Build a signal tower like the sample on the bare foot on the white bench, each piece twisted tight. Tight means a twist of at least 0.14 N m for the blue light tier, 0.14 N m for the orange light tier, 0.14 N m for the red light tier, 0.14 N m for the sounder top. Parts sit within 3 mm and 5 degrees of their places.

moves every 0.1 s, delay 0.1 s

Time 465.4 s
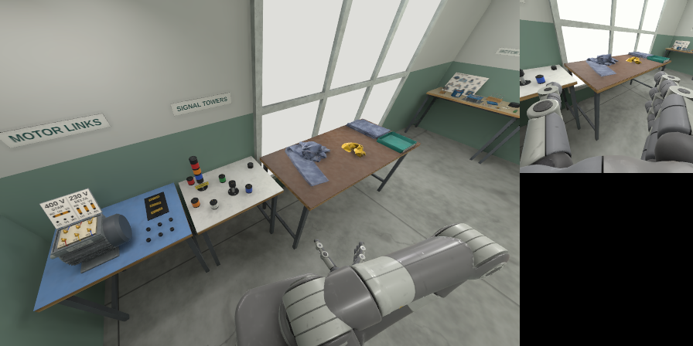C543 R590693341515507599599499485152t500408676i530590678m500590678r470590678e625604300

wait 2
R499500501
R498501503500499499500
R498502505499498499500
R497502507499498499500e498498505
R495502509499497498500e499496502
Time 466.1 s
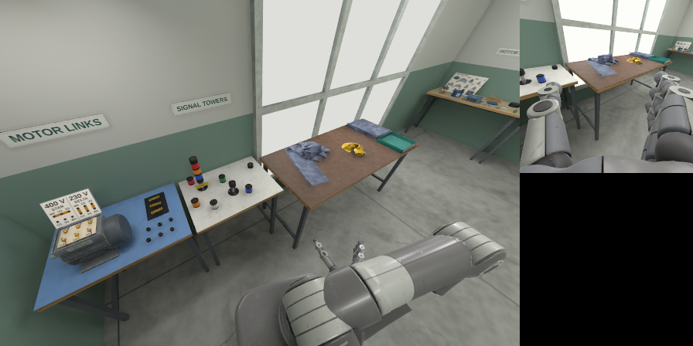C543 R590693342514507599599498486152t500408676i530590678m500590678r470590678e624604302

R494503510498496497500e497497505
R493504512498496497500e496498509
R491505514498495497500e496497510
R489505516498494496500e496494511
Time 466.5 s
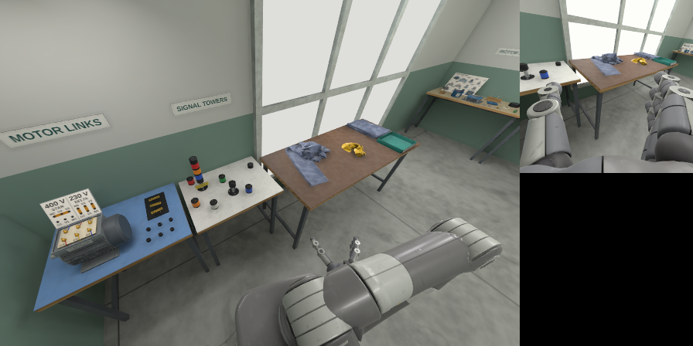C543 R587695347509509599599494491152t500408676i530590678m500590678r470590678e623603304

R488505517497493495500e494494512
R485506518497492495500e493494514
R482507519497491494500e493495514
R479507520497490493500e492495515
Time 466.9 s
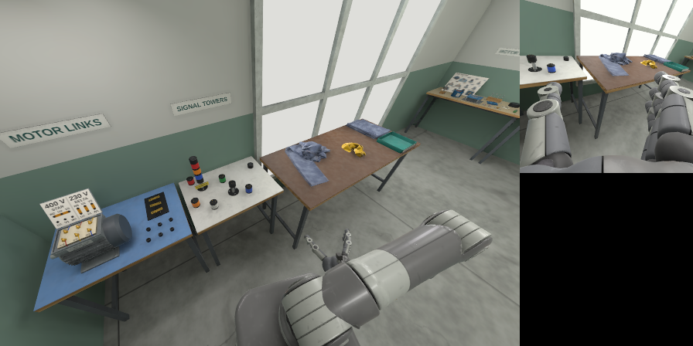C543 R581697354500512599599487502152t500408676i530590678m500590678r470590678e621601309

R477507521497489493500e491492517
R475507522497487492500e489492517
R472508521497486490500e488491519
R468508521497485490500e488491518
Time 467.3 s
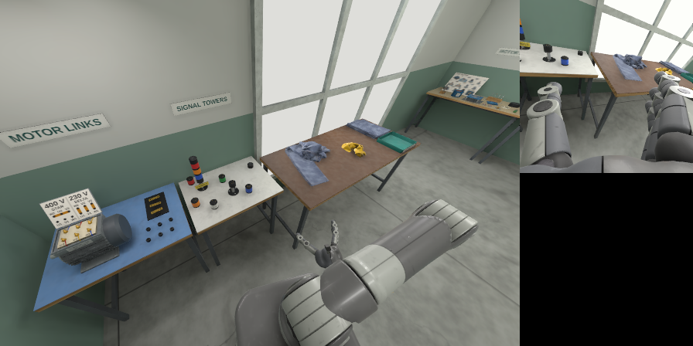C543 R571700364485517597595476519152t500408676i530590678m500590678r470590678e618599316

R466508520497484489500e487490517
R464508518498483488500e485491519
R460508517499482487500e484491520
R458508516500481486500e484490519
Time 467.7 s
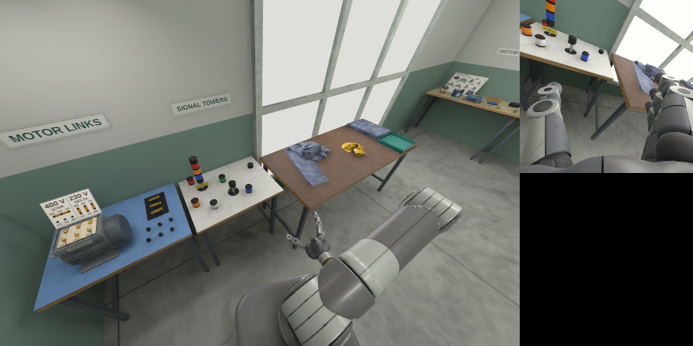C543 R555705372465524591583462541152t500408676i530590678m500590678r470590678e612596324

R457508513500479485500e483489518
R456508510501478484500e481488519
R455508507502477483500e479489519
R454508505503476483500e479489518
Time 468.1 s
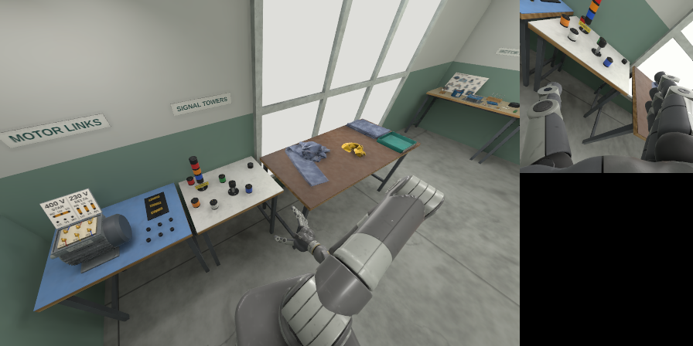C543 R536709378445533577555445562152t500408676i530590678m500590678r470590678e605593332

R455508502505474482500e479489517
R457508499506473482500e478489516
R459508498507473482500e477489516
R460507496509473481500e476488515
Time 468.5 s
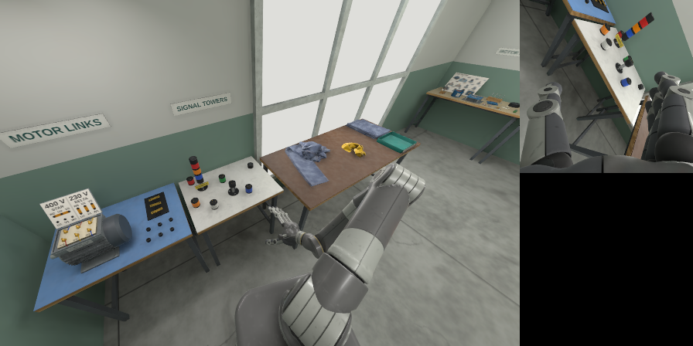C543 R515713378430544556512430570152t500408676i530590678m500590678r470590678e596589339

R462507495510472481500e475489514
R465507494510471482500e475489513
R468506494511471482500e475489512
R471506494513471482500e475489511
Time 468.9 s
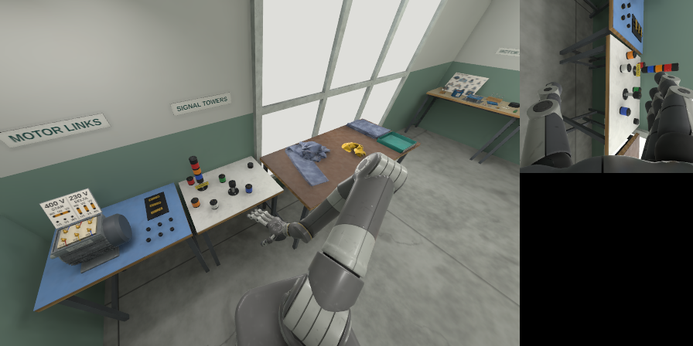C543 R499716376425558532463424553152t500408676i530590678m500590678r470590678e585584346

R474505495514471482500e474489510
R477505495513471482500e474489509
R482505496512472482500e475489508
R489505497512474482500e475490507
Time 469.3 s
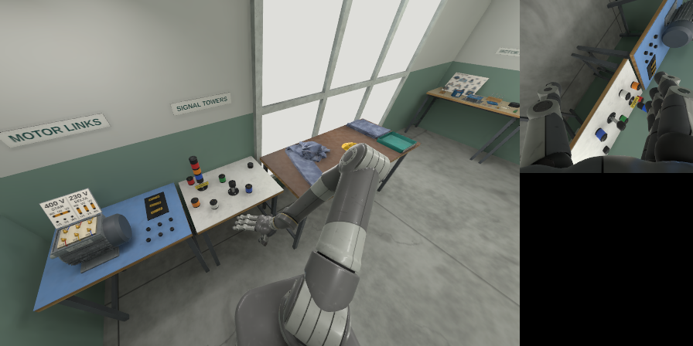C543 R487719373433573514428432512152t500408676i530590678m500590678r470590678e574579350

R495506496511476482500e476490505
R501506496509478482500e477491504
R506506499508480482500e477490503
R510505501508482481500e478491503
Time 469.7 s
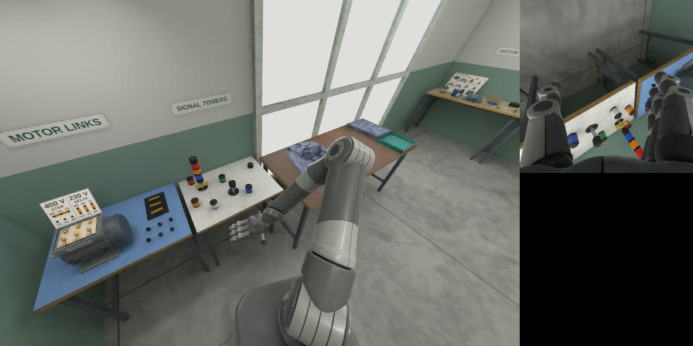C543 R485722371452588505415455472152t500408676i530590678m500590678r470590678e564575353

R512503502507483481500e479492502
R513500504507483482500e479491501
R514498506507484483500e479492500
R514496509507485483500e481492499
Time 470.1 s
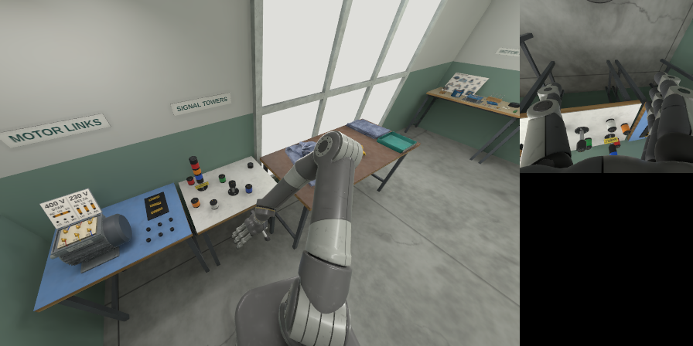C543 R491724372476597506418483445152t500408676i530590678m500590678r470590678e555572354

R515494511508486483500e484493499
R517492513508486484500e488494498
R520491515508486486500e493494498
R522491516508487487500e498495498
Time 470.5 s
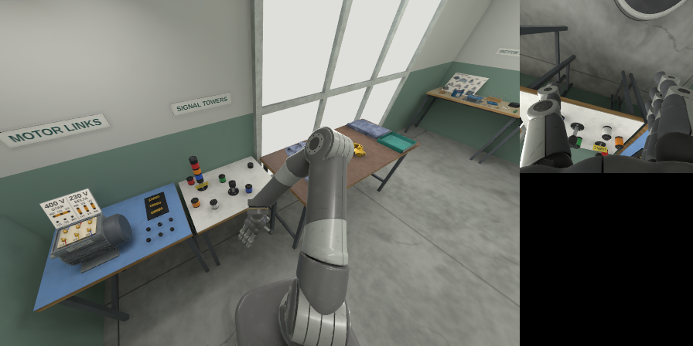C543 R498721378498599515433510427152t500408676i530590678m500590678r470590678e548568353

R521492516508489489500e502497498
R519493514508491492500e504499497
R517493513507492493500e505499498
R516493512506493494500e506499498
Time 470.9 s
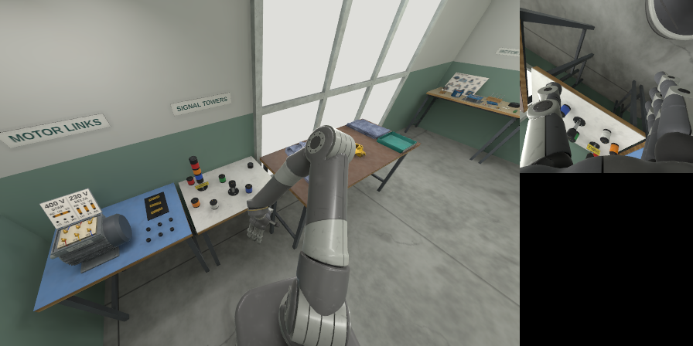C543 R507718385510596528450529419152t500408676i530590678m500590678r470590678e549567352

R514494512505494494500e506499498
R512495510505495495500e505500499
R510494509505495496500e505498498
R509494508505495496500e504499498
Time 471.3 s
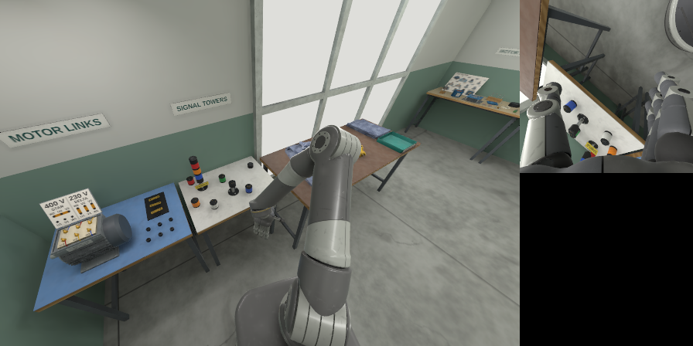C543 R514715391515591537462540417152t500408676i530590678m500590678r470590678e552566351

R507495507504496497500e504500499
R505496506503497497500e503501500
R504497505502497498500
R504498504502498499500
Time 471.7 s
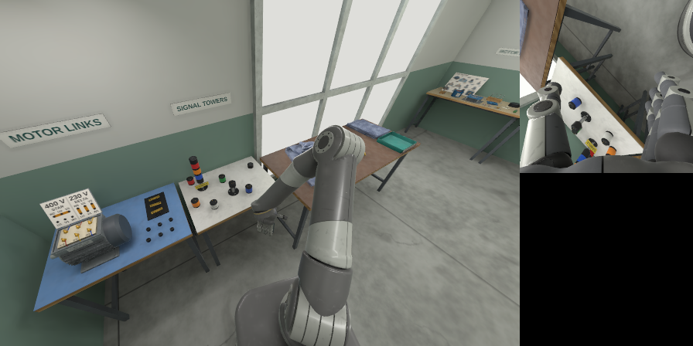C543 R517713394517589543468546417152t500408676i530590678m500590678r470590678e553566350

R503498503502499499500
hold
R500499501
hold
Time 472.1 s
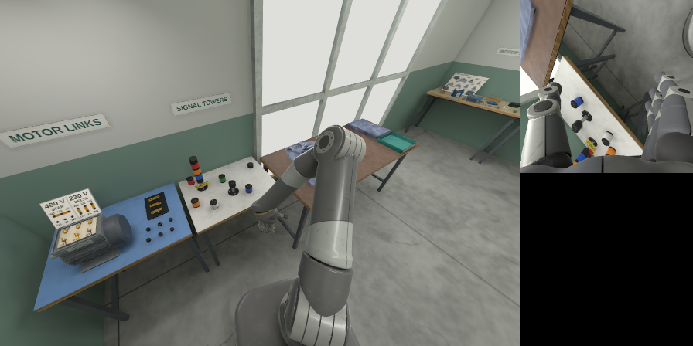C543 R518712395517588545471548417152t500408676i530590678m500590678r470590678e554566350

hold
hold
B502500500
B507500502
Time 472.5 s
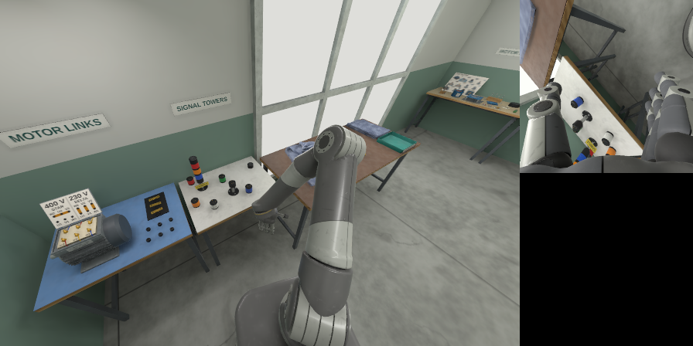C543 R518712395517588545471548417152t500408676i530590678m500590678r470590678e554566350

B515500505
B523500507
B531500509
B539500512
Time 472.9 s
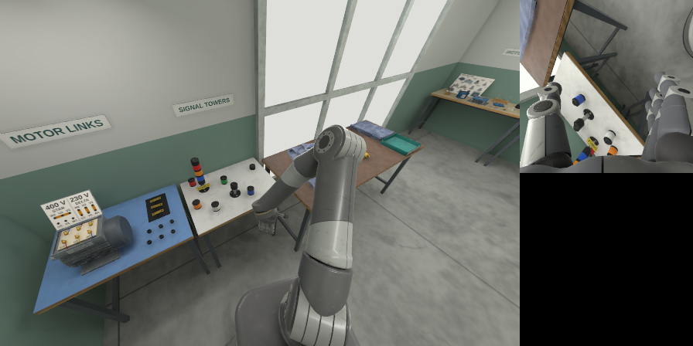C543 R518711395517587545471548418152t500408676i530590678m500590678r470590678e554566350

B546501514
B552501515
B557501515
B562501517
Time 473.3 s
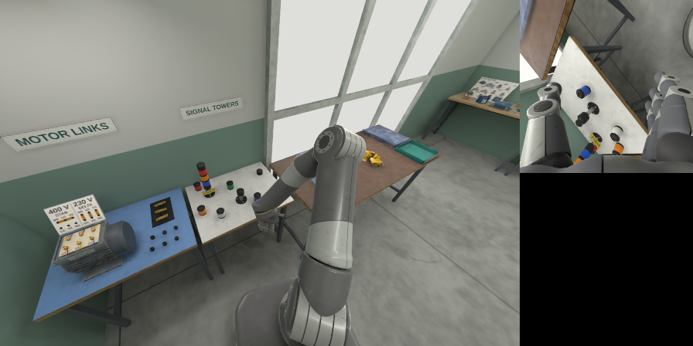C543 R518711395517588545471548418152t500408676i530590678m500590678r470590678e555566347

B565501519
B568501519
B569501519
B570501520
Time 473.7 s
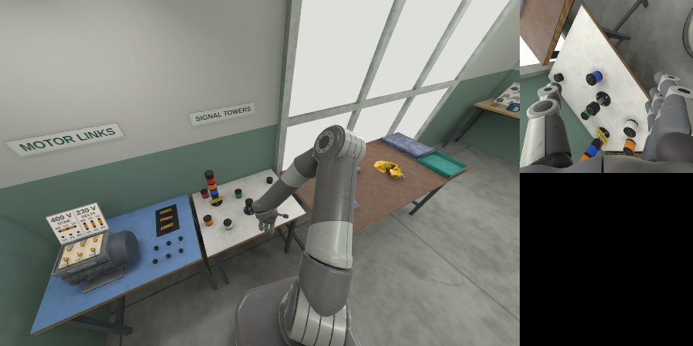C543 R518712395517588545471548417152t500408676i530590678m500590678r470590678e555566346

B570501520
B568501520
B565501519
B562501518
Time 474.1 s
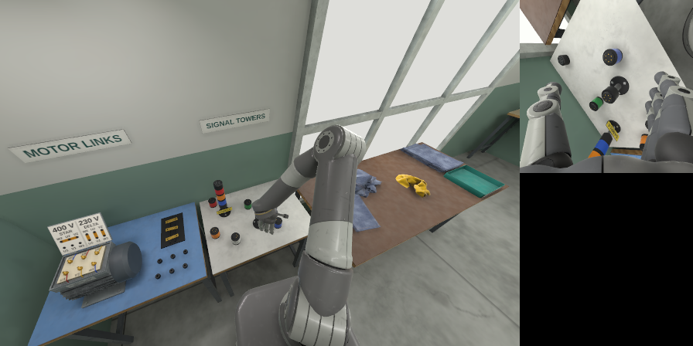C543 R518712395517588545471548417152t500408676i530590678m500590678r470590678e555566346

B558501517
B552501515
B546501513
B539501510
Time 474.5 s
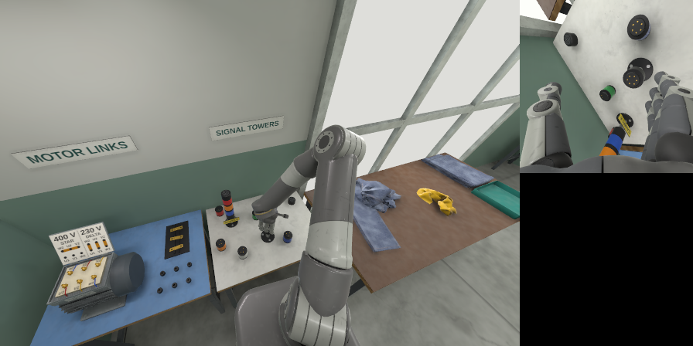C543 R518712395517588545471548417152t500408676i530590678m500590678r470590678e555566347

B532501508
B524501506
B516500503
B508500501
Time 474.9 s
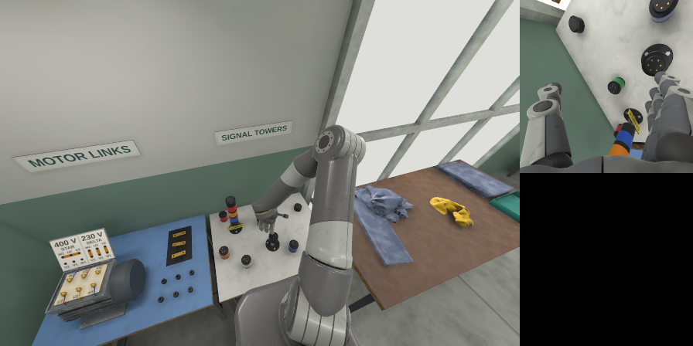C543 R518712395517588545471548417152t500408676i530590678m500590678r470590678e554566348

hold
hold
hold
R500500500
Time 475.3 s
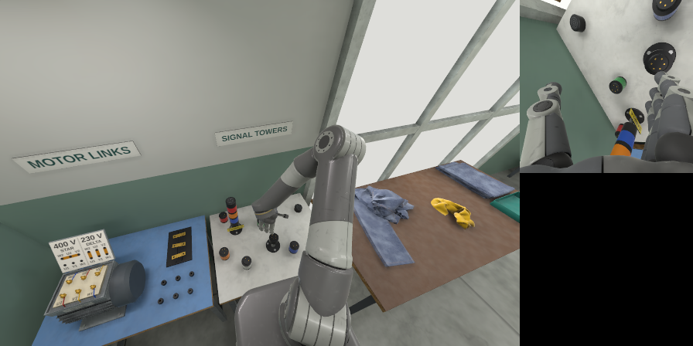C543 R518712395517588545471548417152t500408676i530590678m500590678r470590678e554566350

hold
hold
R503498497t500506500i500494500m500494500r500494500
R508497494500501501500t500512500i500488500m500488500r500488500
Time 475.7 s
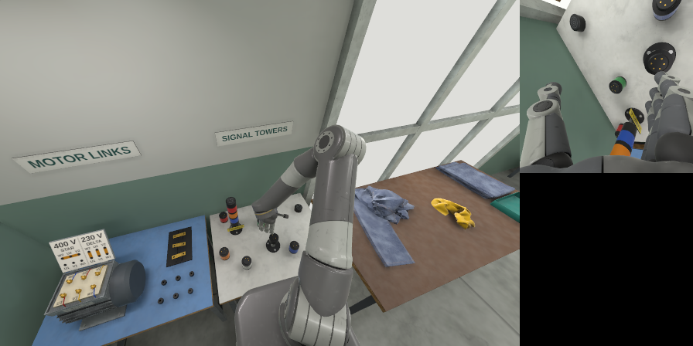C543 R518711395517588545471548417152t500408676i530590678m500590678r470590678e554566350

R513499491500502501500i500489500m500489500r500489500
R518502487500502501500t500509499i500490499m500490499r500490499
R523505483501502501500t500508499i500489499m500489499r500489499
R527507480500502501500t500507500i500489500m500489500r500489500
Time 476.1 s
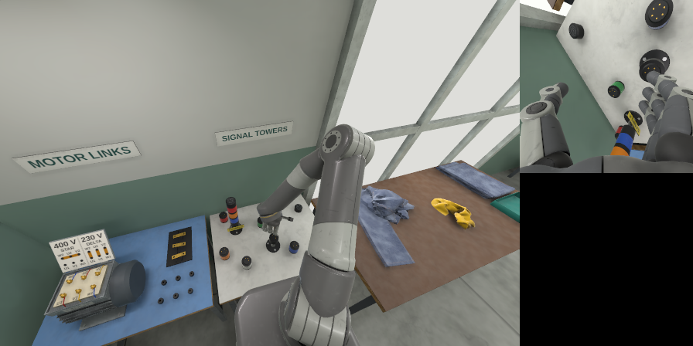C543 R525711390517588545468548418131t500421676i530575678m500575678r470575678e557564348

R529509479499502502500t500507500i500488500m500488500r500488500
R529510480497502502500t500507500i500487500m500487500r500487500
R529512481495503503500t500508500i500488500m500488500r500488500e528504490
R527514481493503504500t500508499i500495500m500495500r500495500
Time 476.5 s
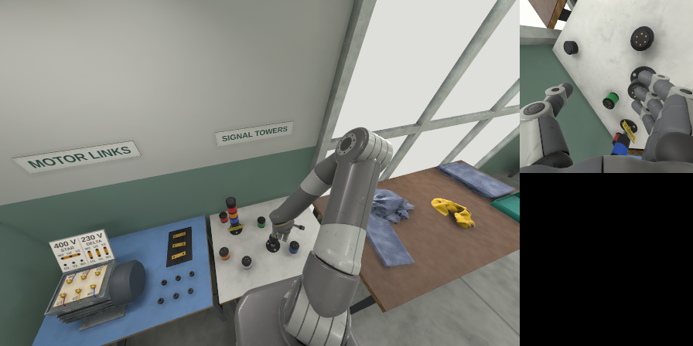C543 R537716381516589542464545418108t500429676i530560678m500560678r470560678e566565344

R526517483490503505500t500509499i500495500m500495500r500495500
R524521485488502506500t500510500i500496500m500496500r500496500
R520525488488502506500t500511500i500496500m500496500r500496500
R518528490487503505500t500502500
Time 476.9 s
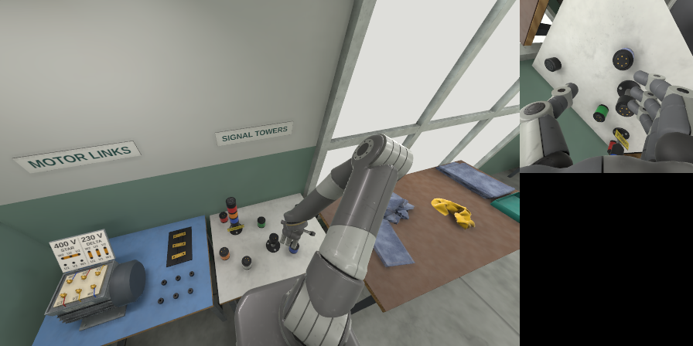C543 R548724374510596527458529414092t500439676i530554678m500554678r470554678e577567341

R514530492487503505500t500509500i500493500m500493500r500493500
R509530495488502505500t500503500i500499500m500499500r500499500
R505525497490502504500t500502500i500499500m500499500r500499500e482514519
R503520500491502503500t500501500i500503500m500503500r500503500e485513516
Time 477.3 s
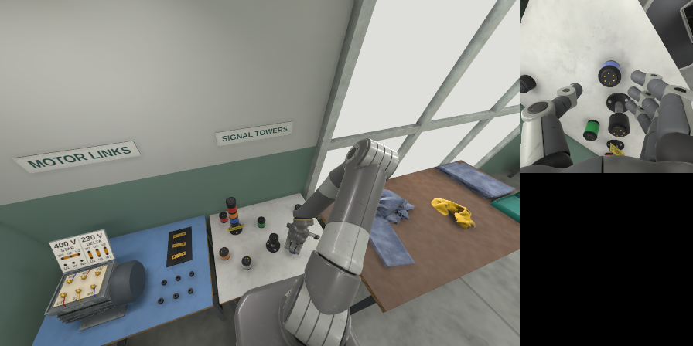C543 R553737370503600509453510412081t500445676i530550678m500550678r470550678e576573346

R501515500493502502500i500502500m500502500r500502500e495513510
R500511500496502502500e504512505
R500506500498501501500
hold
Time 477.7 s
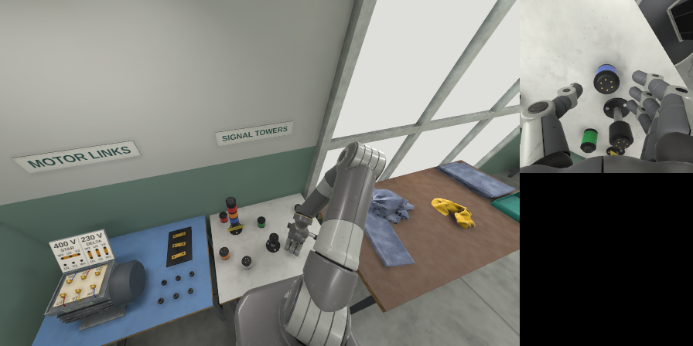C543 R554744370500600501451501413083t500445676i530552678m500552678r470552678e573579351

hold
R500508499t500502500i500498500m500498500r500498500
R501518499t500510500i500490500m500490500r500490500
R500524500499500500500t500503500i500498500m500498500r500498500
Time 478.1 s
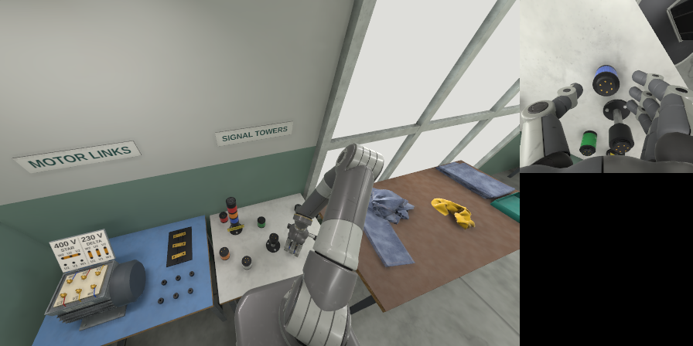C543 R554746370500600500451500413081t500446676i530551678m500551678r470551678e573581352

R500525500t500511499i500495500m500495500r500495500
R500522500t500505500i500495500m500495500r500495500
R500516500i500495500m500495500r500495500
R500508500t500506500
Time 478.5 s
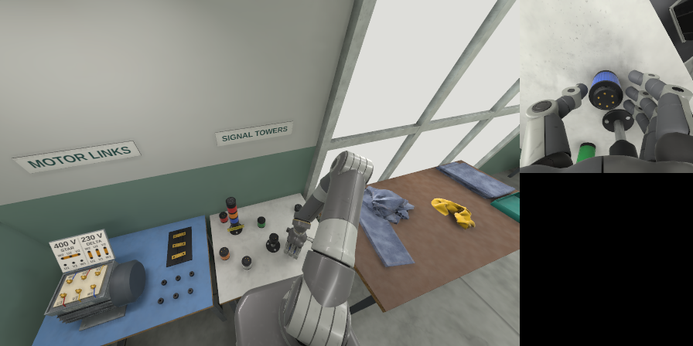C543 R553756370500600499451499413066t500455676i530544678m500544678r470544678e573591356

Rt500514498i500493499m500493499r500493499
R500500500t500499500i500499500m500499500r500499500
Rt500496500
Rt500493501
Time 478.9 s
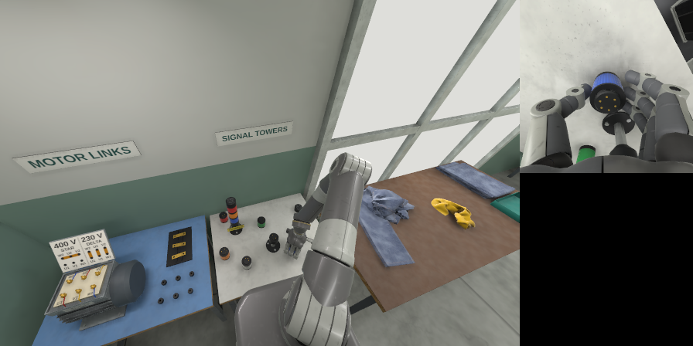C543 R554758370500600499451500413056t500461675i530540678m500540678r470540678e573593357

Rt500504500i500496500m500496500r500496500
Rt500505500i500495500m500495500r500495500
Ri500495500m500495500r500495500
Rt500505500i500495500m500495500r500495500
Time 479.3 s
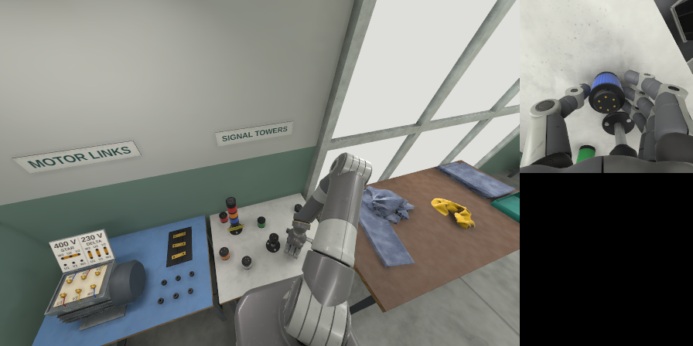C543 R554758370500600499451500413054t500461676i530537678m500538678r470537678e573593357

Rt500499500i500495500m500500499r500495500
Rt500499500i500495500m500501500r500495500
Ri500495500r500495500
Ri500495500r500495500
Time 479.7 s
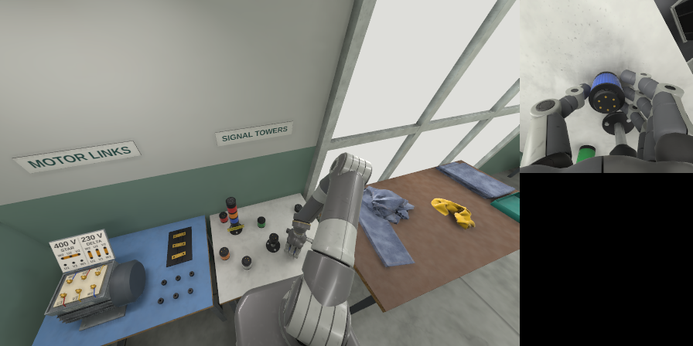C543 R554758370500600499451500413055t500460676i530532678m500538678r470532678e573593357

Ri500495500r500495500
Ri500495500r500495500
Ri500495500r500495500
Ri500495500r500495500
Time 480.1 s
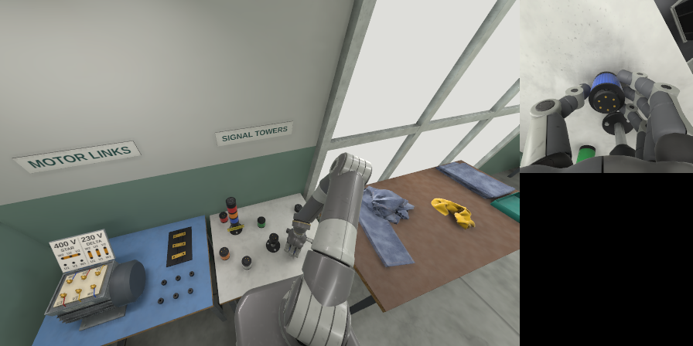C543 R554758370500600499451500413055t500460676i530526678m500539678r470526678e573593357

Ri500495500r500495500
Ri500495500r500495500
Ri500495500r500499500
Rt500501500i500500499m500499500
Rt500507499i500499499m500496499r500498499
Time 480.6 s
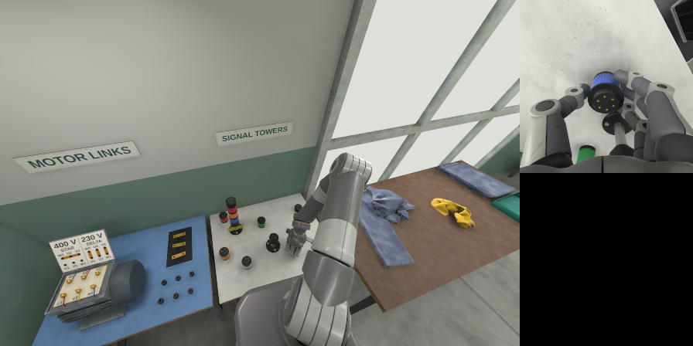C543 R554758370500600499451500413056t500460676i530521678m500539678r470521678e573593357

Rt500513497i500496498m500494499r500494498
R500499500t500516497i500493498m500493499r500492498
R500493500t500514497i500492498m500493499r500492498
R500485500t500514497i500491498m500491499r500491498
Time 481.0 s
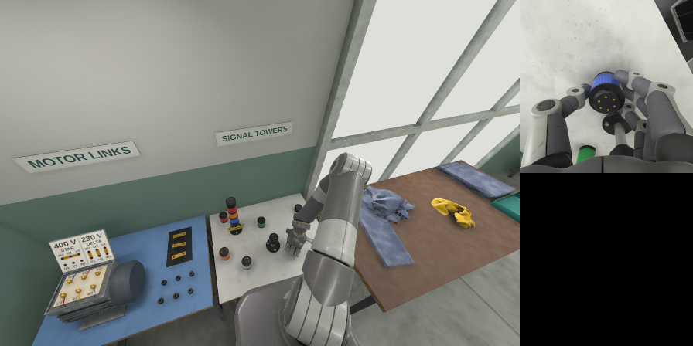C543 R554758370500600499451500413051t500463675i530521678m500537678r470521678e573593357

R500476500e500478491
R499470499
R498461500m500491498
R494455500
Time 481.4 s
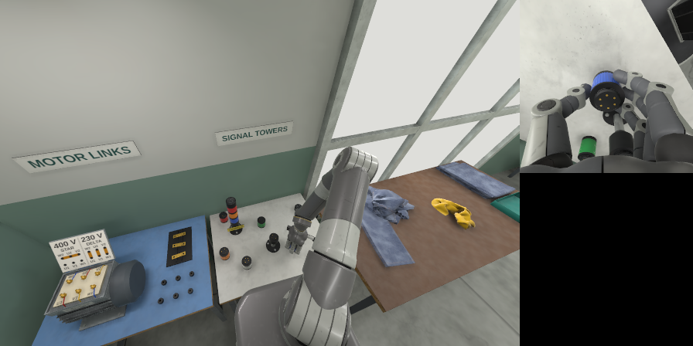C543 R553748370500600500451500413050t500463675i530519678m500537678r470520678e572583353

R489453501
R484456503
R473465506
R463477508
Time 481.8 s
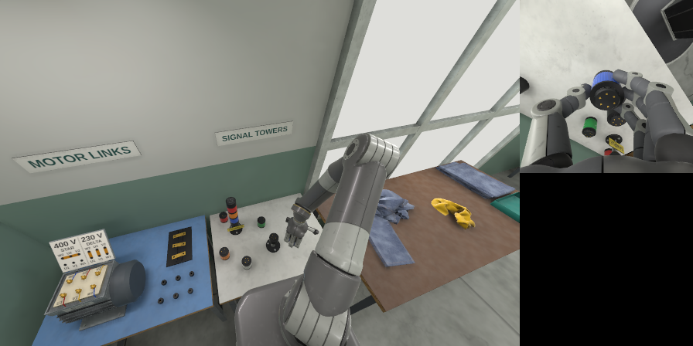C543 R549728371500600500451500413050t500463676i530519678m500537678r470520678e572567343

R458492509500500500500e481499509
R458503509
R464509507
R472510506
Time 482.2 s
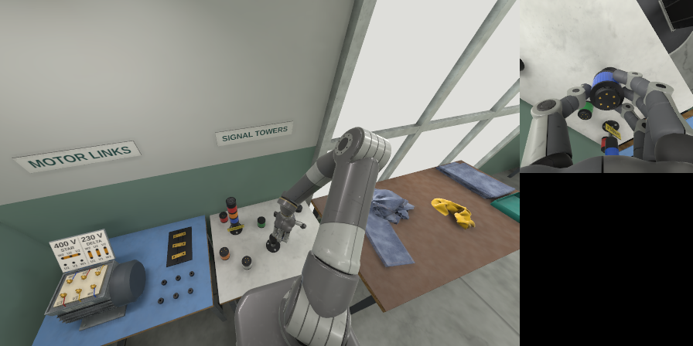C543 R532723374501600500450500413050t500463676i530519678m500537678r470520678e564565346

R482509504501500501500
R490508502
hold
R499501501
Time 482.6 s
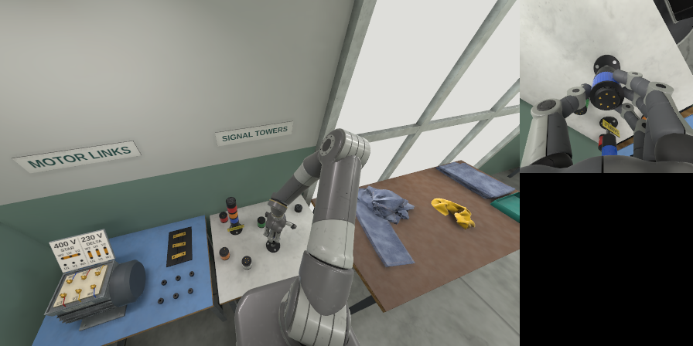C543 R523727376500600500450500413050t500463676i530519678m500537678r470520678e558569351

hold
hold
R500501500
R500502500
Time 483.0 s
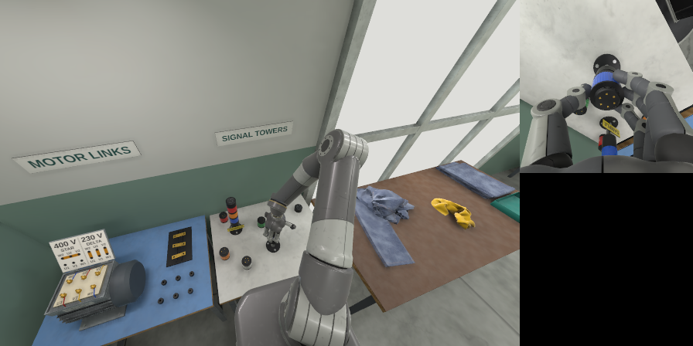C543 R523728376500600501450500413050t500463676i530519678m500537678r470520678e557569351

R500503500499500500500
R500503501
R500503501
R500501501501502500500
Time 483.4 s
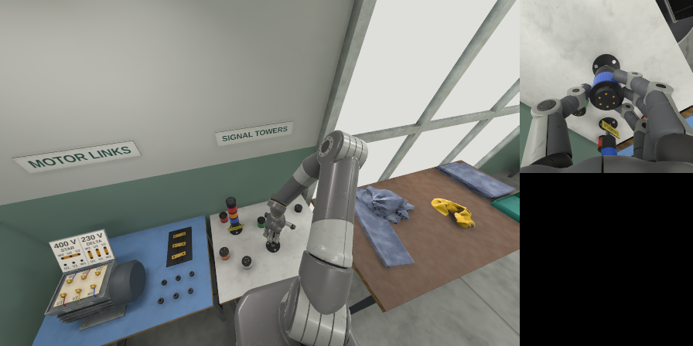C543 R523729376500600499451499413050t500463676i530519678m500537678r470520678e558571352

R500501500501514500500
R501502500500528499500
R501502500500541499500e477493502
R501501500500550499500
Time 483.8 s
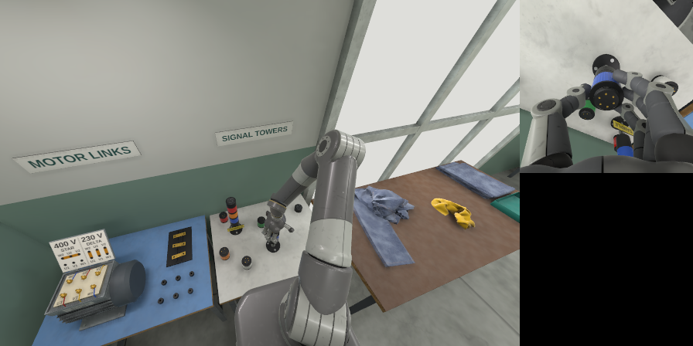C543 R523729376499600499428499431050t500463676i530519678m500536678r470519678e556570352

R501502500500554499500
R501502500500555500500
R501501500500555500500
R500501500500554499500
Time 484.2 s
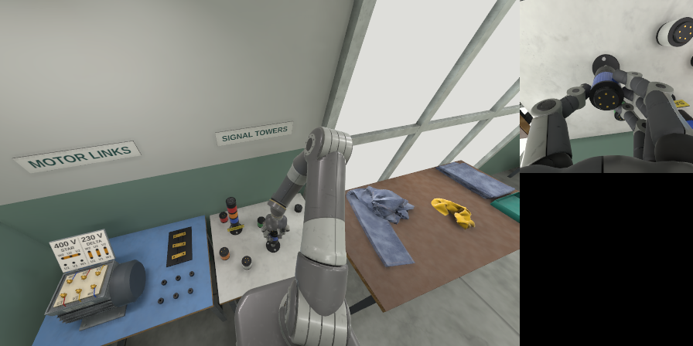C543 R523729376499600500400499505050t500463676i530519678m500536678r470519678e547567353

R500502500500554499500
R500502499500554499500
R500501499499554499500
R500501500499554500500
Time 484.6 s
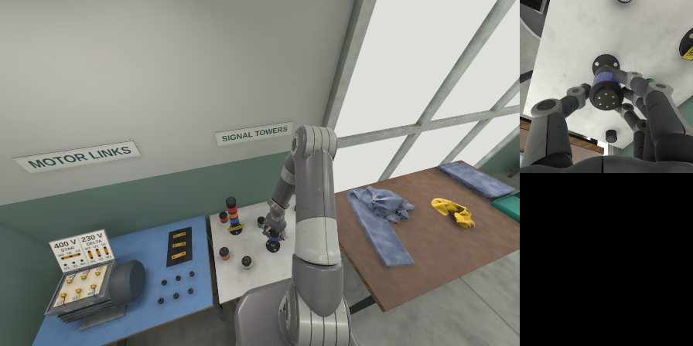C543 R523729376500600500435499576050t500463676i530519678m500536678r470519678e537565352

R500502500500554500500
R500501499500553500500
R500501500499549500500
R500501500499542500500
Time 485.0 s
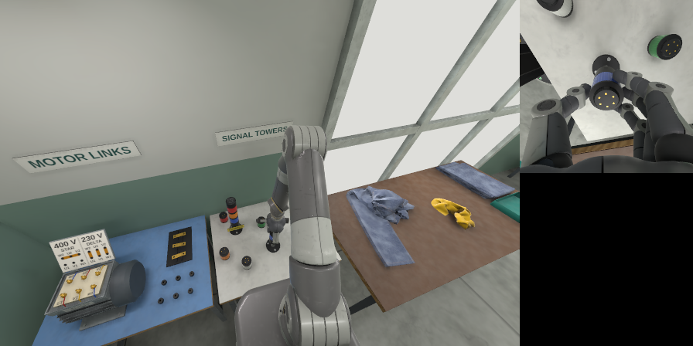C543 R523730376499600501510499599050t500463676i530519678m500536678r470519678e531565352

R499501500500534500500
R499501500500528500500
R499501500499522500500
R500501500499517500500t500515496i500495498
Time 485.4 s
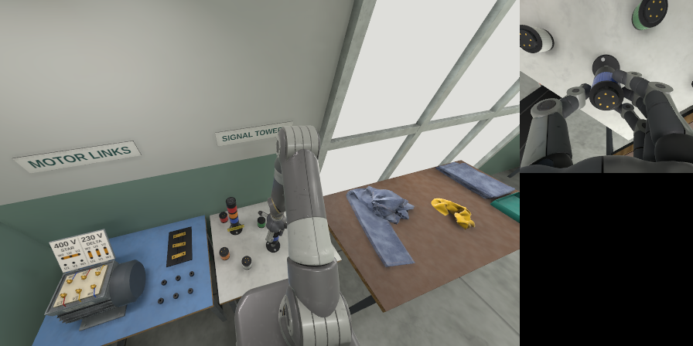C543 R522730376500600501556500583050t500462676i530517678m500536678r470520678e527565352

R500501499500510500500i500498499r500490497
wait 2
Rt500511498i500501500m500493499r500491497
R501500499t500504499i500501500m500498500r500497499
R501499499t500499500m500501500r500501500
R501497499t500498500i500502500m500502500r500502500
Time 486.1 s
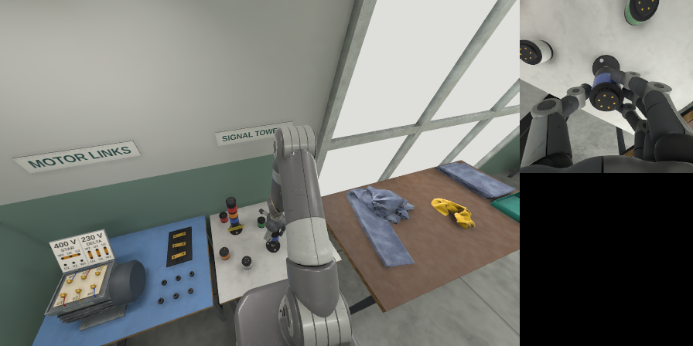C543 R522730376501600500564499577051t500463676i530516677m500537678r470523679e525565351

R501493499t500497500i500504500m500503500r500503500
R501486499t500496500i500505500m500504500r500504500
R501476498502497501500t500487500i500523500m500511500r500518499
R498469498505492501500t500481500i500537499m500518500r500522500
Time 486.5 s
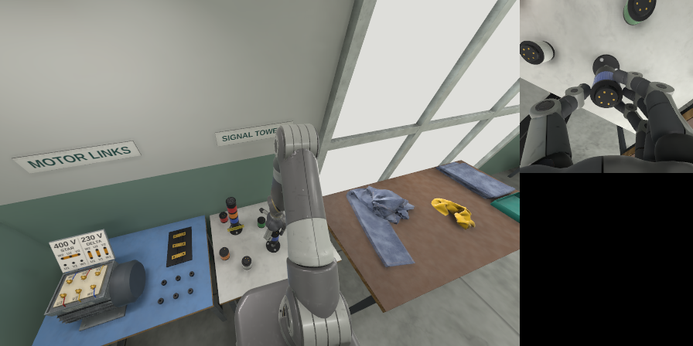C543 R522727376500600500565500576057t500460676i530520677m500540678r470526679e525562349

R488464496509489501500t500486500i500531500m500514500r500522499
R476465493512488501500t500494500i500516500m500506500
R463480490514487502500i500503501m500498500
R454498488515486503500t500501500
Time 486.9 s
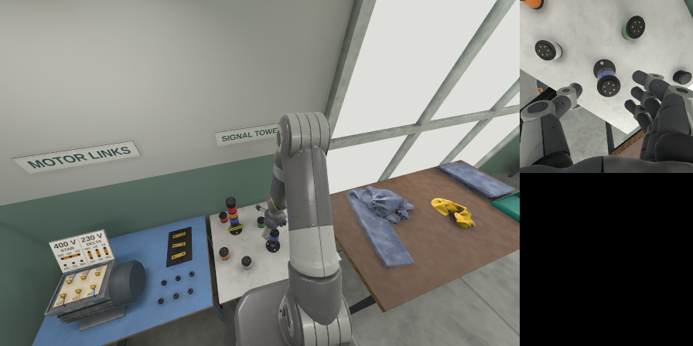C543 R517712375498599513553490584087t500445676i530553678m500555678r470550678e524549337

R452511489513485503500i500499500
R453518489511485503500
R454522489507484502500e459523508
R456524490504483500500e459524506
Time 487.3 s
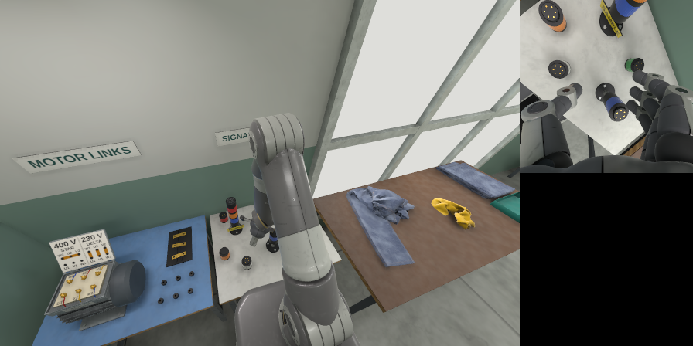C543 R497714370488594531535475590084t500445676i530552678m500553678r470552678e508551335

R456525491501483499500
R456526491499484498500
R456526491496484496500
R456525491493484493500
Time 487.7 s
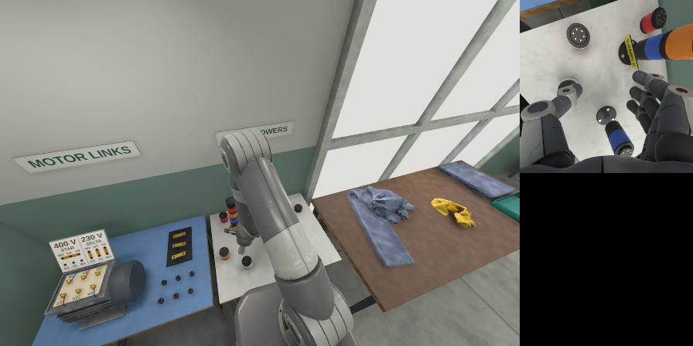C543 R477725366482594529511472595084t500445676i530552678m500553678r470552678e492562337

R458525492491485491500
R461524493490486491500
R467521495489487491500
R474517497490488491500
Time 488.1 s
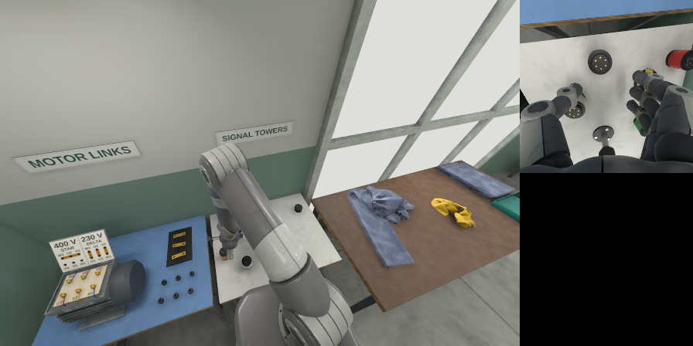C543 R457738362490599511483487598084t500445676i530552678m500553678r470552678e478574337

R482513498493489493500
R489510498495491495500
R496505499497495497500
hold
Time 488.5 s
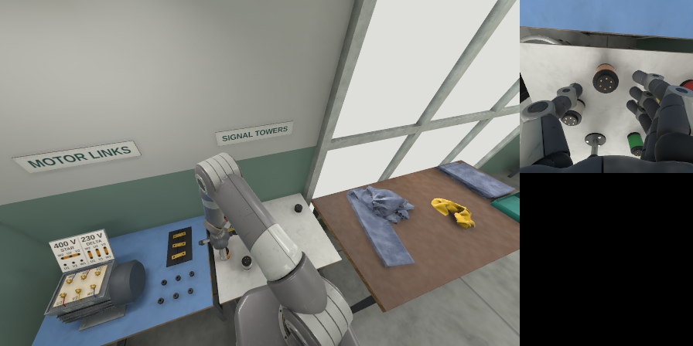C543 R450743361499600501468499595084t500445676i530552678m500553678r470552678e475580339

hold
hold
R500509501t500504500i500496500m500496500r500496500
R500519502500500501500t500506500i500495500m500495500r500495500
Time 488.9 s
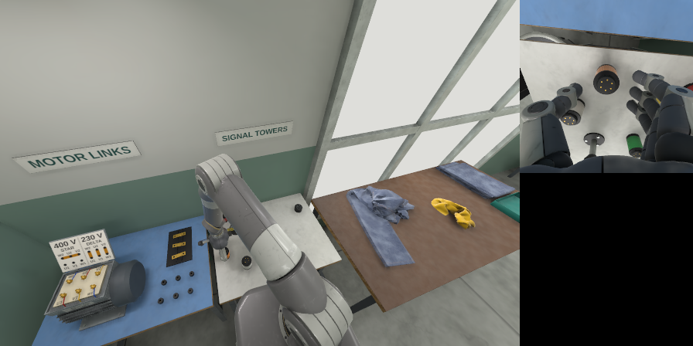C543 R450743361500600500467500594084t500445676i530552678m500553678r470552678e474581339

R501525501t500504500i500498500m500498500r500498500
R500526500i500497500m500497500r500497500
R500522499t500505500i500495500m500495500r500495500
R500517500501500500500
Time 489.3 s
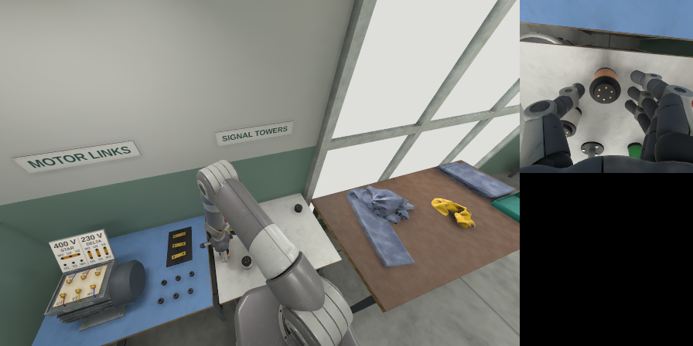C543 R450753361500600499467500594076t500449676i530549678m500549678r470549678e472589342

R500509500t500505500i500495500m500495500r500495500
Rt500502500i500499500m500499500r500499500
Rt500507499i500496500m500496500r500496500
R501500500t500502500i500498500m500498500r500498500
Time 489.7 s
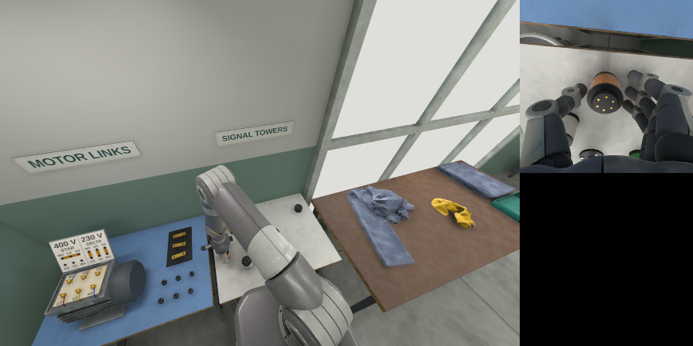C543 R450758361500600500467500594067t500454676i530544678m500544678r470543678e471594342

Rt500505500i500497500m500497500r500497500
Rt500499500i500499500m500499500r500500501
Rt500505500i500495500m500495500r500495500
Rt500505500i500495500m500495500r500495500
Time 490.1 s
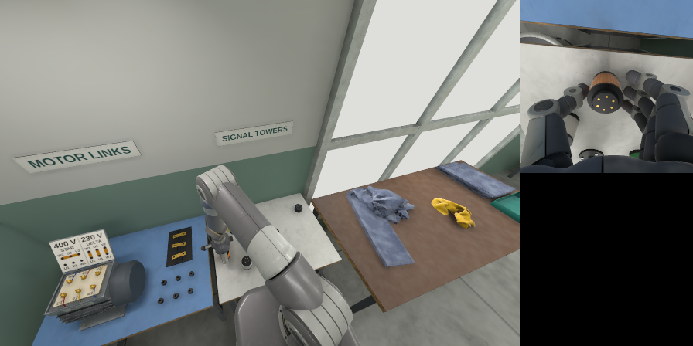C543 R450758361500600500467500594061t500457676i530541678m500541678r470541678e471594342

Ri500495500m500495500r500494500
Rt500505500i500495500m500494500r500495500
Rt500499500i500495500m500499500r500495500
Rt500499500i500495500r500495500
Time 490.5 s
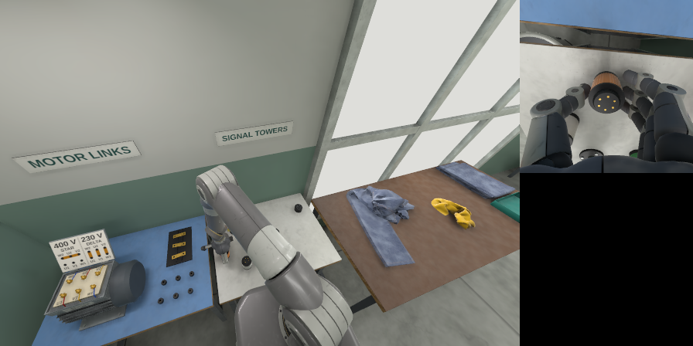C543 R450758361500600500467500594053t500461676i530534678m500537679r470534678e471594342

Ri500495500r500495500
Ri500495500r500495500
Ri500495500r500495500
Ri500495500r500495500
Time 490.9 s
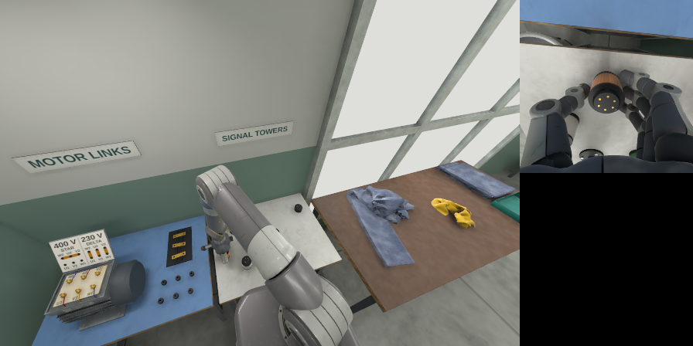C543 R450758361500600500467500594054t500460676i530529678m500538679r470529678e471594342

Ri500495500r500495500
Ri500495500r500495500
Ri500495500r500495500
Ri500495500r500495500
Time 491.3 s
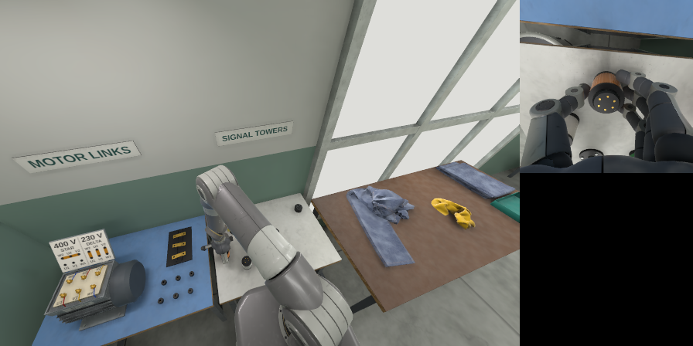C543 R450758361500600500467500594054t500460676i530524678m500537679r470523678e471594342

Ri500495500r500495500
Ri500499500r500499500
Rt500507499i500498499m500496499r500498499
Rt500513497i500496498m500493498r500496498
Rt500517496i500493497m500492498r500493497
Rt500515496
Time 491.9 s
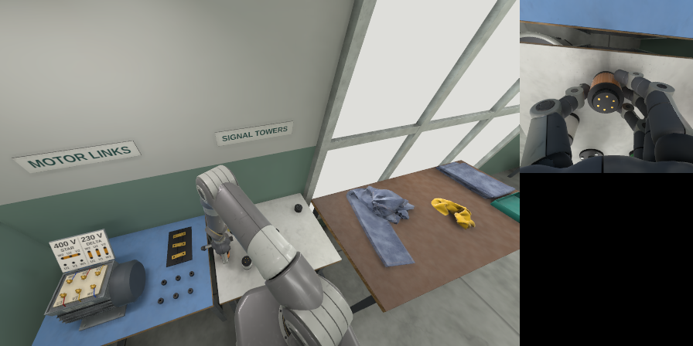C543 R450758361500600500467500594052t500461676i530521678m500536678r470520678e471594342

R500496500500498500500i500492498m500491499r500493498
R500488500500493500500
R501479501500488500500t500514497
R504471501500486500500m500491498
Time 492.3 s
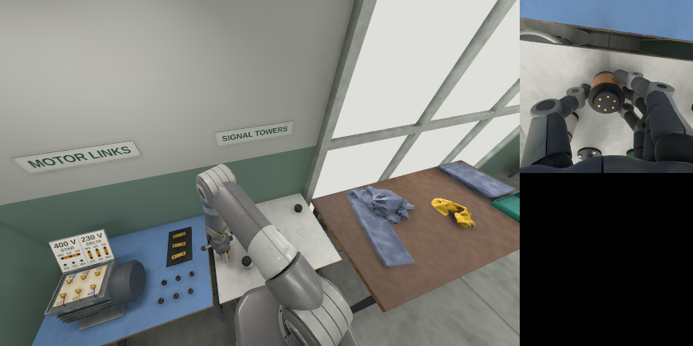C543 R450756361500600500462500593050t500462675i530520678m500536678r470519678e472592342

R510464502500484500500
R518457503500482500500
R527456506499481500500
R533460507499480500500
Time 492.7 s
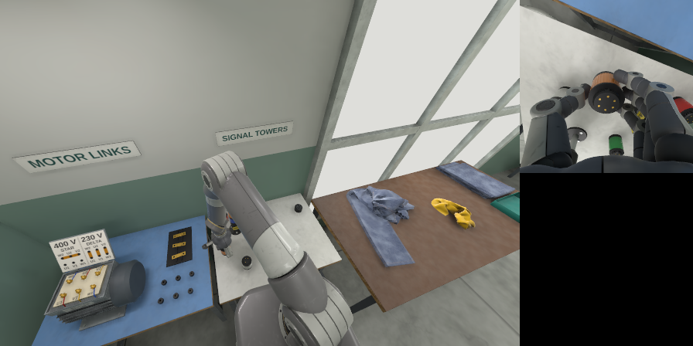C543 R455740362499600501441499581050t500462675i530520678m500536678r470519678e480577341

R539465508500479499500
R542469508500478499500
R544472509499478499500
R547475510499478500500
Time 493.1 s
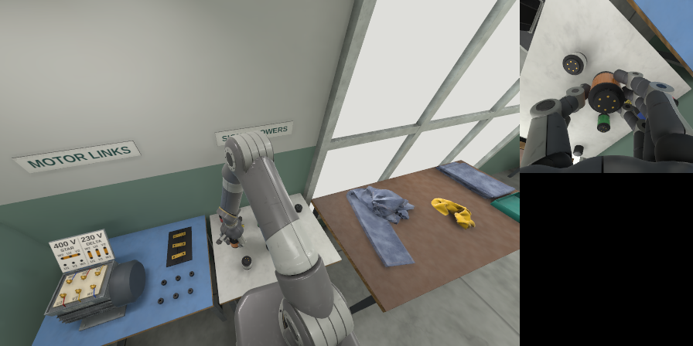C543 R471724365499600501418499558050t500462675i530520678m500536678r470519678e498562342

R548477510499478500500
R548479510500478499500
R548481510500478499500
R549483511499478500500
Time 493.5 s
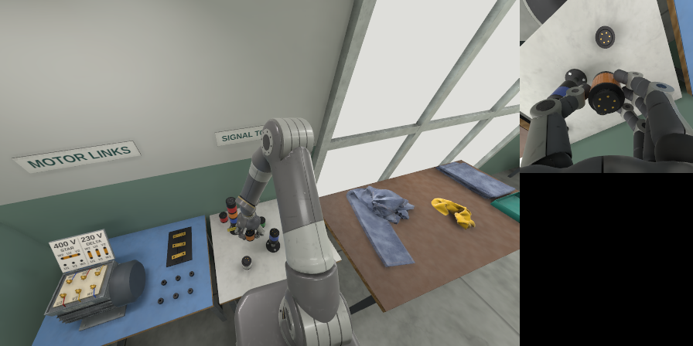C543 R491714370499600501404499527050t500462675i530520678m500536678r470519678e520554341

R550487511499479500500
R549492510500481499500
R541499509500482499500
R531508507500483500500
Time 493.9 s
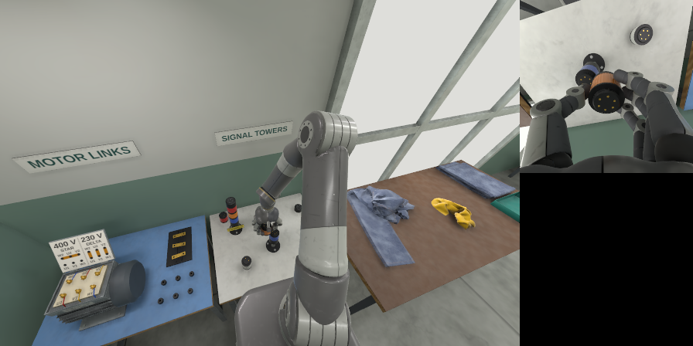C543 R513708374500600500400500495050t500462675i530520678m500536678r470519678e540550339

R521514505500485500500
R510514502500487500500
R503509500500491499500
R500504499
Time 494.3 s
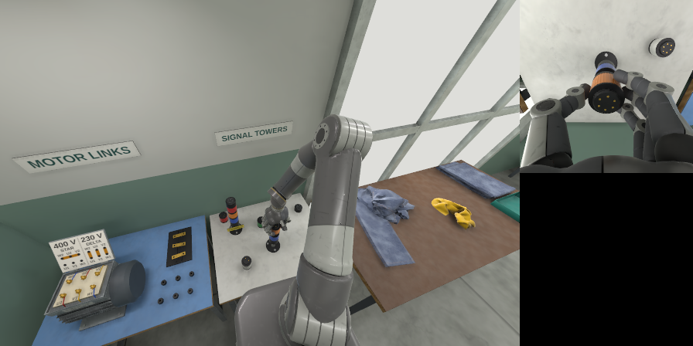C543 R522713376499600500404499472050t500462675i530520678m500536678r470519678e548554341

hold
hold
R500502501
R499505501501500500500
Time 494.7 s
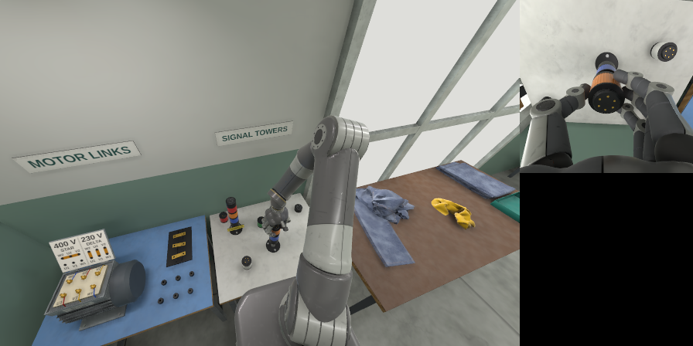C543 R523714376500600500405500469050t500462675i530520678m500536678r470519678e548555342

R499507501
R500507500
R501505500
R501503501500502500500
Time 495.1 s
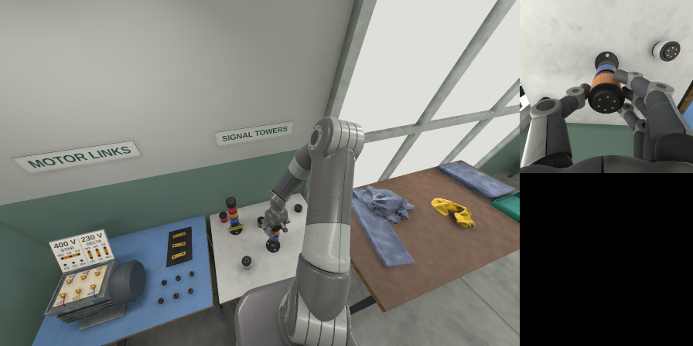C543 R523716377500600500405500469050t500462675i530520678m500536678r470519678e547557344

R501501501500514500500
R501502501500528500500
R501502501500541500500
R501502501500550500500
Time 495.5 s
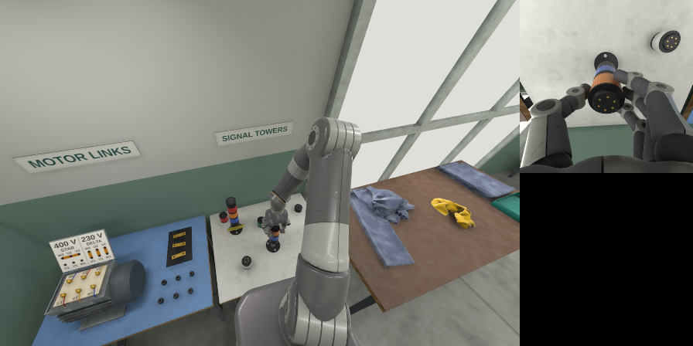C543 R523717377499600500401500489050t500462675i530520678m500536678r470519678e545557345

R501502501500554500500
R501502501500554500500
R501502501500555500500
R501502501500555500500
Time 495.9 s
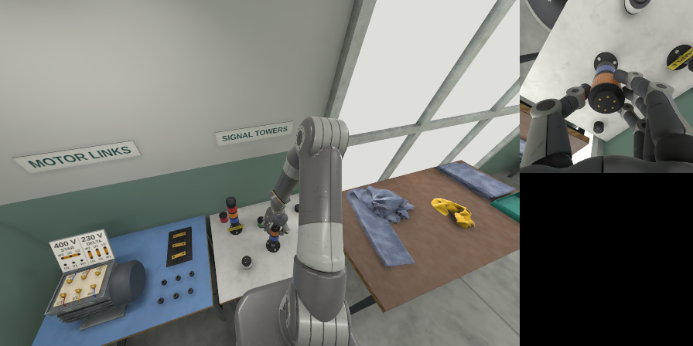C543 R523717377499600500428499570050t500462675i530520678m500536678r470519678e535555344

R501502501500554500500
R501502501500554500500
R501502501500555500500
R501502501500555500500
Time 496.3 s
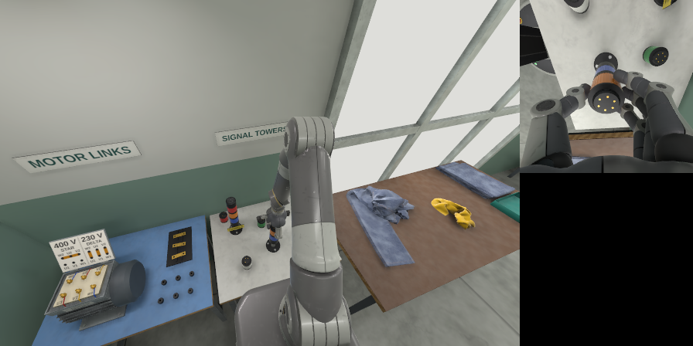C543 R523717377500600501492499600050t500462675i530520678m500536678r470519678e529555344

R501502501500554500500e487501500
R501502501500554500500
R501501501500549500500
R501501501500543500500
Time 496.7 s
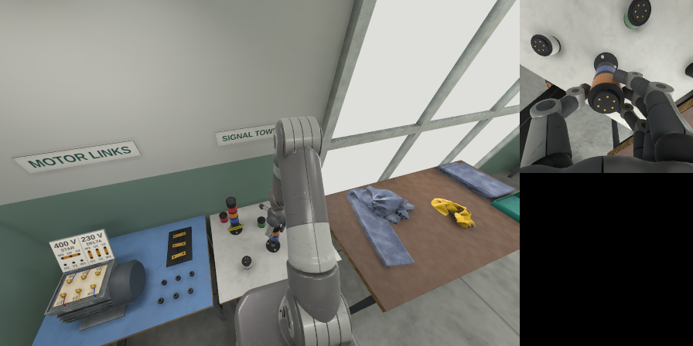C543 R523717376500600500567500574050t500462675i530520678m500535678r470518678e523555343

R501501501500535500500
R501501501500528500500
R501501501500523500500
R501501501500518500500
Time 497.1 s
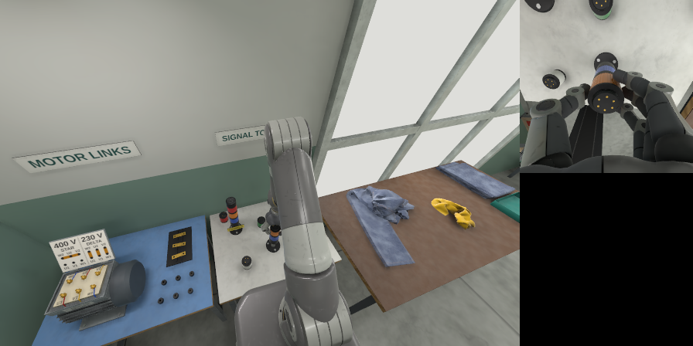C543 R523717376500600500596500529050t500462675i530519678m500535678r470518678e517555343

R501501501500511500500
Ri500497499
hold
hold
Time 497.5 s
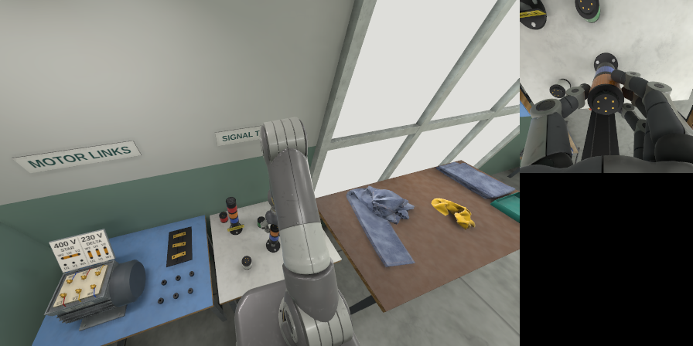C543 R523718377500600500599500514051t500461676i530516677m500536678r470521678e516556343

Rt500508499i500499500m500496500r500496499
R501500499t500499500i500499500m500499500r500499500
R501499499t500498500i500502500m500501500r500501500
R501498499t500498500i500503500m500503500r500503500
R500493499t500497500i500505500m500504500r500504500
R500486500501500500500t500493500i500512500m500508500r500512500
R500476500501495500500t500483500i500529500m500515500r500525500
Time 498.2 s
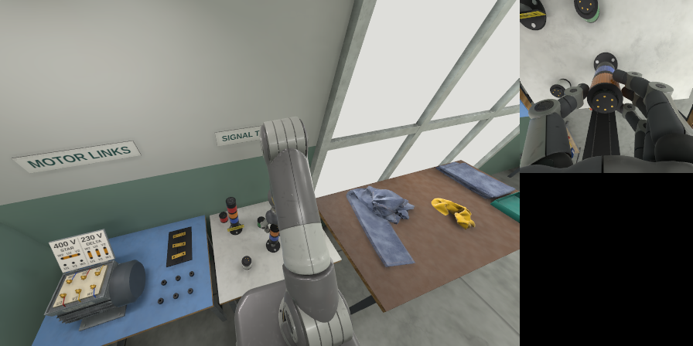C543 R523716376500600500599500513056t500458676i530519678m500538678r470523678e515555341

R499468499501489499500t500484500i500524501m500516500r500526500
R498458499503486498500t500490500i500523500m500510500
R497451499504484497500t500499500i500511500m500502500
R495448498505483495500
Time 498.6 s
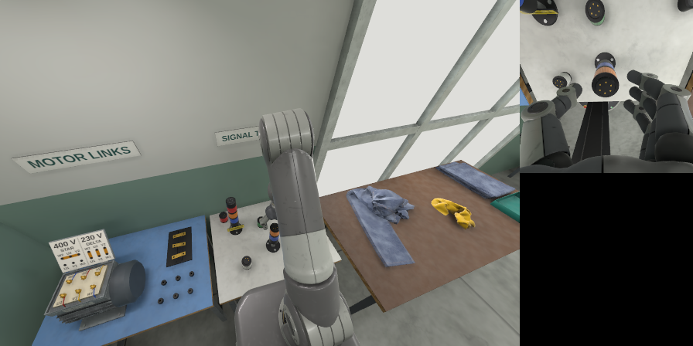C543 R523702376501600503596498526087t500443676i530546679m500553678r470549679e515545330

R493449499506482494500
R489449499507480493500i500501500
R485450499507479492500
R479453498507478492500
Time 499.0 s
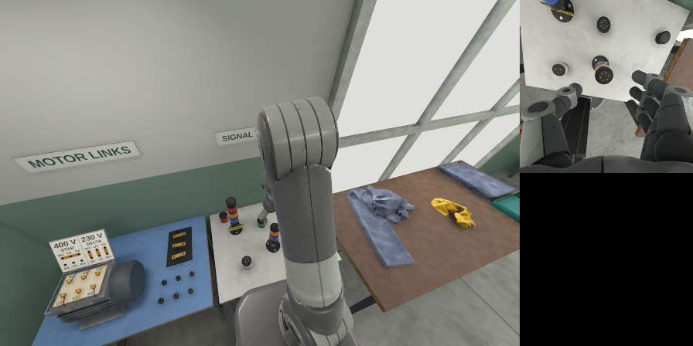C543 R520679376507599514585487551084t500445676i530551678m500552678r470551678e515532307

R473457498507477492500
R464465499508476491500
R457475499508475491500
R451488499507475492500
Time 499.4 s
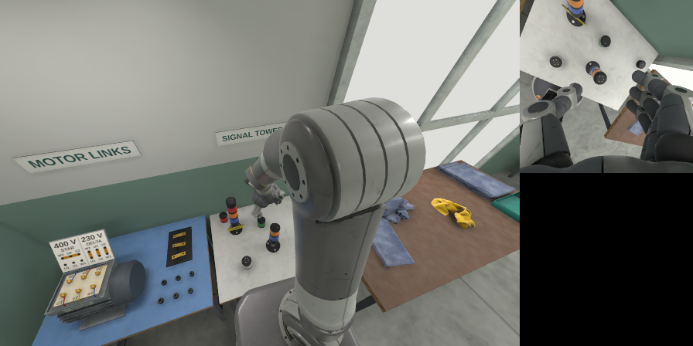C543 R508661376510595529560471574084t500445676i530552678m500552678r470552678e522526288

R448499499507475492500
R448509499506474492500
R450516498505474493500
R452520499503475493500
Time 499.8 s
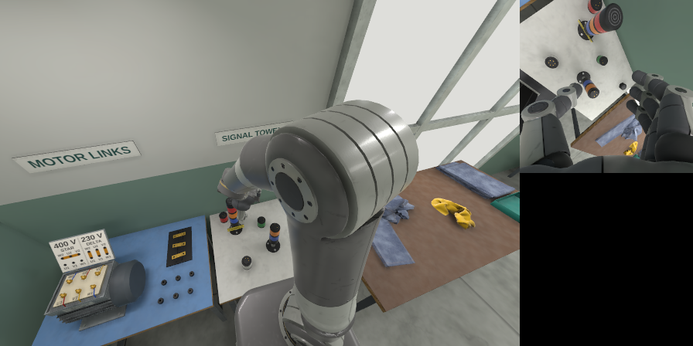C543 R486659375508590543523457587084t500445676i530552678m500552678r470552678e517527287

R453522501502474492500
R454524504501474492500
R454526505500475492500
R457528508500475491500
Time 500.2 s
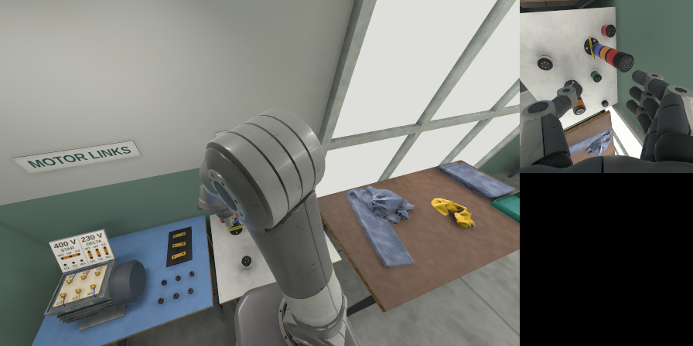C543 R465668376502588547483453587084t500445676i530552678m500552678r470552678e501532292

R459530511500475491500
R461532514499476491500
R464533516499477490500
R468535520498477490500
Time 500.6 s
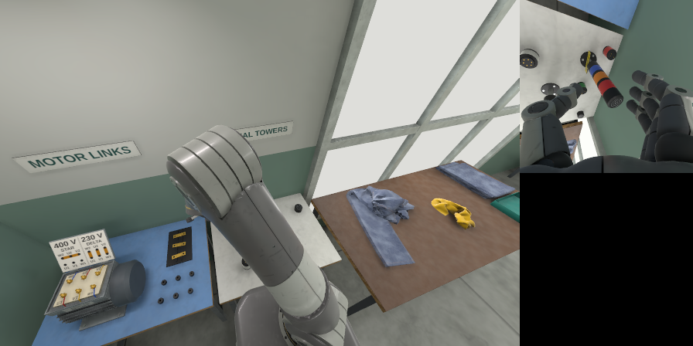C543 R446682380497589546446460574084t500445676i530552678m500552678r470552678e486541301

R472537523496477491500
R476538526494478491500
R480539529492479491500
R483540531491480492500
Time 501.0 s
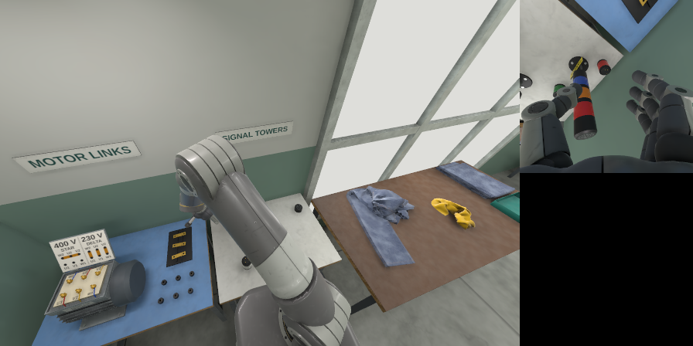C543 R433698388497592540418474552084t500445676i530552678m500552678r470552678e479556320

R486540533491481493500
R490541533490482495500
R494541533490483496500
R500541535490484496500
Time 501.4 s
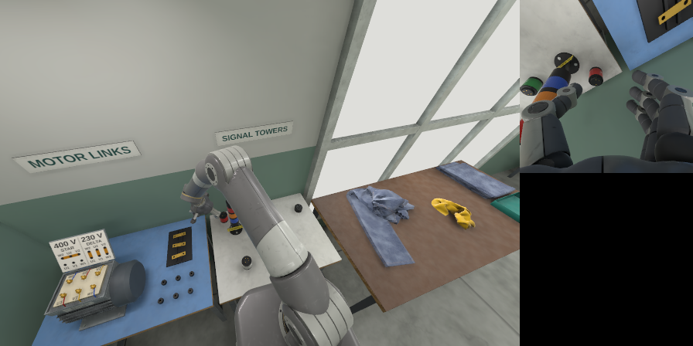C543 R426716401499597526404491528084t500445676i530552678m500552678r470552678e482578343

R507539535490485497500
R519533532491489499500
R528527527492494500500
R528522521493497500500
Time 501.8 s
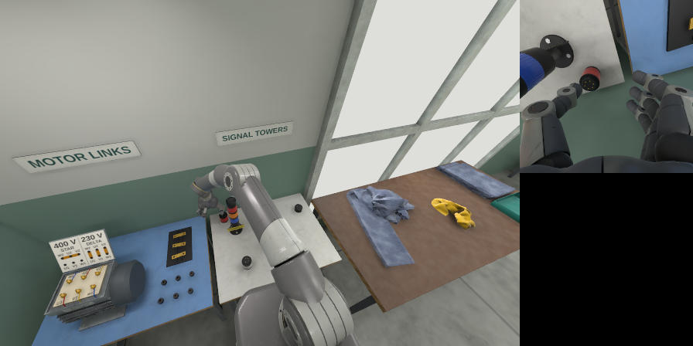C543 R429733415500599510400500507084t500445676i530552678m500552678r470552678e489604357

R523519515495499501500
R514515509496500501500
R507511504
R503506502
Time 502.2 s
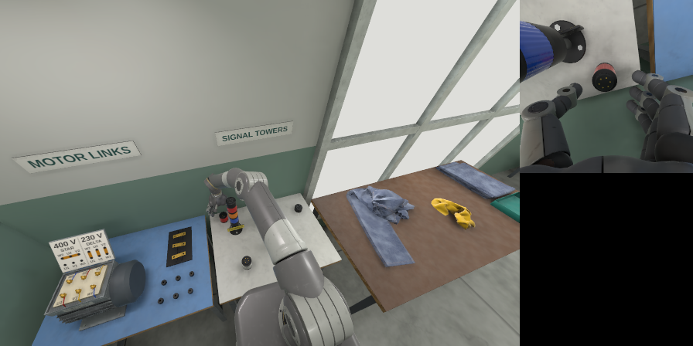C543 R439742422500600501400500505084t500445676i530552678m500552678r470552678e494616362

R501502500500500500500
R500500500
hold
R500501500t500504500i500496500m500496500r500496500
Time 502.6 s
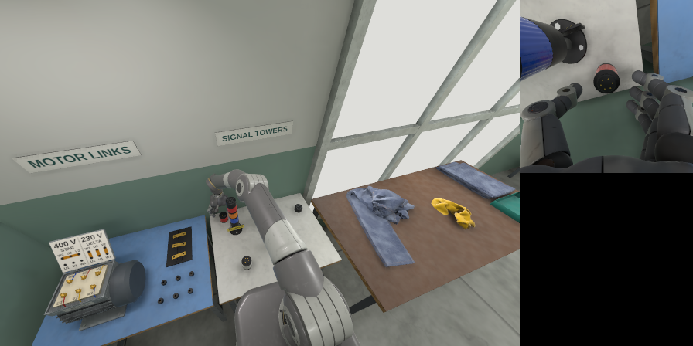C543 R439743423499600500400499505084t500445676i530552678m500552678r470552678e495618362

R499509499500500499500t500511500i500490500m500489500r500495500
R499518499i500495500m500490500
R499524499t500505500i500495500m500495500r500495500
R500526500t500504500i500497500m500497500r500495500
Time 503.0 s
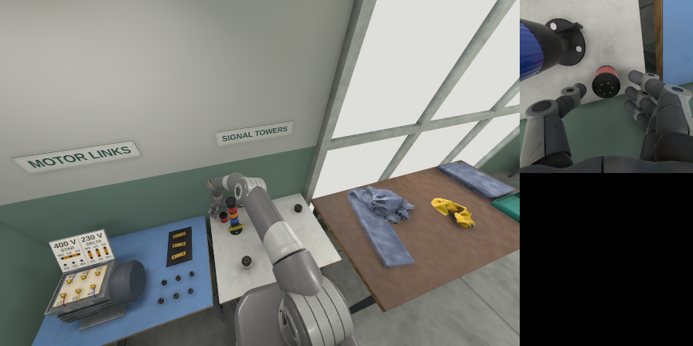C543 R439749422501600500400500505067t500453676i530545678m500543678r470547678e493622362

R501523500t500501500i500499500m500499500r500500499
R500517500t500505499i500498499m500497499r500499499
R500509500t500501500i500498500m500499500r500498500
R500503500500500500500t500504499m500498499r500497500
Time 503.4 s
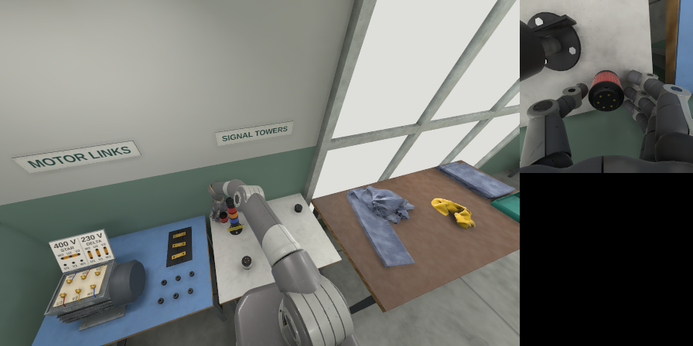C543 R439757422500600500400500505062t500456676i530543678m500541678r470545678e492632360

Rt500499500m500501500
hold
Rt500504500i500496499m500496500r500496500
Ri500495500r500495500
Rt500505500i500495500
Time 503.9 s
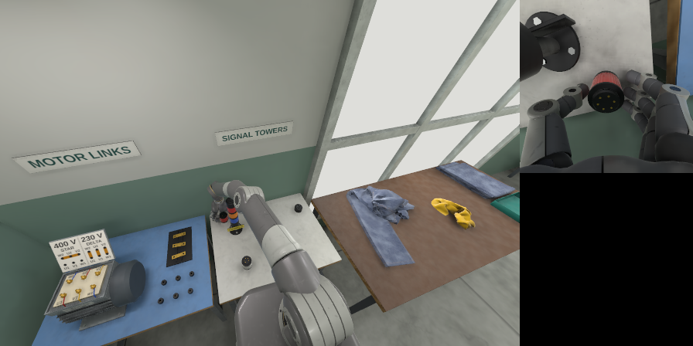C543 R439758422501600500400501505059t500458676i530540678m500540678r470541678e491633360

Rt500505500i500495500m500495500r500495500
Rt500500501i500495500r500495500
Rt500499500i500495500m500501500r500495500
Ri500495500m500501500r500495500
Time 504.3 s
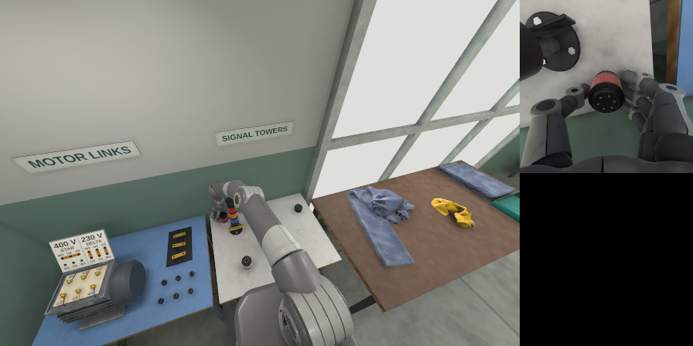C543 R439758422500600500400500505053t500460676i530534678m500537678r470535678e491633360

Ri500495500r500495500
Ri500495500r500495500
Ri500495500r500496500
Ri500495500r500496500
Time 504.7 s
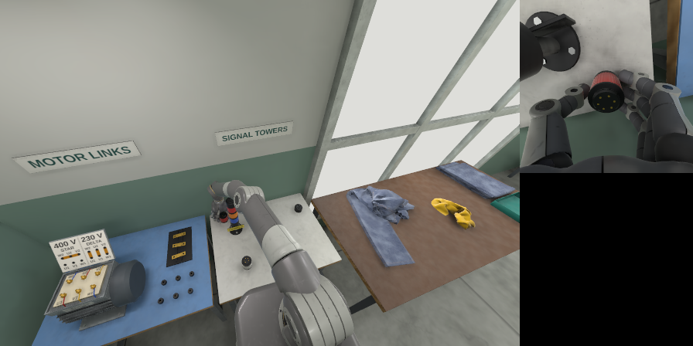C543 R439758422501600500400501505055t500459676i530528678m500538678r470529678e491633360

Ri500495500r500496500
Ri500495500r500496500
Ri500495500r500496500
Ri500499500r500496500
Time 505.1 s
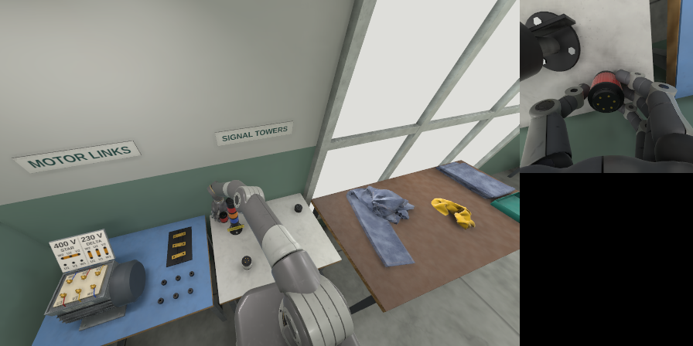C543 R439758422500600500400500505055t500459676i530523678m500538678r470525678e491633360

Rr500496500
Ri500501500r500496500
Rr500496500
Rr500496500
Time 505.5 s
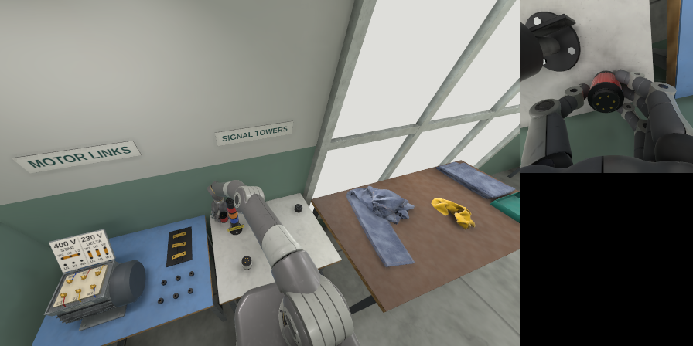C543 R439758422500600500400500505055t500459676i530523678m500538678r470520678e491633360

Rt500501500i500499500r500501500
Rt500507499i500496499m500497500r500498499
Rt500512497i500493498m500494499r500496498
R500499500t500515496i500492497m500492498r500493497
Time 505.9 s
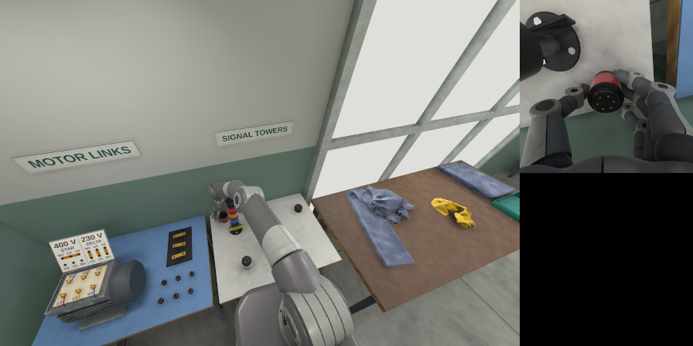C543 R439758422500600500400500505053t500461676i530522678m500537678r470520678e491633360

R500493500t500514497r500493498
R500484500500499500500t500514497i500492498m500492499r500492498
R501475500i500492498
R502467500500498500500e509469506
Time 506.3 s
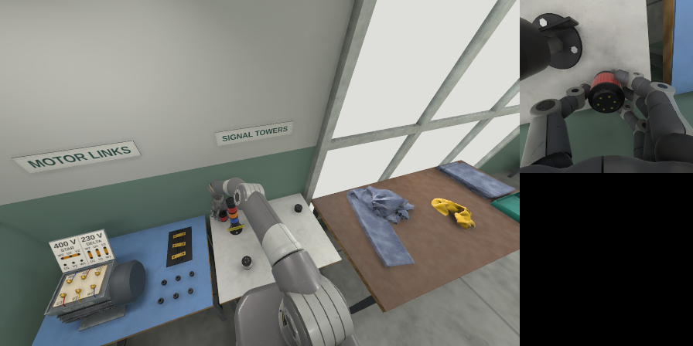C543 R439753422500600500400500504051t500462675i530521678m500536678r470519678e492629361

R503458500
R506451501499499500500
R509448501499498500500
R512449501499498500500
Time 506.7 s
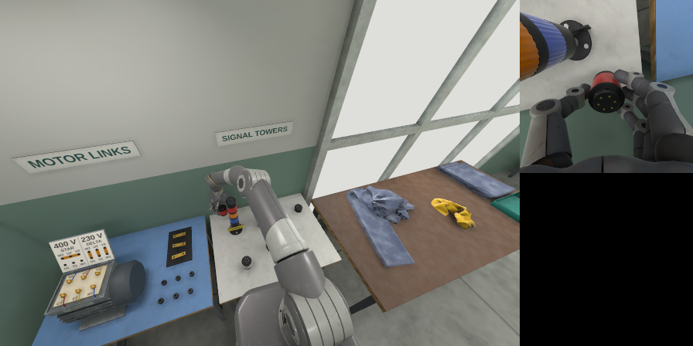C543 R441734423500600500400500501051t500462675i530521678m500536678r470518678e496613363

R517451502499498500500
R522453503500498499500
R528457504500498499500
R534462504499498500500
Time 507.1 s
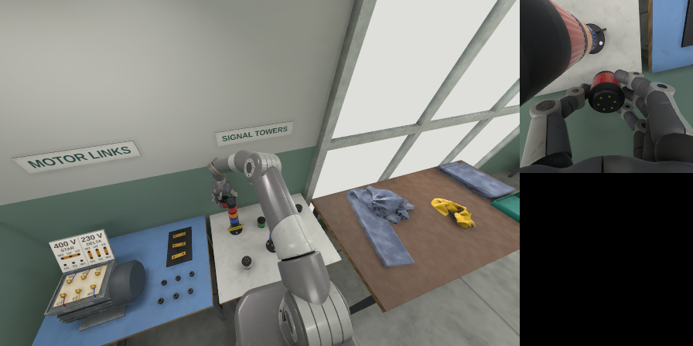C543 R449713424500600501400500498051t500462675i530521678m500536678r470518678e504594361

R541469506499498500500
R546475507499497500500e534478498
R548479506
R549482506499498500500
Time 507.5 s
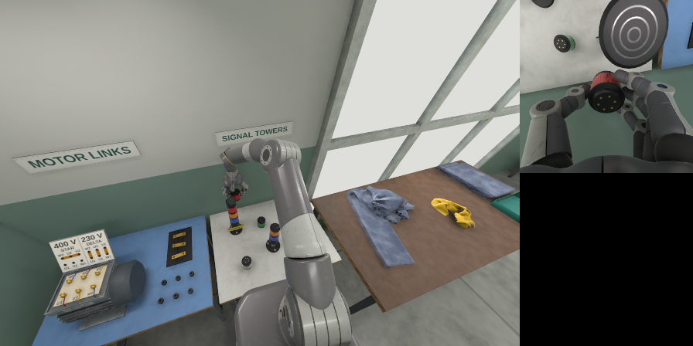C543 R470699426500600501400500494051t500462675i530521678m500536678r470518678e521578359

R548483504499497500500
R548484502
R546488492500498499500
R542493480500497499500
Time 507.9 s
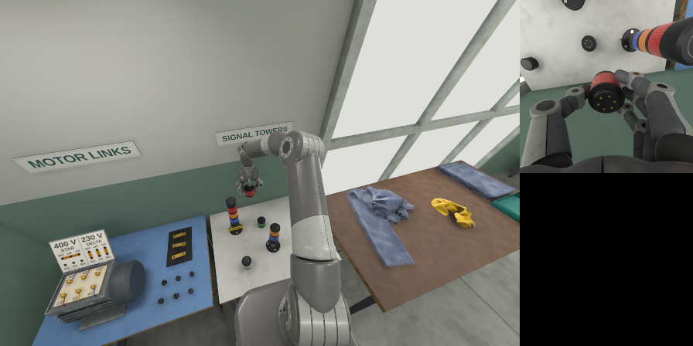C543 R489693427500600500400500491051t500462675i530521678m500536678r470518678e531572357

R535498467
R530502459499498500500
R527504456499498500500
R525504455500498500500e518478478
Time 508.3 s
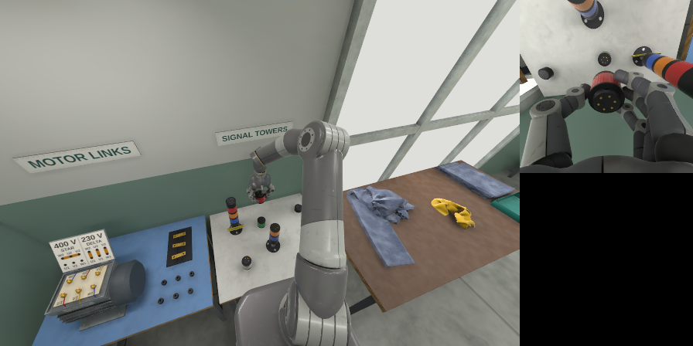C543 R504693412500600500401500487051t500462675i530521678m500536678r470518678e542561349

R524504454500498500500
R524505454499498500500
R523506456499498500500
R521507459499498500500
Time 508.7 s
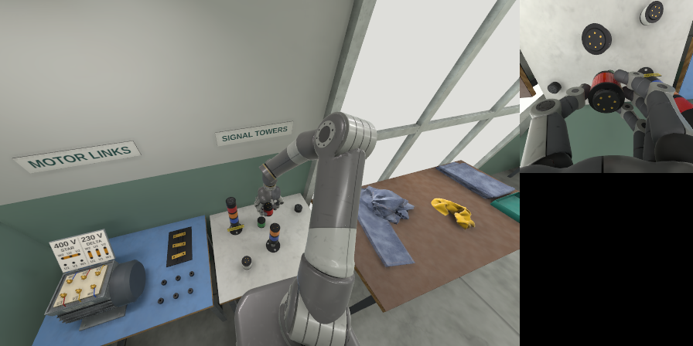C543 R516696390499600501401500483051t500462675i530521678m500536678r470518678e549550337

R518507466
R515507473499499499500
R510507481499498499500
R505506489
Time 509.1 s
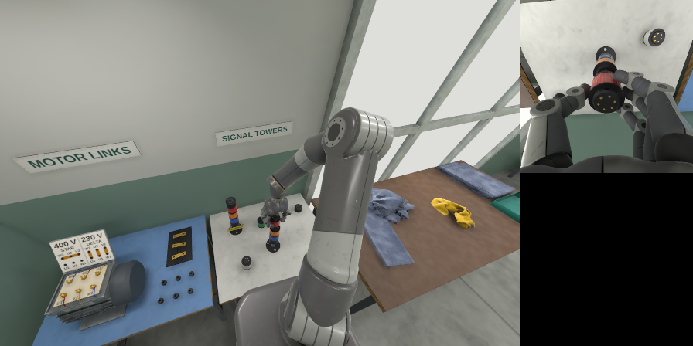C543 R522698378500600500402500482051t500462675i530521678m500536678r470518678e551547333

R503503495
R501501499
R500500500
hold
R500500500
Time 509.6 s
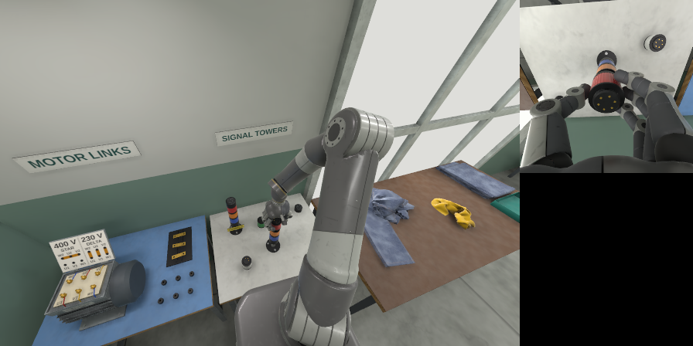C543 R523700376500600500402500481051t500462675i530521678m500536678r470518678e551547332

R500503501
R499505501
R499506501500500501500
R499506500
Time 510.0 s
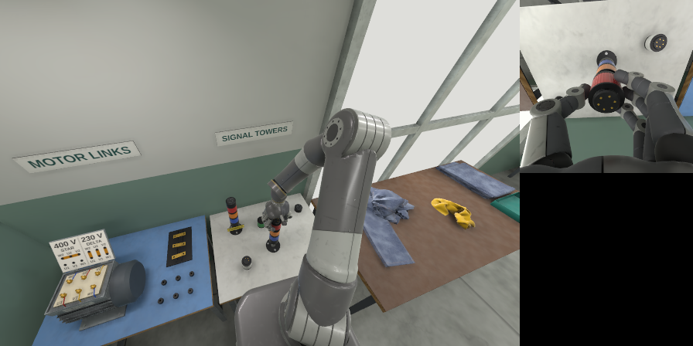C543 R523701377500600500402500481051t500462675i530521678m500536678r470518678e551547333

R500505499
R500503500501502500500
R501502500501514500500
R501502500500528500500
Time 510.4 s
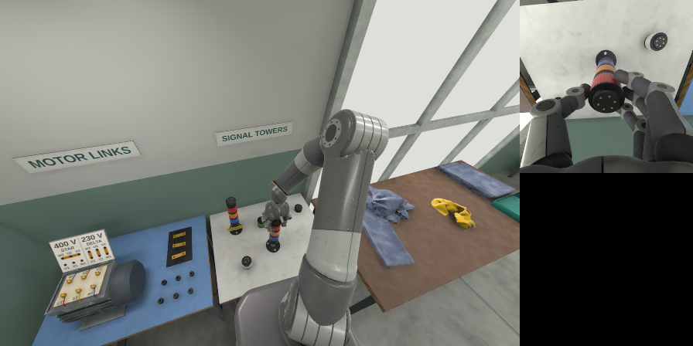C543 R523703377499600500401499485051t500462675i530521678m500536678r470518678e551548335

R501502500499541500500
R501502500499550500500
R501502500500553500500
R500502500500554500500
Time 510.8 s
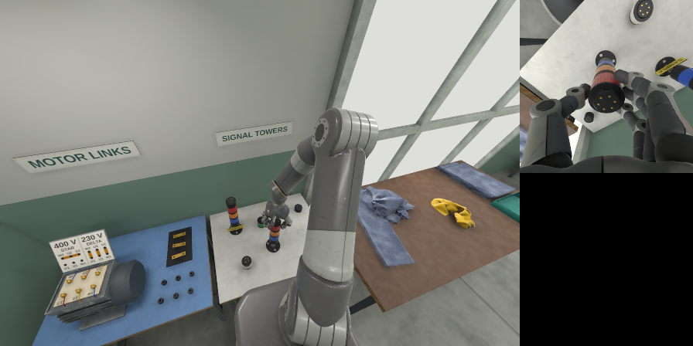C543 R523703377499600500412499547051t500462675i530521678m500536678r470518678e545547335

R500502500499555500500
R501502500499555500500
R500502500500554500500
R500502500500554500500
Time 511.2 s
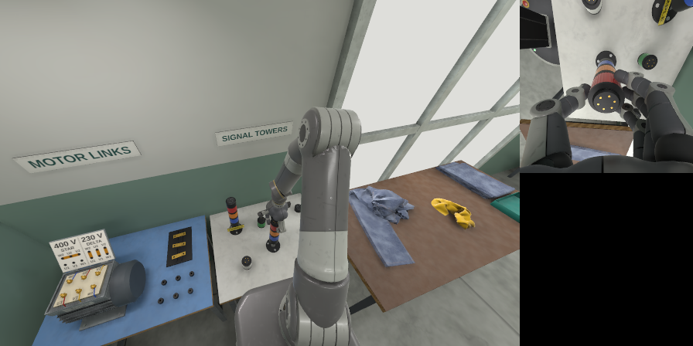C543 R523703377499600500484499599051t500462675i530521678m500536678r470518677e534545334

R500502500499555500500
R500502500499555500500m500491498r500494498
R500502500500554500500e483501500
R500502500500553500500
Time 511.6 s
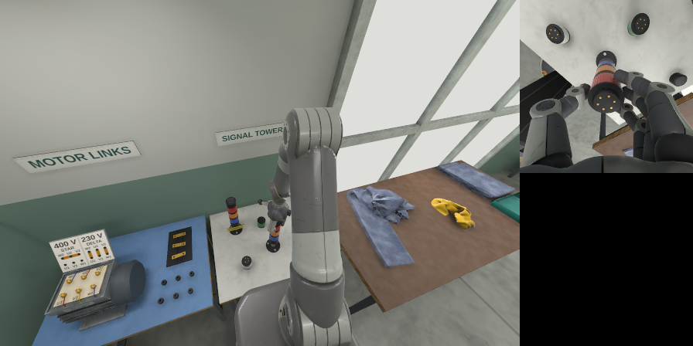C543 R523703376499600500553500585050t500462675i530521678m500536678r470518677e528545333

R500502501500549500500
R500501501500543500500
R500501501500535500500
R500502501500528500500
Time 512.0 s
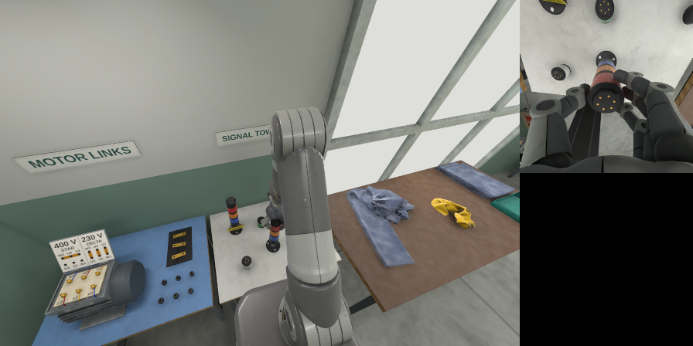C543 R523704376500600500595500532050t500462675i530521678m500536678r470518677e521546333

R500501501500523500500
R500501501500518500500
R500501501500511500500
Ri500497499m500492498r500491497
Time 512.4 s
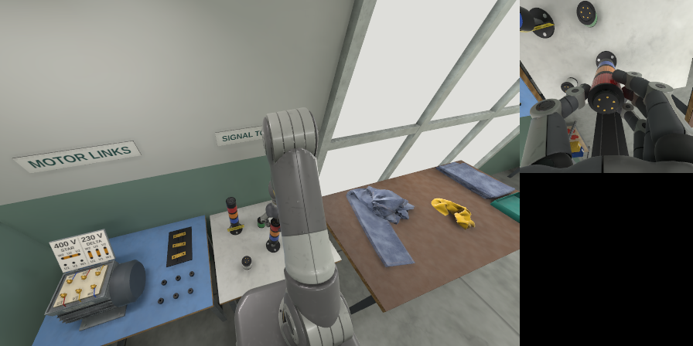C543 R523704376500600500600500502050t500462675i530517677m500536678r470520678e516546332

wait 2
Rt500507499i500499500m500496500r500495499
R500500500t500499500i500499500m500500501r500500501
R500499500t500498500i500502500m500501500r500502500
R500498500t500497500i500503500m500503500r500503500
R500493499t500497500i500505500m500504500r500504500
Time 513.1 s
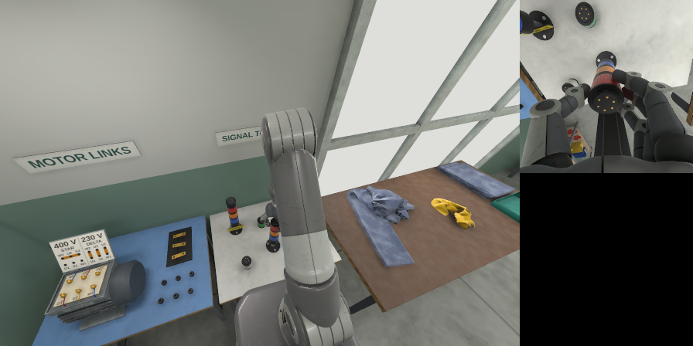C543 R523704376500600500600500501053t500460676i530518678m500537678r470521678e516546332

R501486499500500500500t500492500i500512500m500508500r500512500
R501477500501497501500t500485500i500529500m500515500r500529499
R502469502502494502500t500484500m500515499
R508465510503492502500t500490500i500522500m500509500r500519500
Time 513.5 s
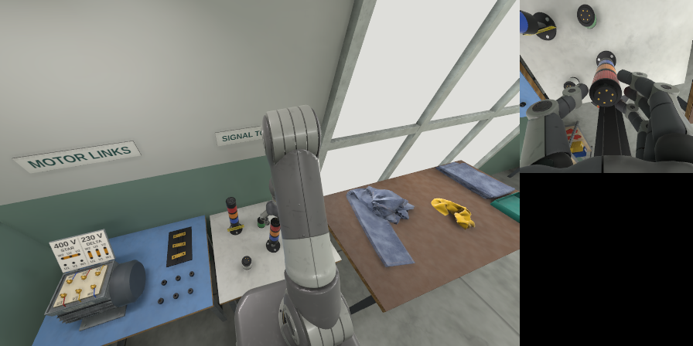C543 R523698376499600501600501502068t500453676i530531678m500545678r470534678e517542327

R516466519504490503500t500498500i500510500m500502500r500507500
R524479530505489503500
R529496538507489503500
R531509541508488503500m500499500
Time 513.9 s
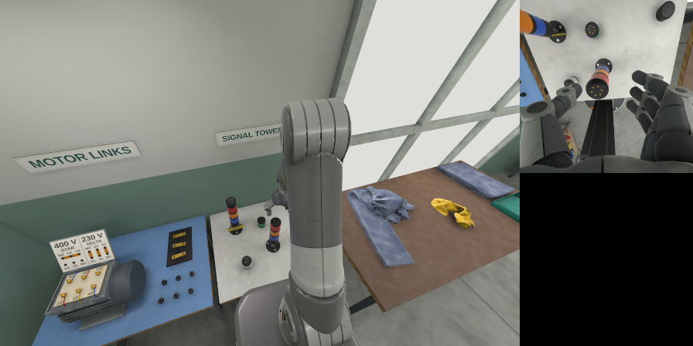C543 R529684385495600507598504517085t500445676i530552678m500553678r470552678e525537321

R530515540508487502500
R529518538508487501500
R529521537508487500500
R528523537507486498500
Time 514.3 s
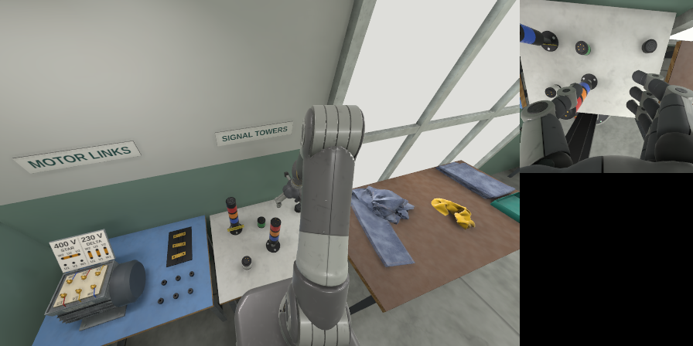C543 R542690402489598516593504536084t500445676i530552678m500553678r470552678e538544331

R527525536505486497500
R526527536504486497500
R525530535503485496500
R524532533502485496500e522537525
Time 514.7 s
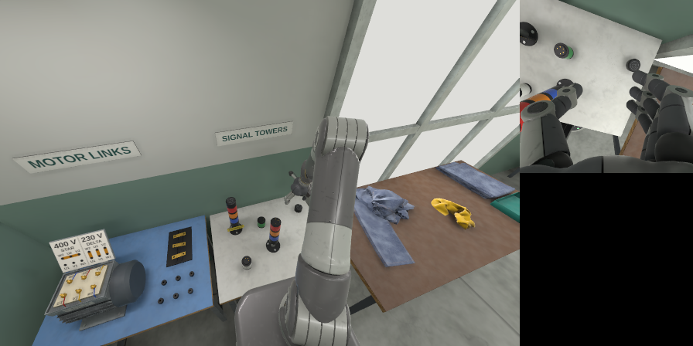C543 R554700418489597521583498556084t500445676i530552678m500553678r470552678e550556343

R522535531501486495500e519540524
R521537530500486495500e511544525
R519540527498486495500e504548526
R515543524496487494500e500552525
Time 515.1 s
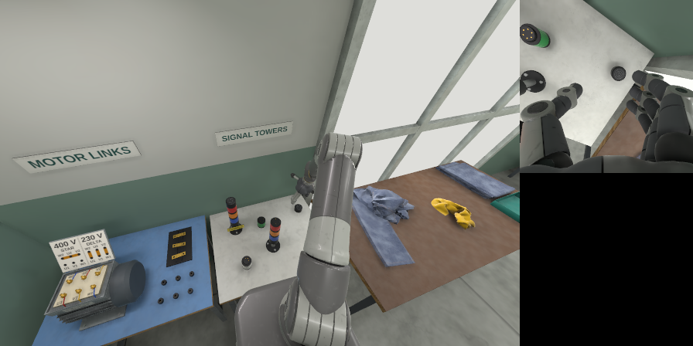C543 R564715432490598519568493573084t500445676i530552678m500553678r470552678e557574355

R513546521495487494500e498556523
R510547516495487495500
R507545512495488495500
R503539508495489495500
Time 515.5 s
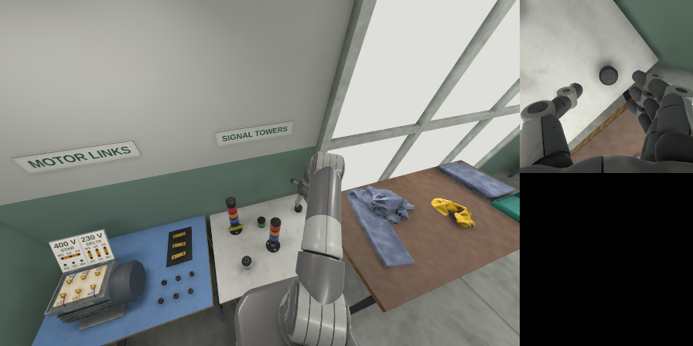C543 R571734441495599509551495586084t500445676i530552678m500552678r470552678e557598364

R501532505495490496500
R500523502496492498500
R500515500498493499500
R500507500500496499500
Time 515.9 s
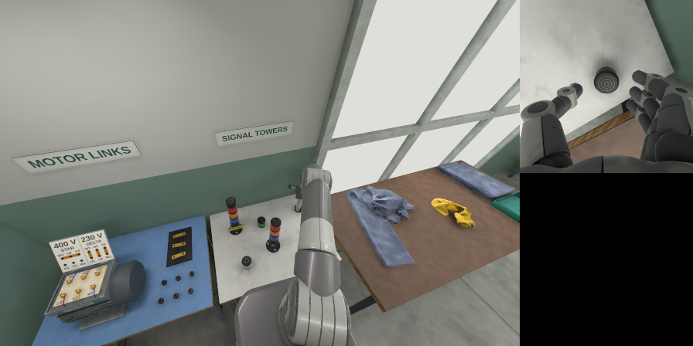C543 R572749443499600500536500593084t500445676i530552678m500552678r470552678e554620368

hold
hold
hold
R501507501t500504500i500496500m500496500r500496500
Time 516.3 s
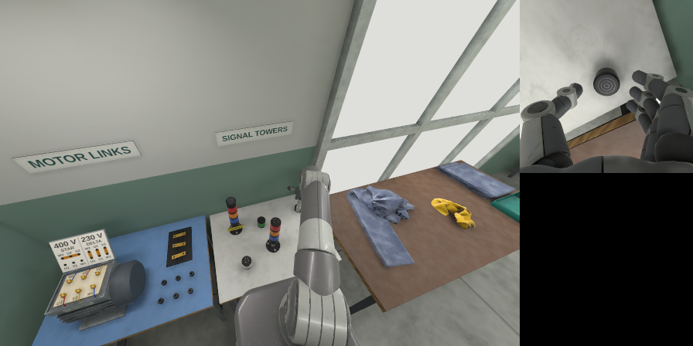C543 R572750443499600500534500594084t500445676i530552678m500552678r470552678e554620368

R502513502499500499500t500506500m500495500
R501518501t500504500i500498500m500498500r500498500
R500518501t500503500i500497500m500497500r500497500
R500516500t500505500i500495500m500495500r500495500
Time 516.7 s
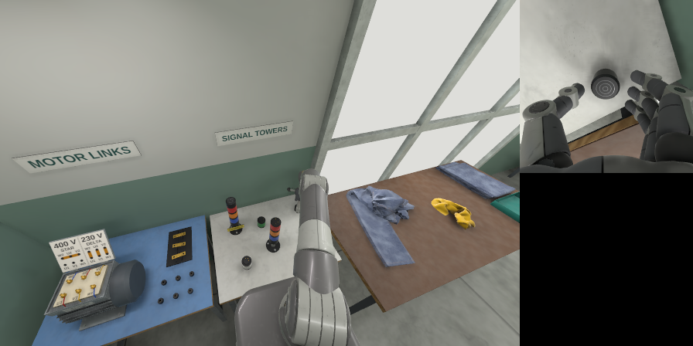C543 R572755444500600499534501594076t500449676i530549678m500549678r470549678e554626368

R501512500
R500506500t500505500i500495500m500495500r500495500
Ri500498500m500498500r500498500
Rt500509499i500495499m500495499r500495499
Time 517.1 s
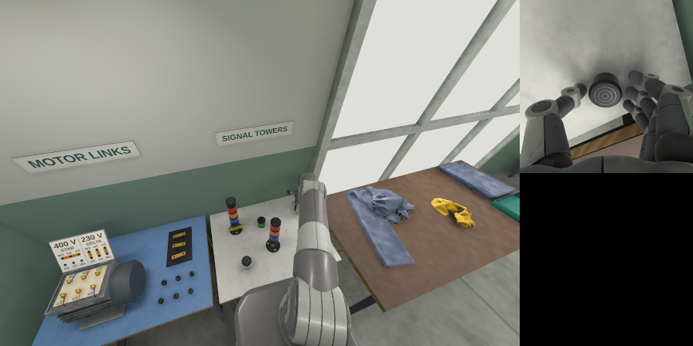C543 R573761444500600499534501594068t500453676i530544678m500544678r470544678e554632367

Rt500503500i500498500m500498500r500498500
Rt500502500i500497500m500497500r500497500
Rt500504500i500495500m500496500r500495500
Ri500495500m500495500r500495500
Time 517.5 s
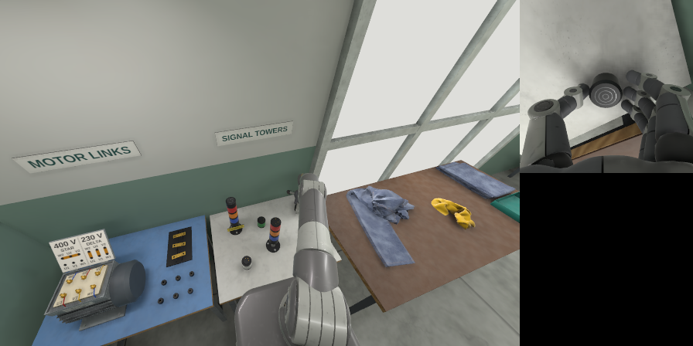C543 R572761444500600499534500594060t500458676i530541678m500541678r470541678e553632367

Rt500505500i500495500m500495500r500495500
Rt500505500i500495500m500495500r500495500
Rt500499500i500495500m500501500r500495500
Ri500495500r500495500
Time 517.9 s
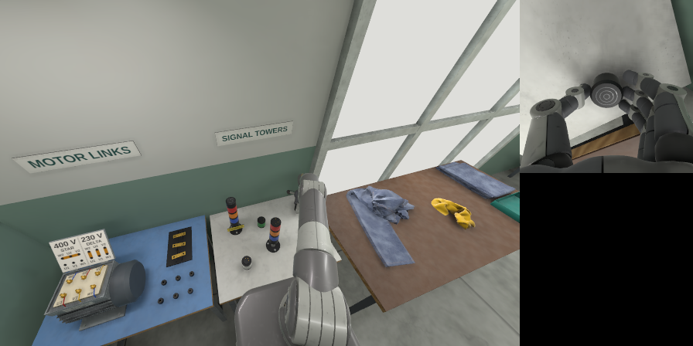C543 R572761444500600499534500594053t500461676i530535678m500538678r470535678e554632367

Ri500495500r500495500
Ri500495500r500495500
Ri500495500r500495500
Ri500495500r500495500
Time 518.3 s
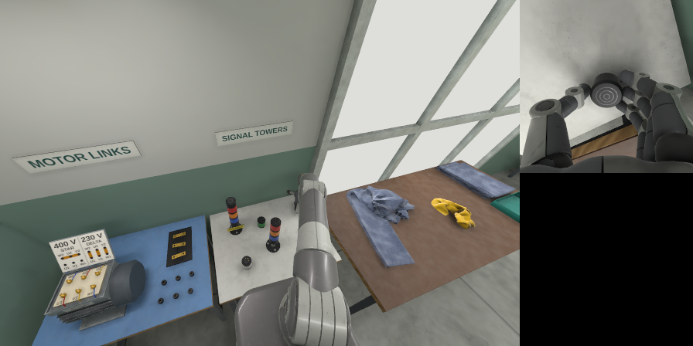C543 R573760444500600499534500594056t500460676i530529678m500539678r470528678e554632367

Ri500495500r500495500
Ri500495500r500495500
Ri500495500r500495500
Ri500495500r500495500
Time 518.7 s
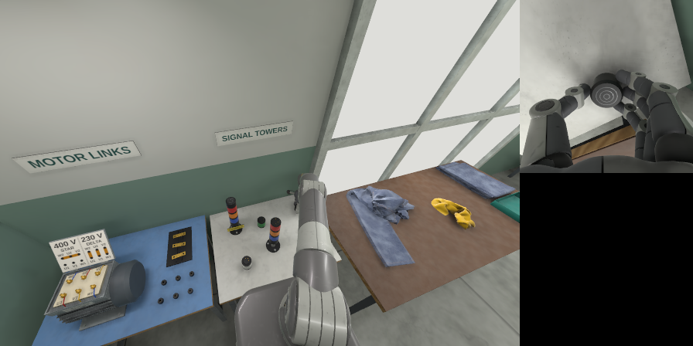C543 R572761444500600499534500594056t500460676i530524678m500539678r470523678e554632367

Ri500501500r500495500
Rt500503500i500499500m500499500r500499500
Rt500509499i500497499m500496500r500498499
Rt500515497i500493498m500493499r500495498
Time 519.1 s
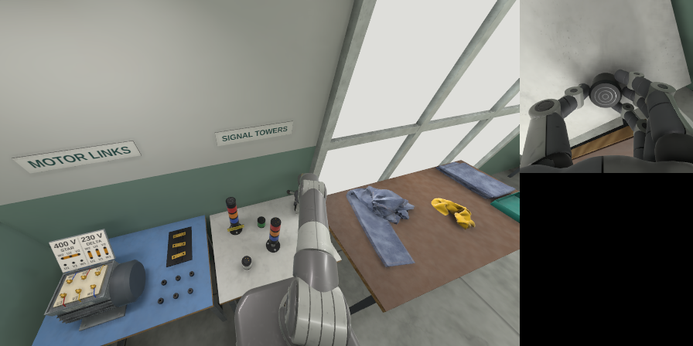C543 R573760444500600499534500594056t500459676i530522678m500539678r470520678e554632367

Rt500515496i500493497m500493498r500493497
R500499500500499500500t500515496i500491497m500492498r500491497
R500493500500495500500t500514497
R500485500500491500500i500492498m500492499
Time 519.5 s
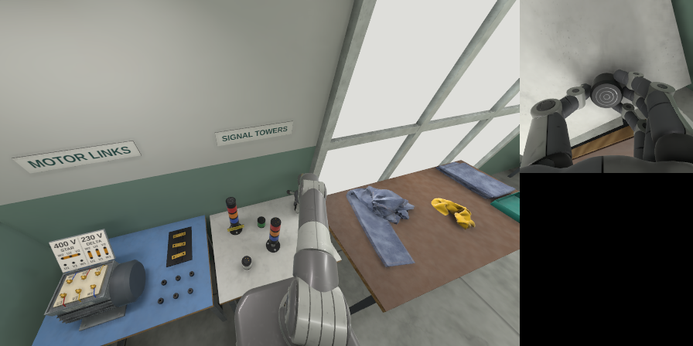C543 R572760444500600499534500594051t500463675i530521677m500537678r470520678e554632367

R500474500500489500500
R500467498500488500500
R498458497500486501500
R496452494500485501500
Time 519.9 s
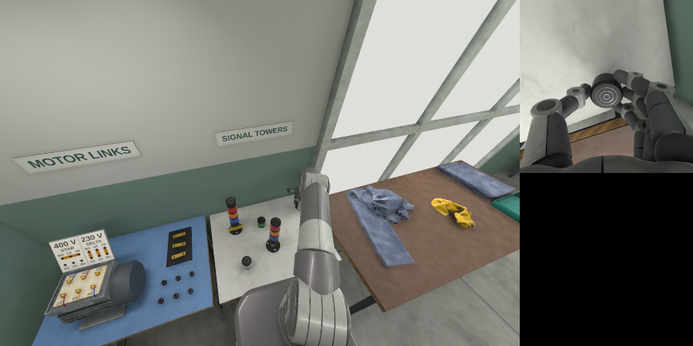C543 R572750444501600500518500598051t500463675i530520678m500537678r470520678e554620368

R495448491500483500500
R492449489499482500500
R489451486499482500500
R487453482499481500500
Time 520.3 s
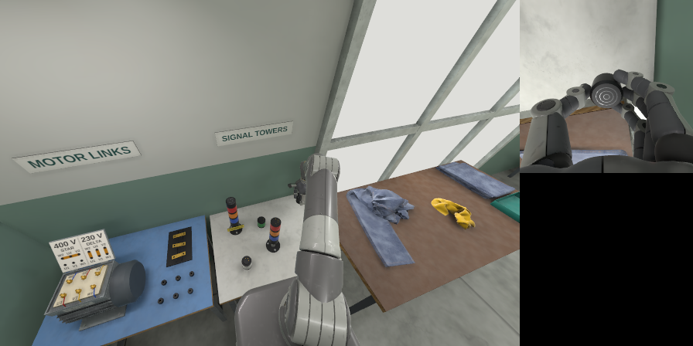C543 R570729440500600501493499600051t500463675i530520678m500537678r470520678e555597365

R485455478499480500500
R482457475499480500500
R479461472498480500500
R477465469498480500500
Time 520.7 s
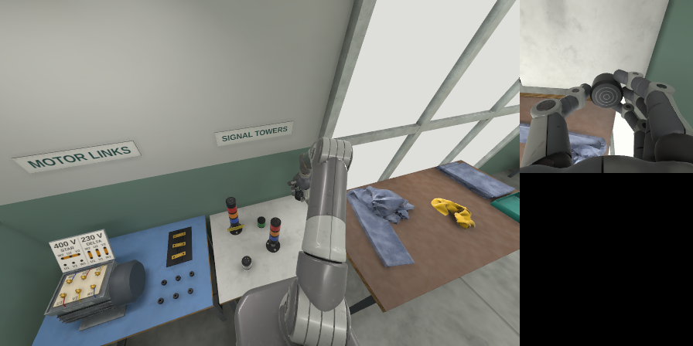C543 R564709431500600501464499593051t500463675i530520678m500537678r470520678e554575356

R475469467499479500500
R474472465499479500500
R473476462499479500500
R471479461499480501500
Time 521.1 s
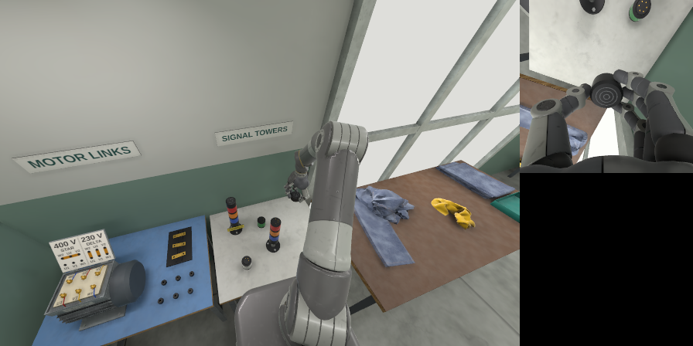C543 R553695417501600501436500577051t500463675i530520678m500537678r470520678e551558344

R471481461499480501500
R471483460499481500500
R470485460499482500500
R469488460499482500500
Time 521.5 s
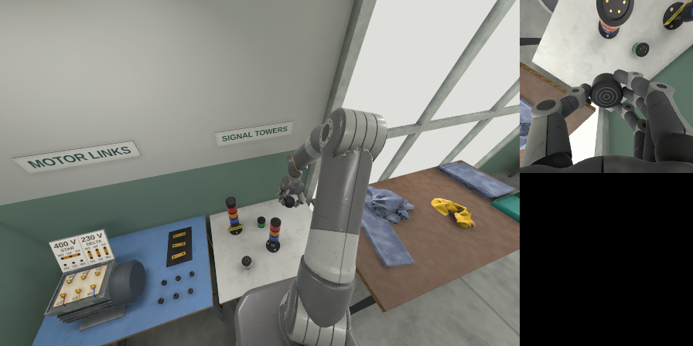C543 R541686399500600501416499554051t500463675i530520678m500537678r470520678e547545331

R471492461499483500500
R473497463499484500500
R478505470499486500500
R484512478499487501500
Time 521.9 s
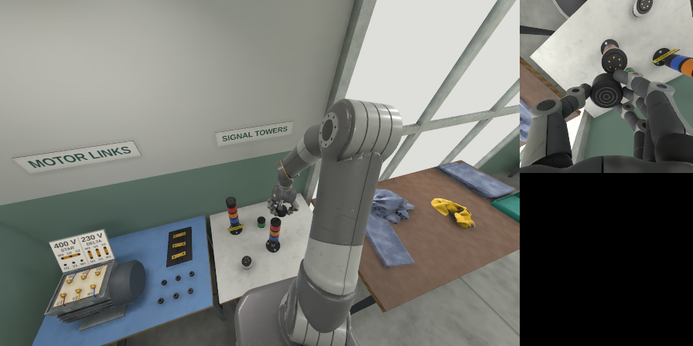C543 R528683382500600501405500530051t500463675i530520678m500537678r470520678e543537321

R491514488499488501500
R496512496500490500500
R498507499500494500500
hold
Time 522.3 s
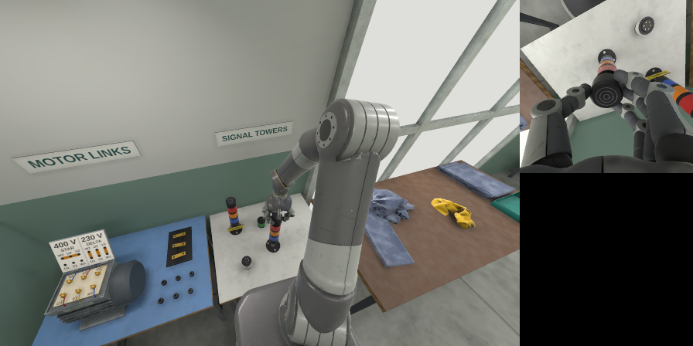C543 R523688376500600501401500513051t500463675i530520678m500537678r470520678e542538322

hold
hold
R500503501
R499506502499500500500
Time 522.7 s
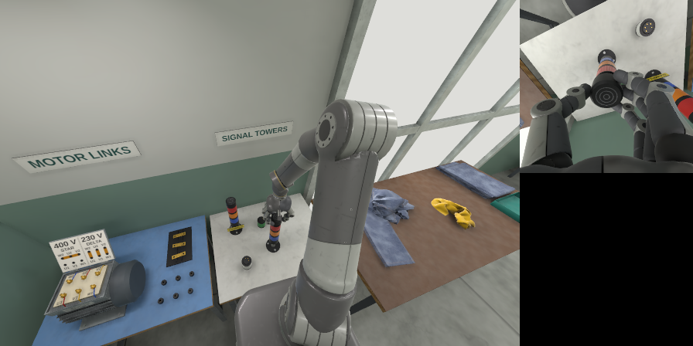C543 R523689376500600501401500511051t500463675i530520678m500537678r470520678e542538322

R499506502
R500505501
R500504500
R501503500501503500500
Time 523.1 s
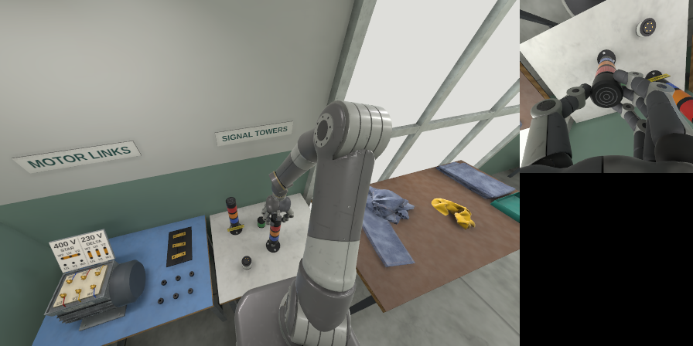C543 R523691376500600500401500511051t500463675i530520678m500537678r470520678e542540325

R501502500500514500500
R501502500500528500500
R501502500500541500500
R500502500500550500500
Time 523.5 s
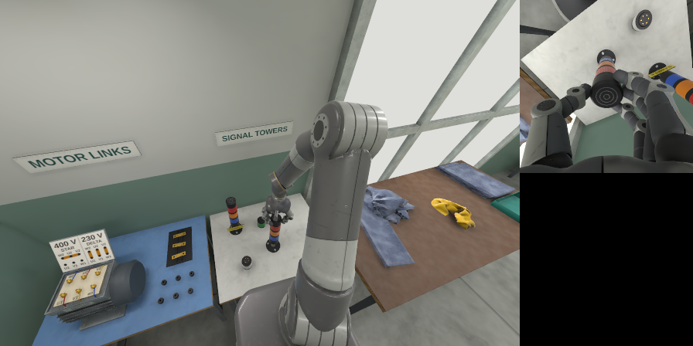C543 R523692376500600500405500532050t500463675i530520678m500537678r470520678e540540325

R500502500500554500500
R501502500500554500500
R500502500500554500500
R500502500500555500500
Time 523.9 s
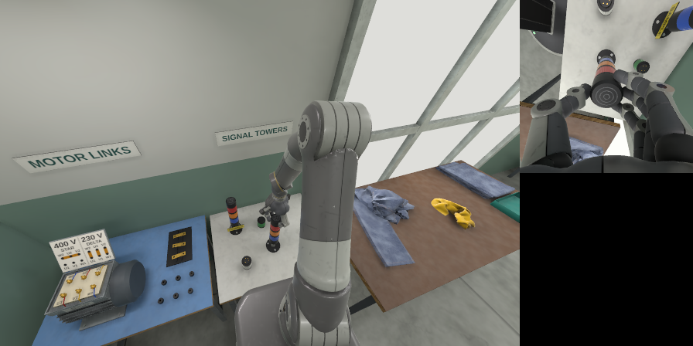C543 R523692376500600500455500589051t500463675i530520678m500537678r470520678e533539325

R501502501500555500500
R501502501500554500500
R500502501500554500500
R500502501500555500500
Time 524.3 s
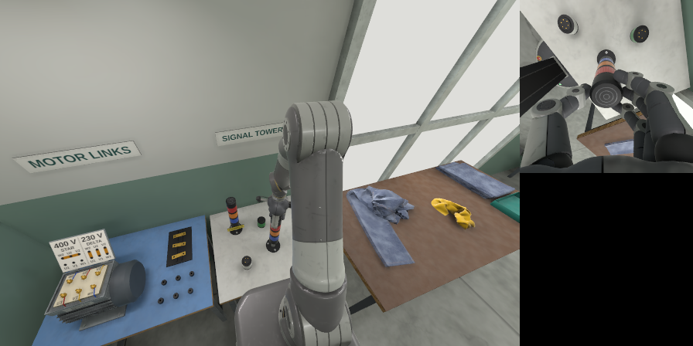C543 R523692376500600500535500594050t500463675i530520678m500537678r470519678e525539324

R501502501500555500500
R501502501500553500500
R501502501500548500500
R501502501500543500500e487503500
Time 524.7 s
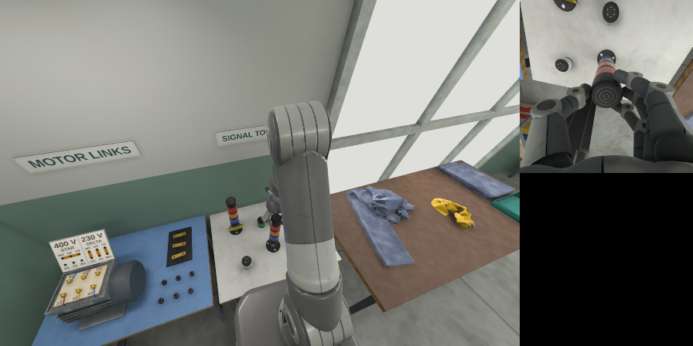C543 R523692376500600500592501539050t500463676i530520678m500536678r470519678e518540324

R501502501500536499500
R501502501500528499500
R501502501500522500500
R501502501500518500500
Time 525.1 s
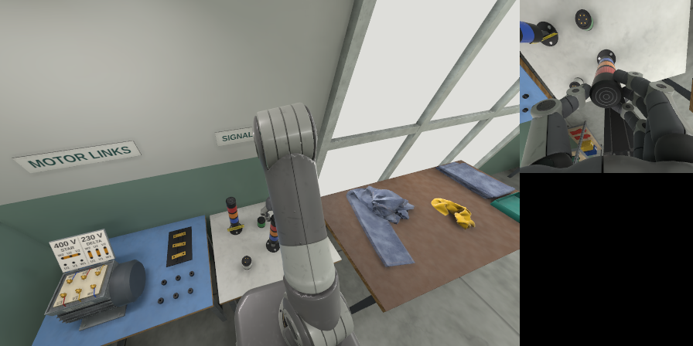C543 R523692376500600500599500486051t500462676i530520678m500536678r470519678e512541323

R501501500500511500500i500496499
R500501500
Ri500499500r500489497
hold
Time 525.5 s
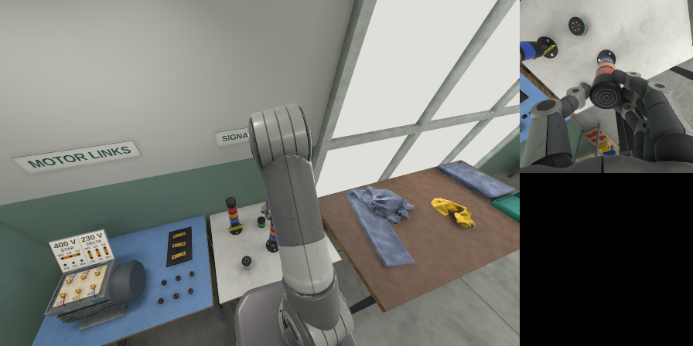C543 R523692377500600500596500472050t500462676i530516677m500536678r470521678e511541323

Rt500511498m500494499r500492498
Rt500504499i500499500m500498500r500497499
R501500499t500499500i500501500m500501500r500501500
R500499499t500498500i500502500m500502500r500502500
R500499500t500497500i500504500m500504500r500503500
Rt500496500i500506500m500504500r500504500
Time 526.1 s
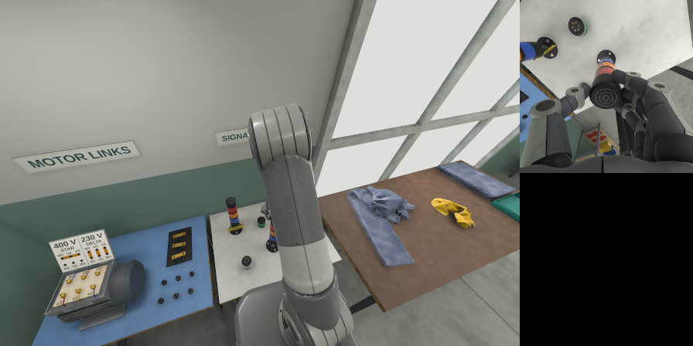C543 R523692376500600500596500471054t500461676i530517677m500538678r470522678e511541323

R500499499t500487500i500518500m500511500r500519500
Rt500481500i500530501m500518500r500530500
Rt500486500i500524501m500514500r500523500
Rt500494500i500519500m500506500r500514499
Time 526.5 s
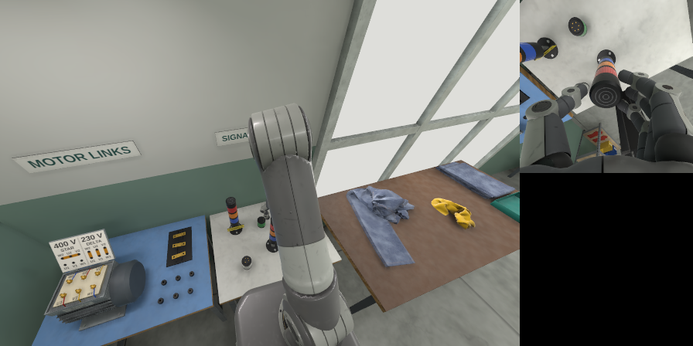C543 R523692376500600500595500470074t500450676i530533678m500548678r470539679e511541322

Rt500501500m500498500
R500499500t500498500i500509500m500501500r500506500
R500493500t500489500i500514500m500510500r500513500
R501486500501500500500t500487500i500514500m500513500r500514500
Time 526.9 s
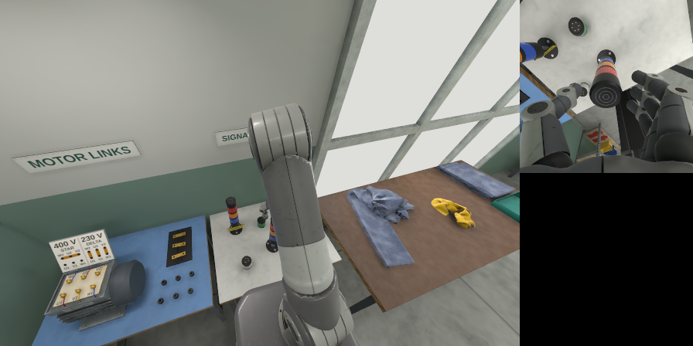C543 R523692376500600500595500470086t500444676i530552678m500554678r470553678e511541322

R502478499503500500500
R504472499506500499500i500505500
R513467499508500499500
R521464499509500499500
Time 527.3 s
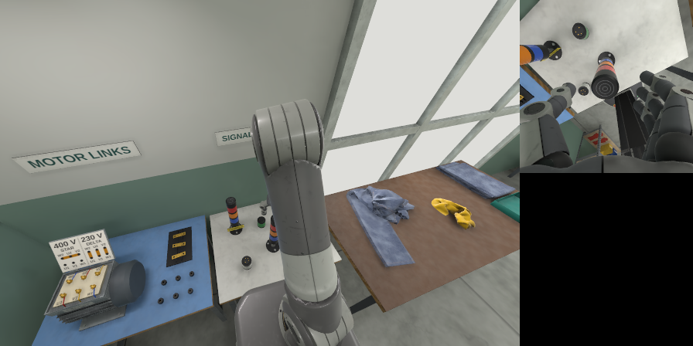C543 R524683376500600505595501470110t500433676i530565678m500566678r470566678e513535313

R526465498510500499500
R526467498511500499500
R522473499511500499500
R518479499510501499500
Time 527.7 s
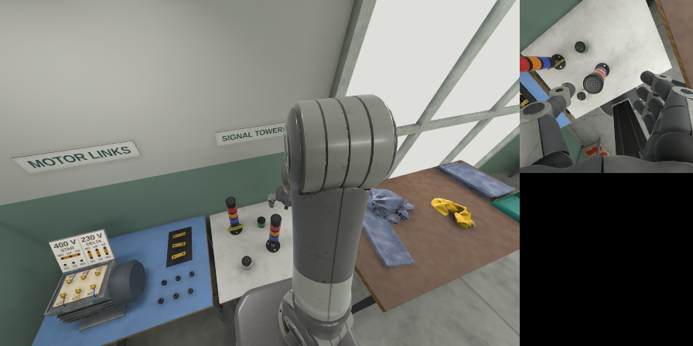C543 R534667376501598520596505471111t500432676i530566678m500566678r470566678e524527295

R512485499508501498500
R508490500507500499500
R504495500
hold
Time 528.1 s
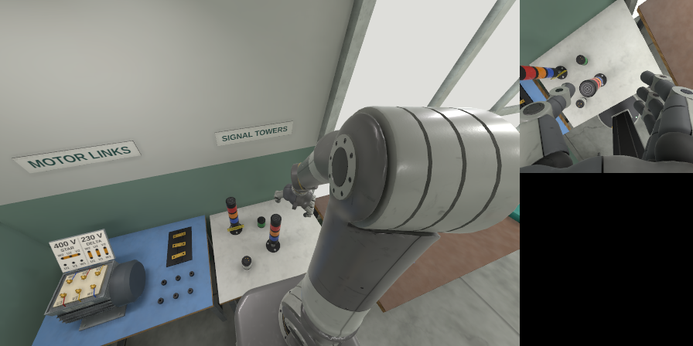C543 R540660376502594533595508471111t500432676i530566678m500566678r470566678e534525283

R499501501500500499500
hold
hold
hold
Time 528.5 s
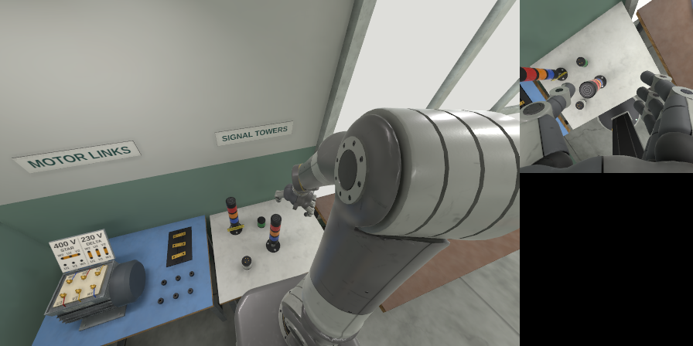C543 R540659376503594534596508471111t500432676i530566678m500566678r470566678e534525282

hold
hold
hold
hold
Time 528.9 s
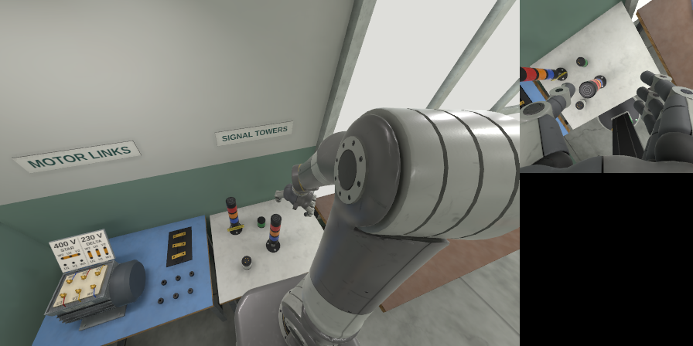C543 R540659376503594534596507471111t500432676i530566678m500566678r470566678e534525283

hold
hold
hold
hold
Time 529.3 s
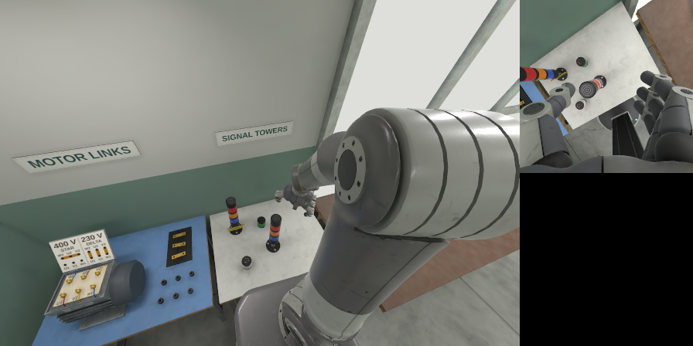C543 R540659376503594534596507471111t500432676i530566678m500566678r470566678e534525283

done
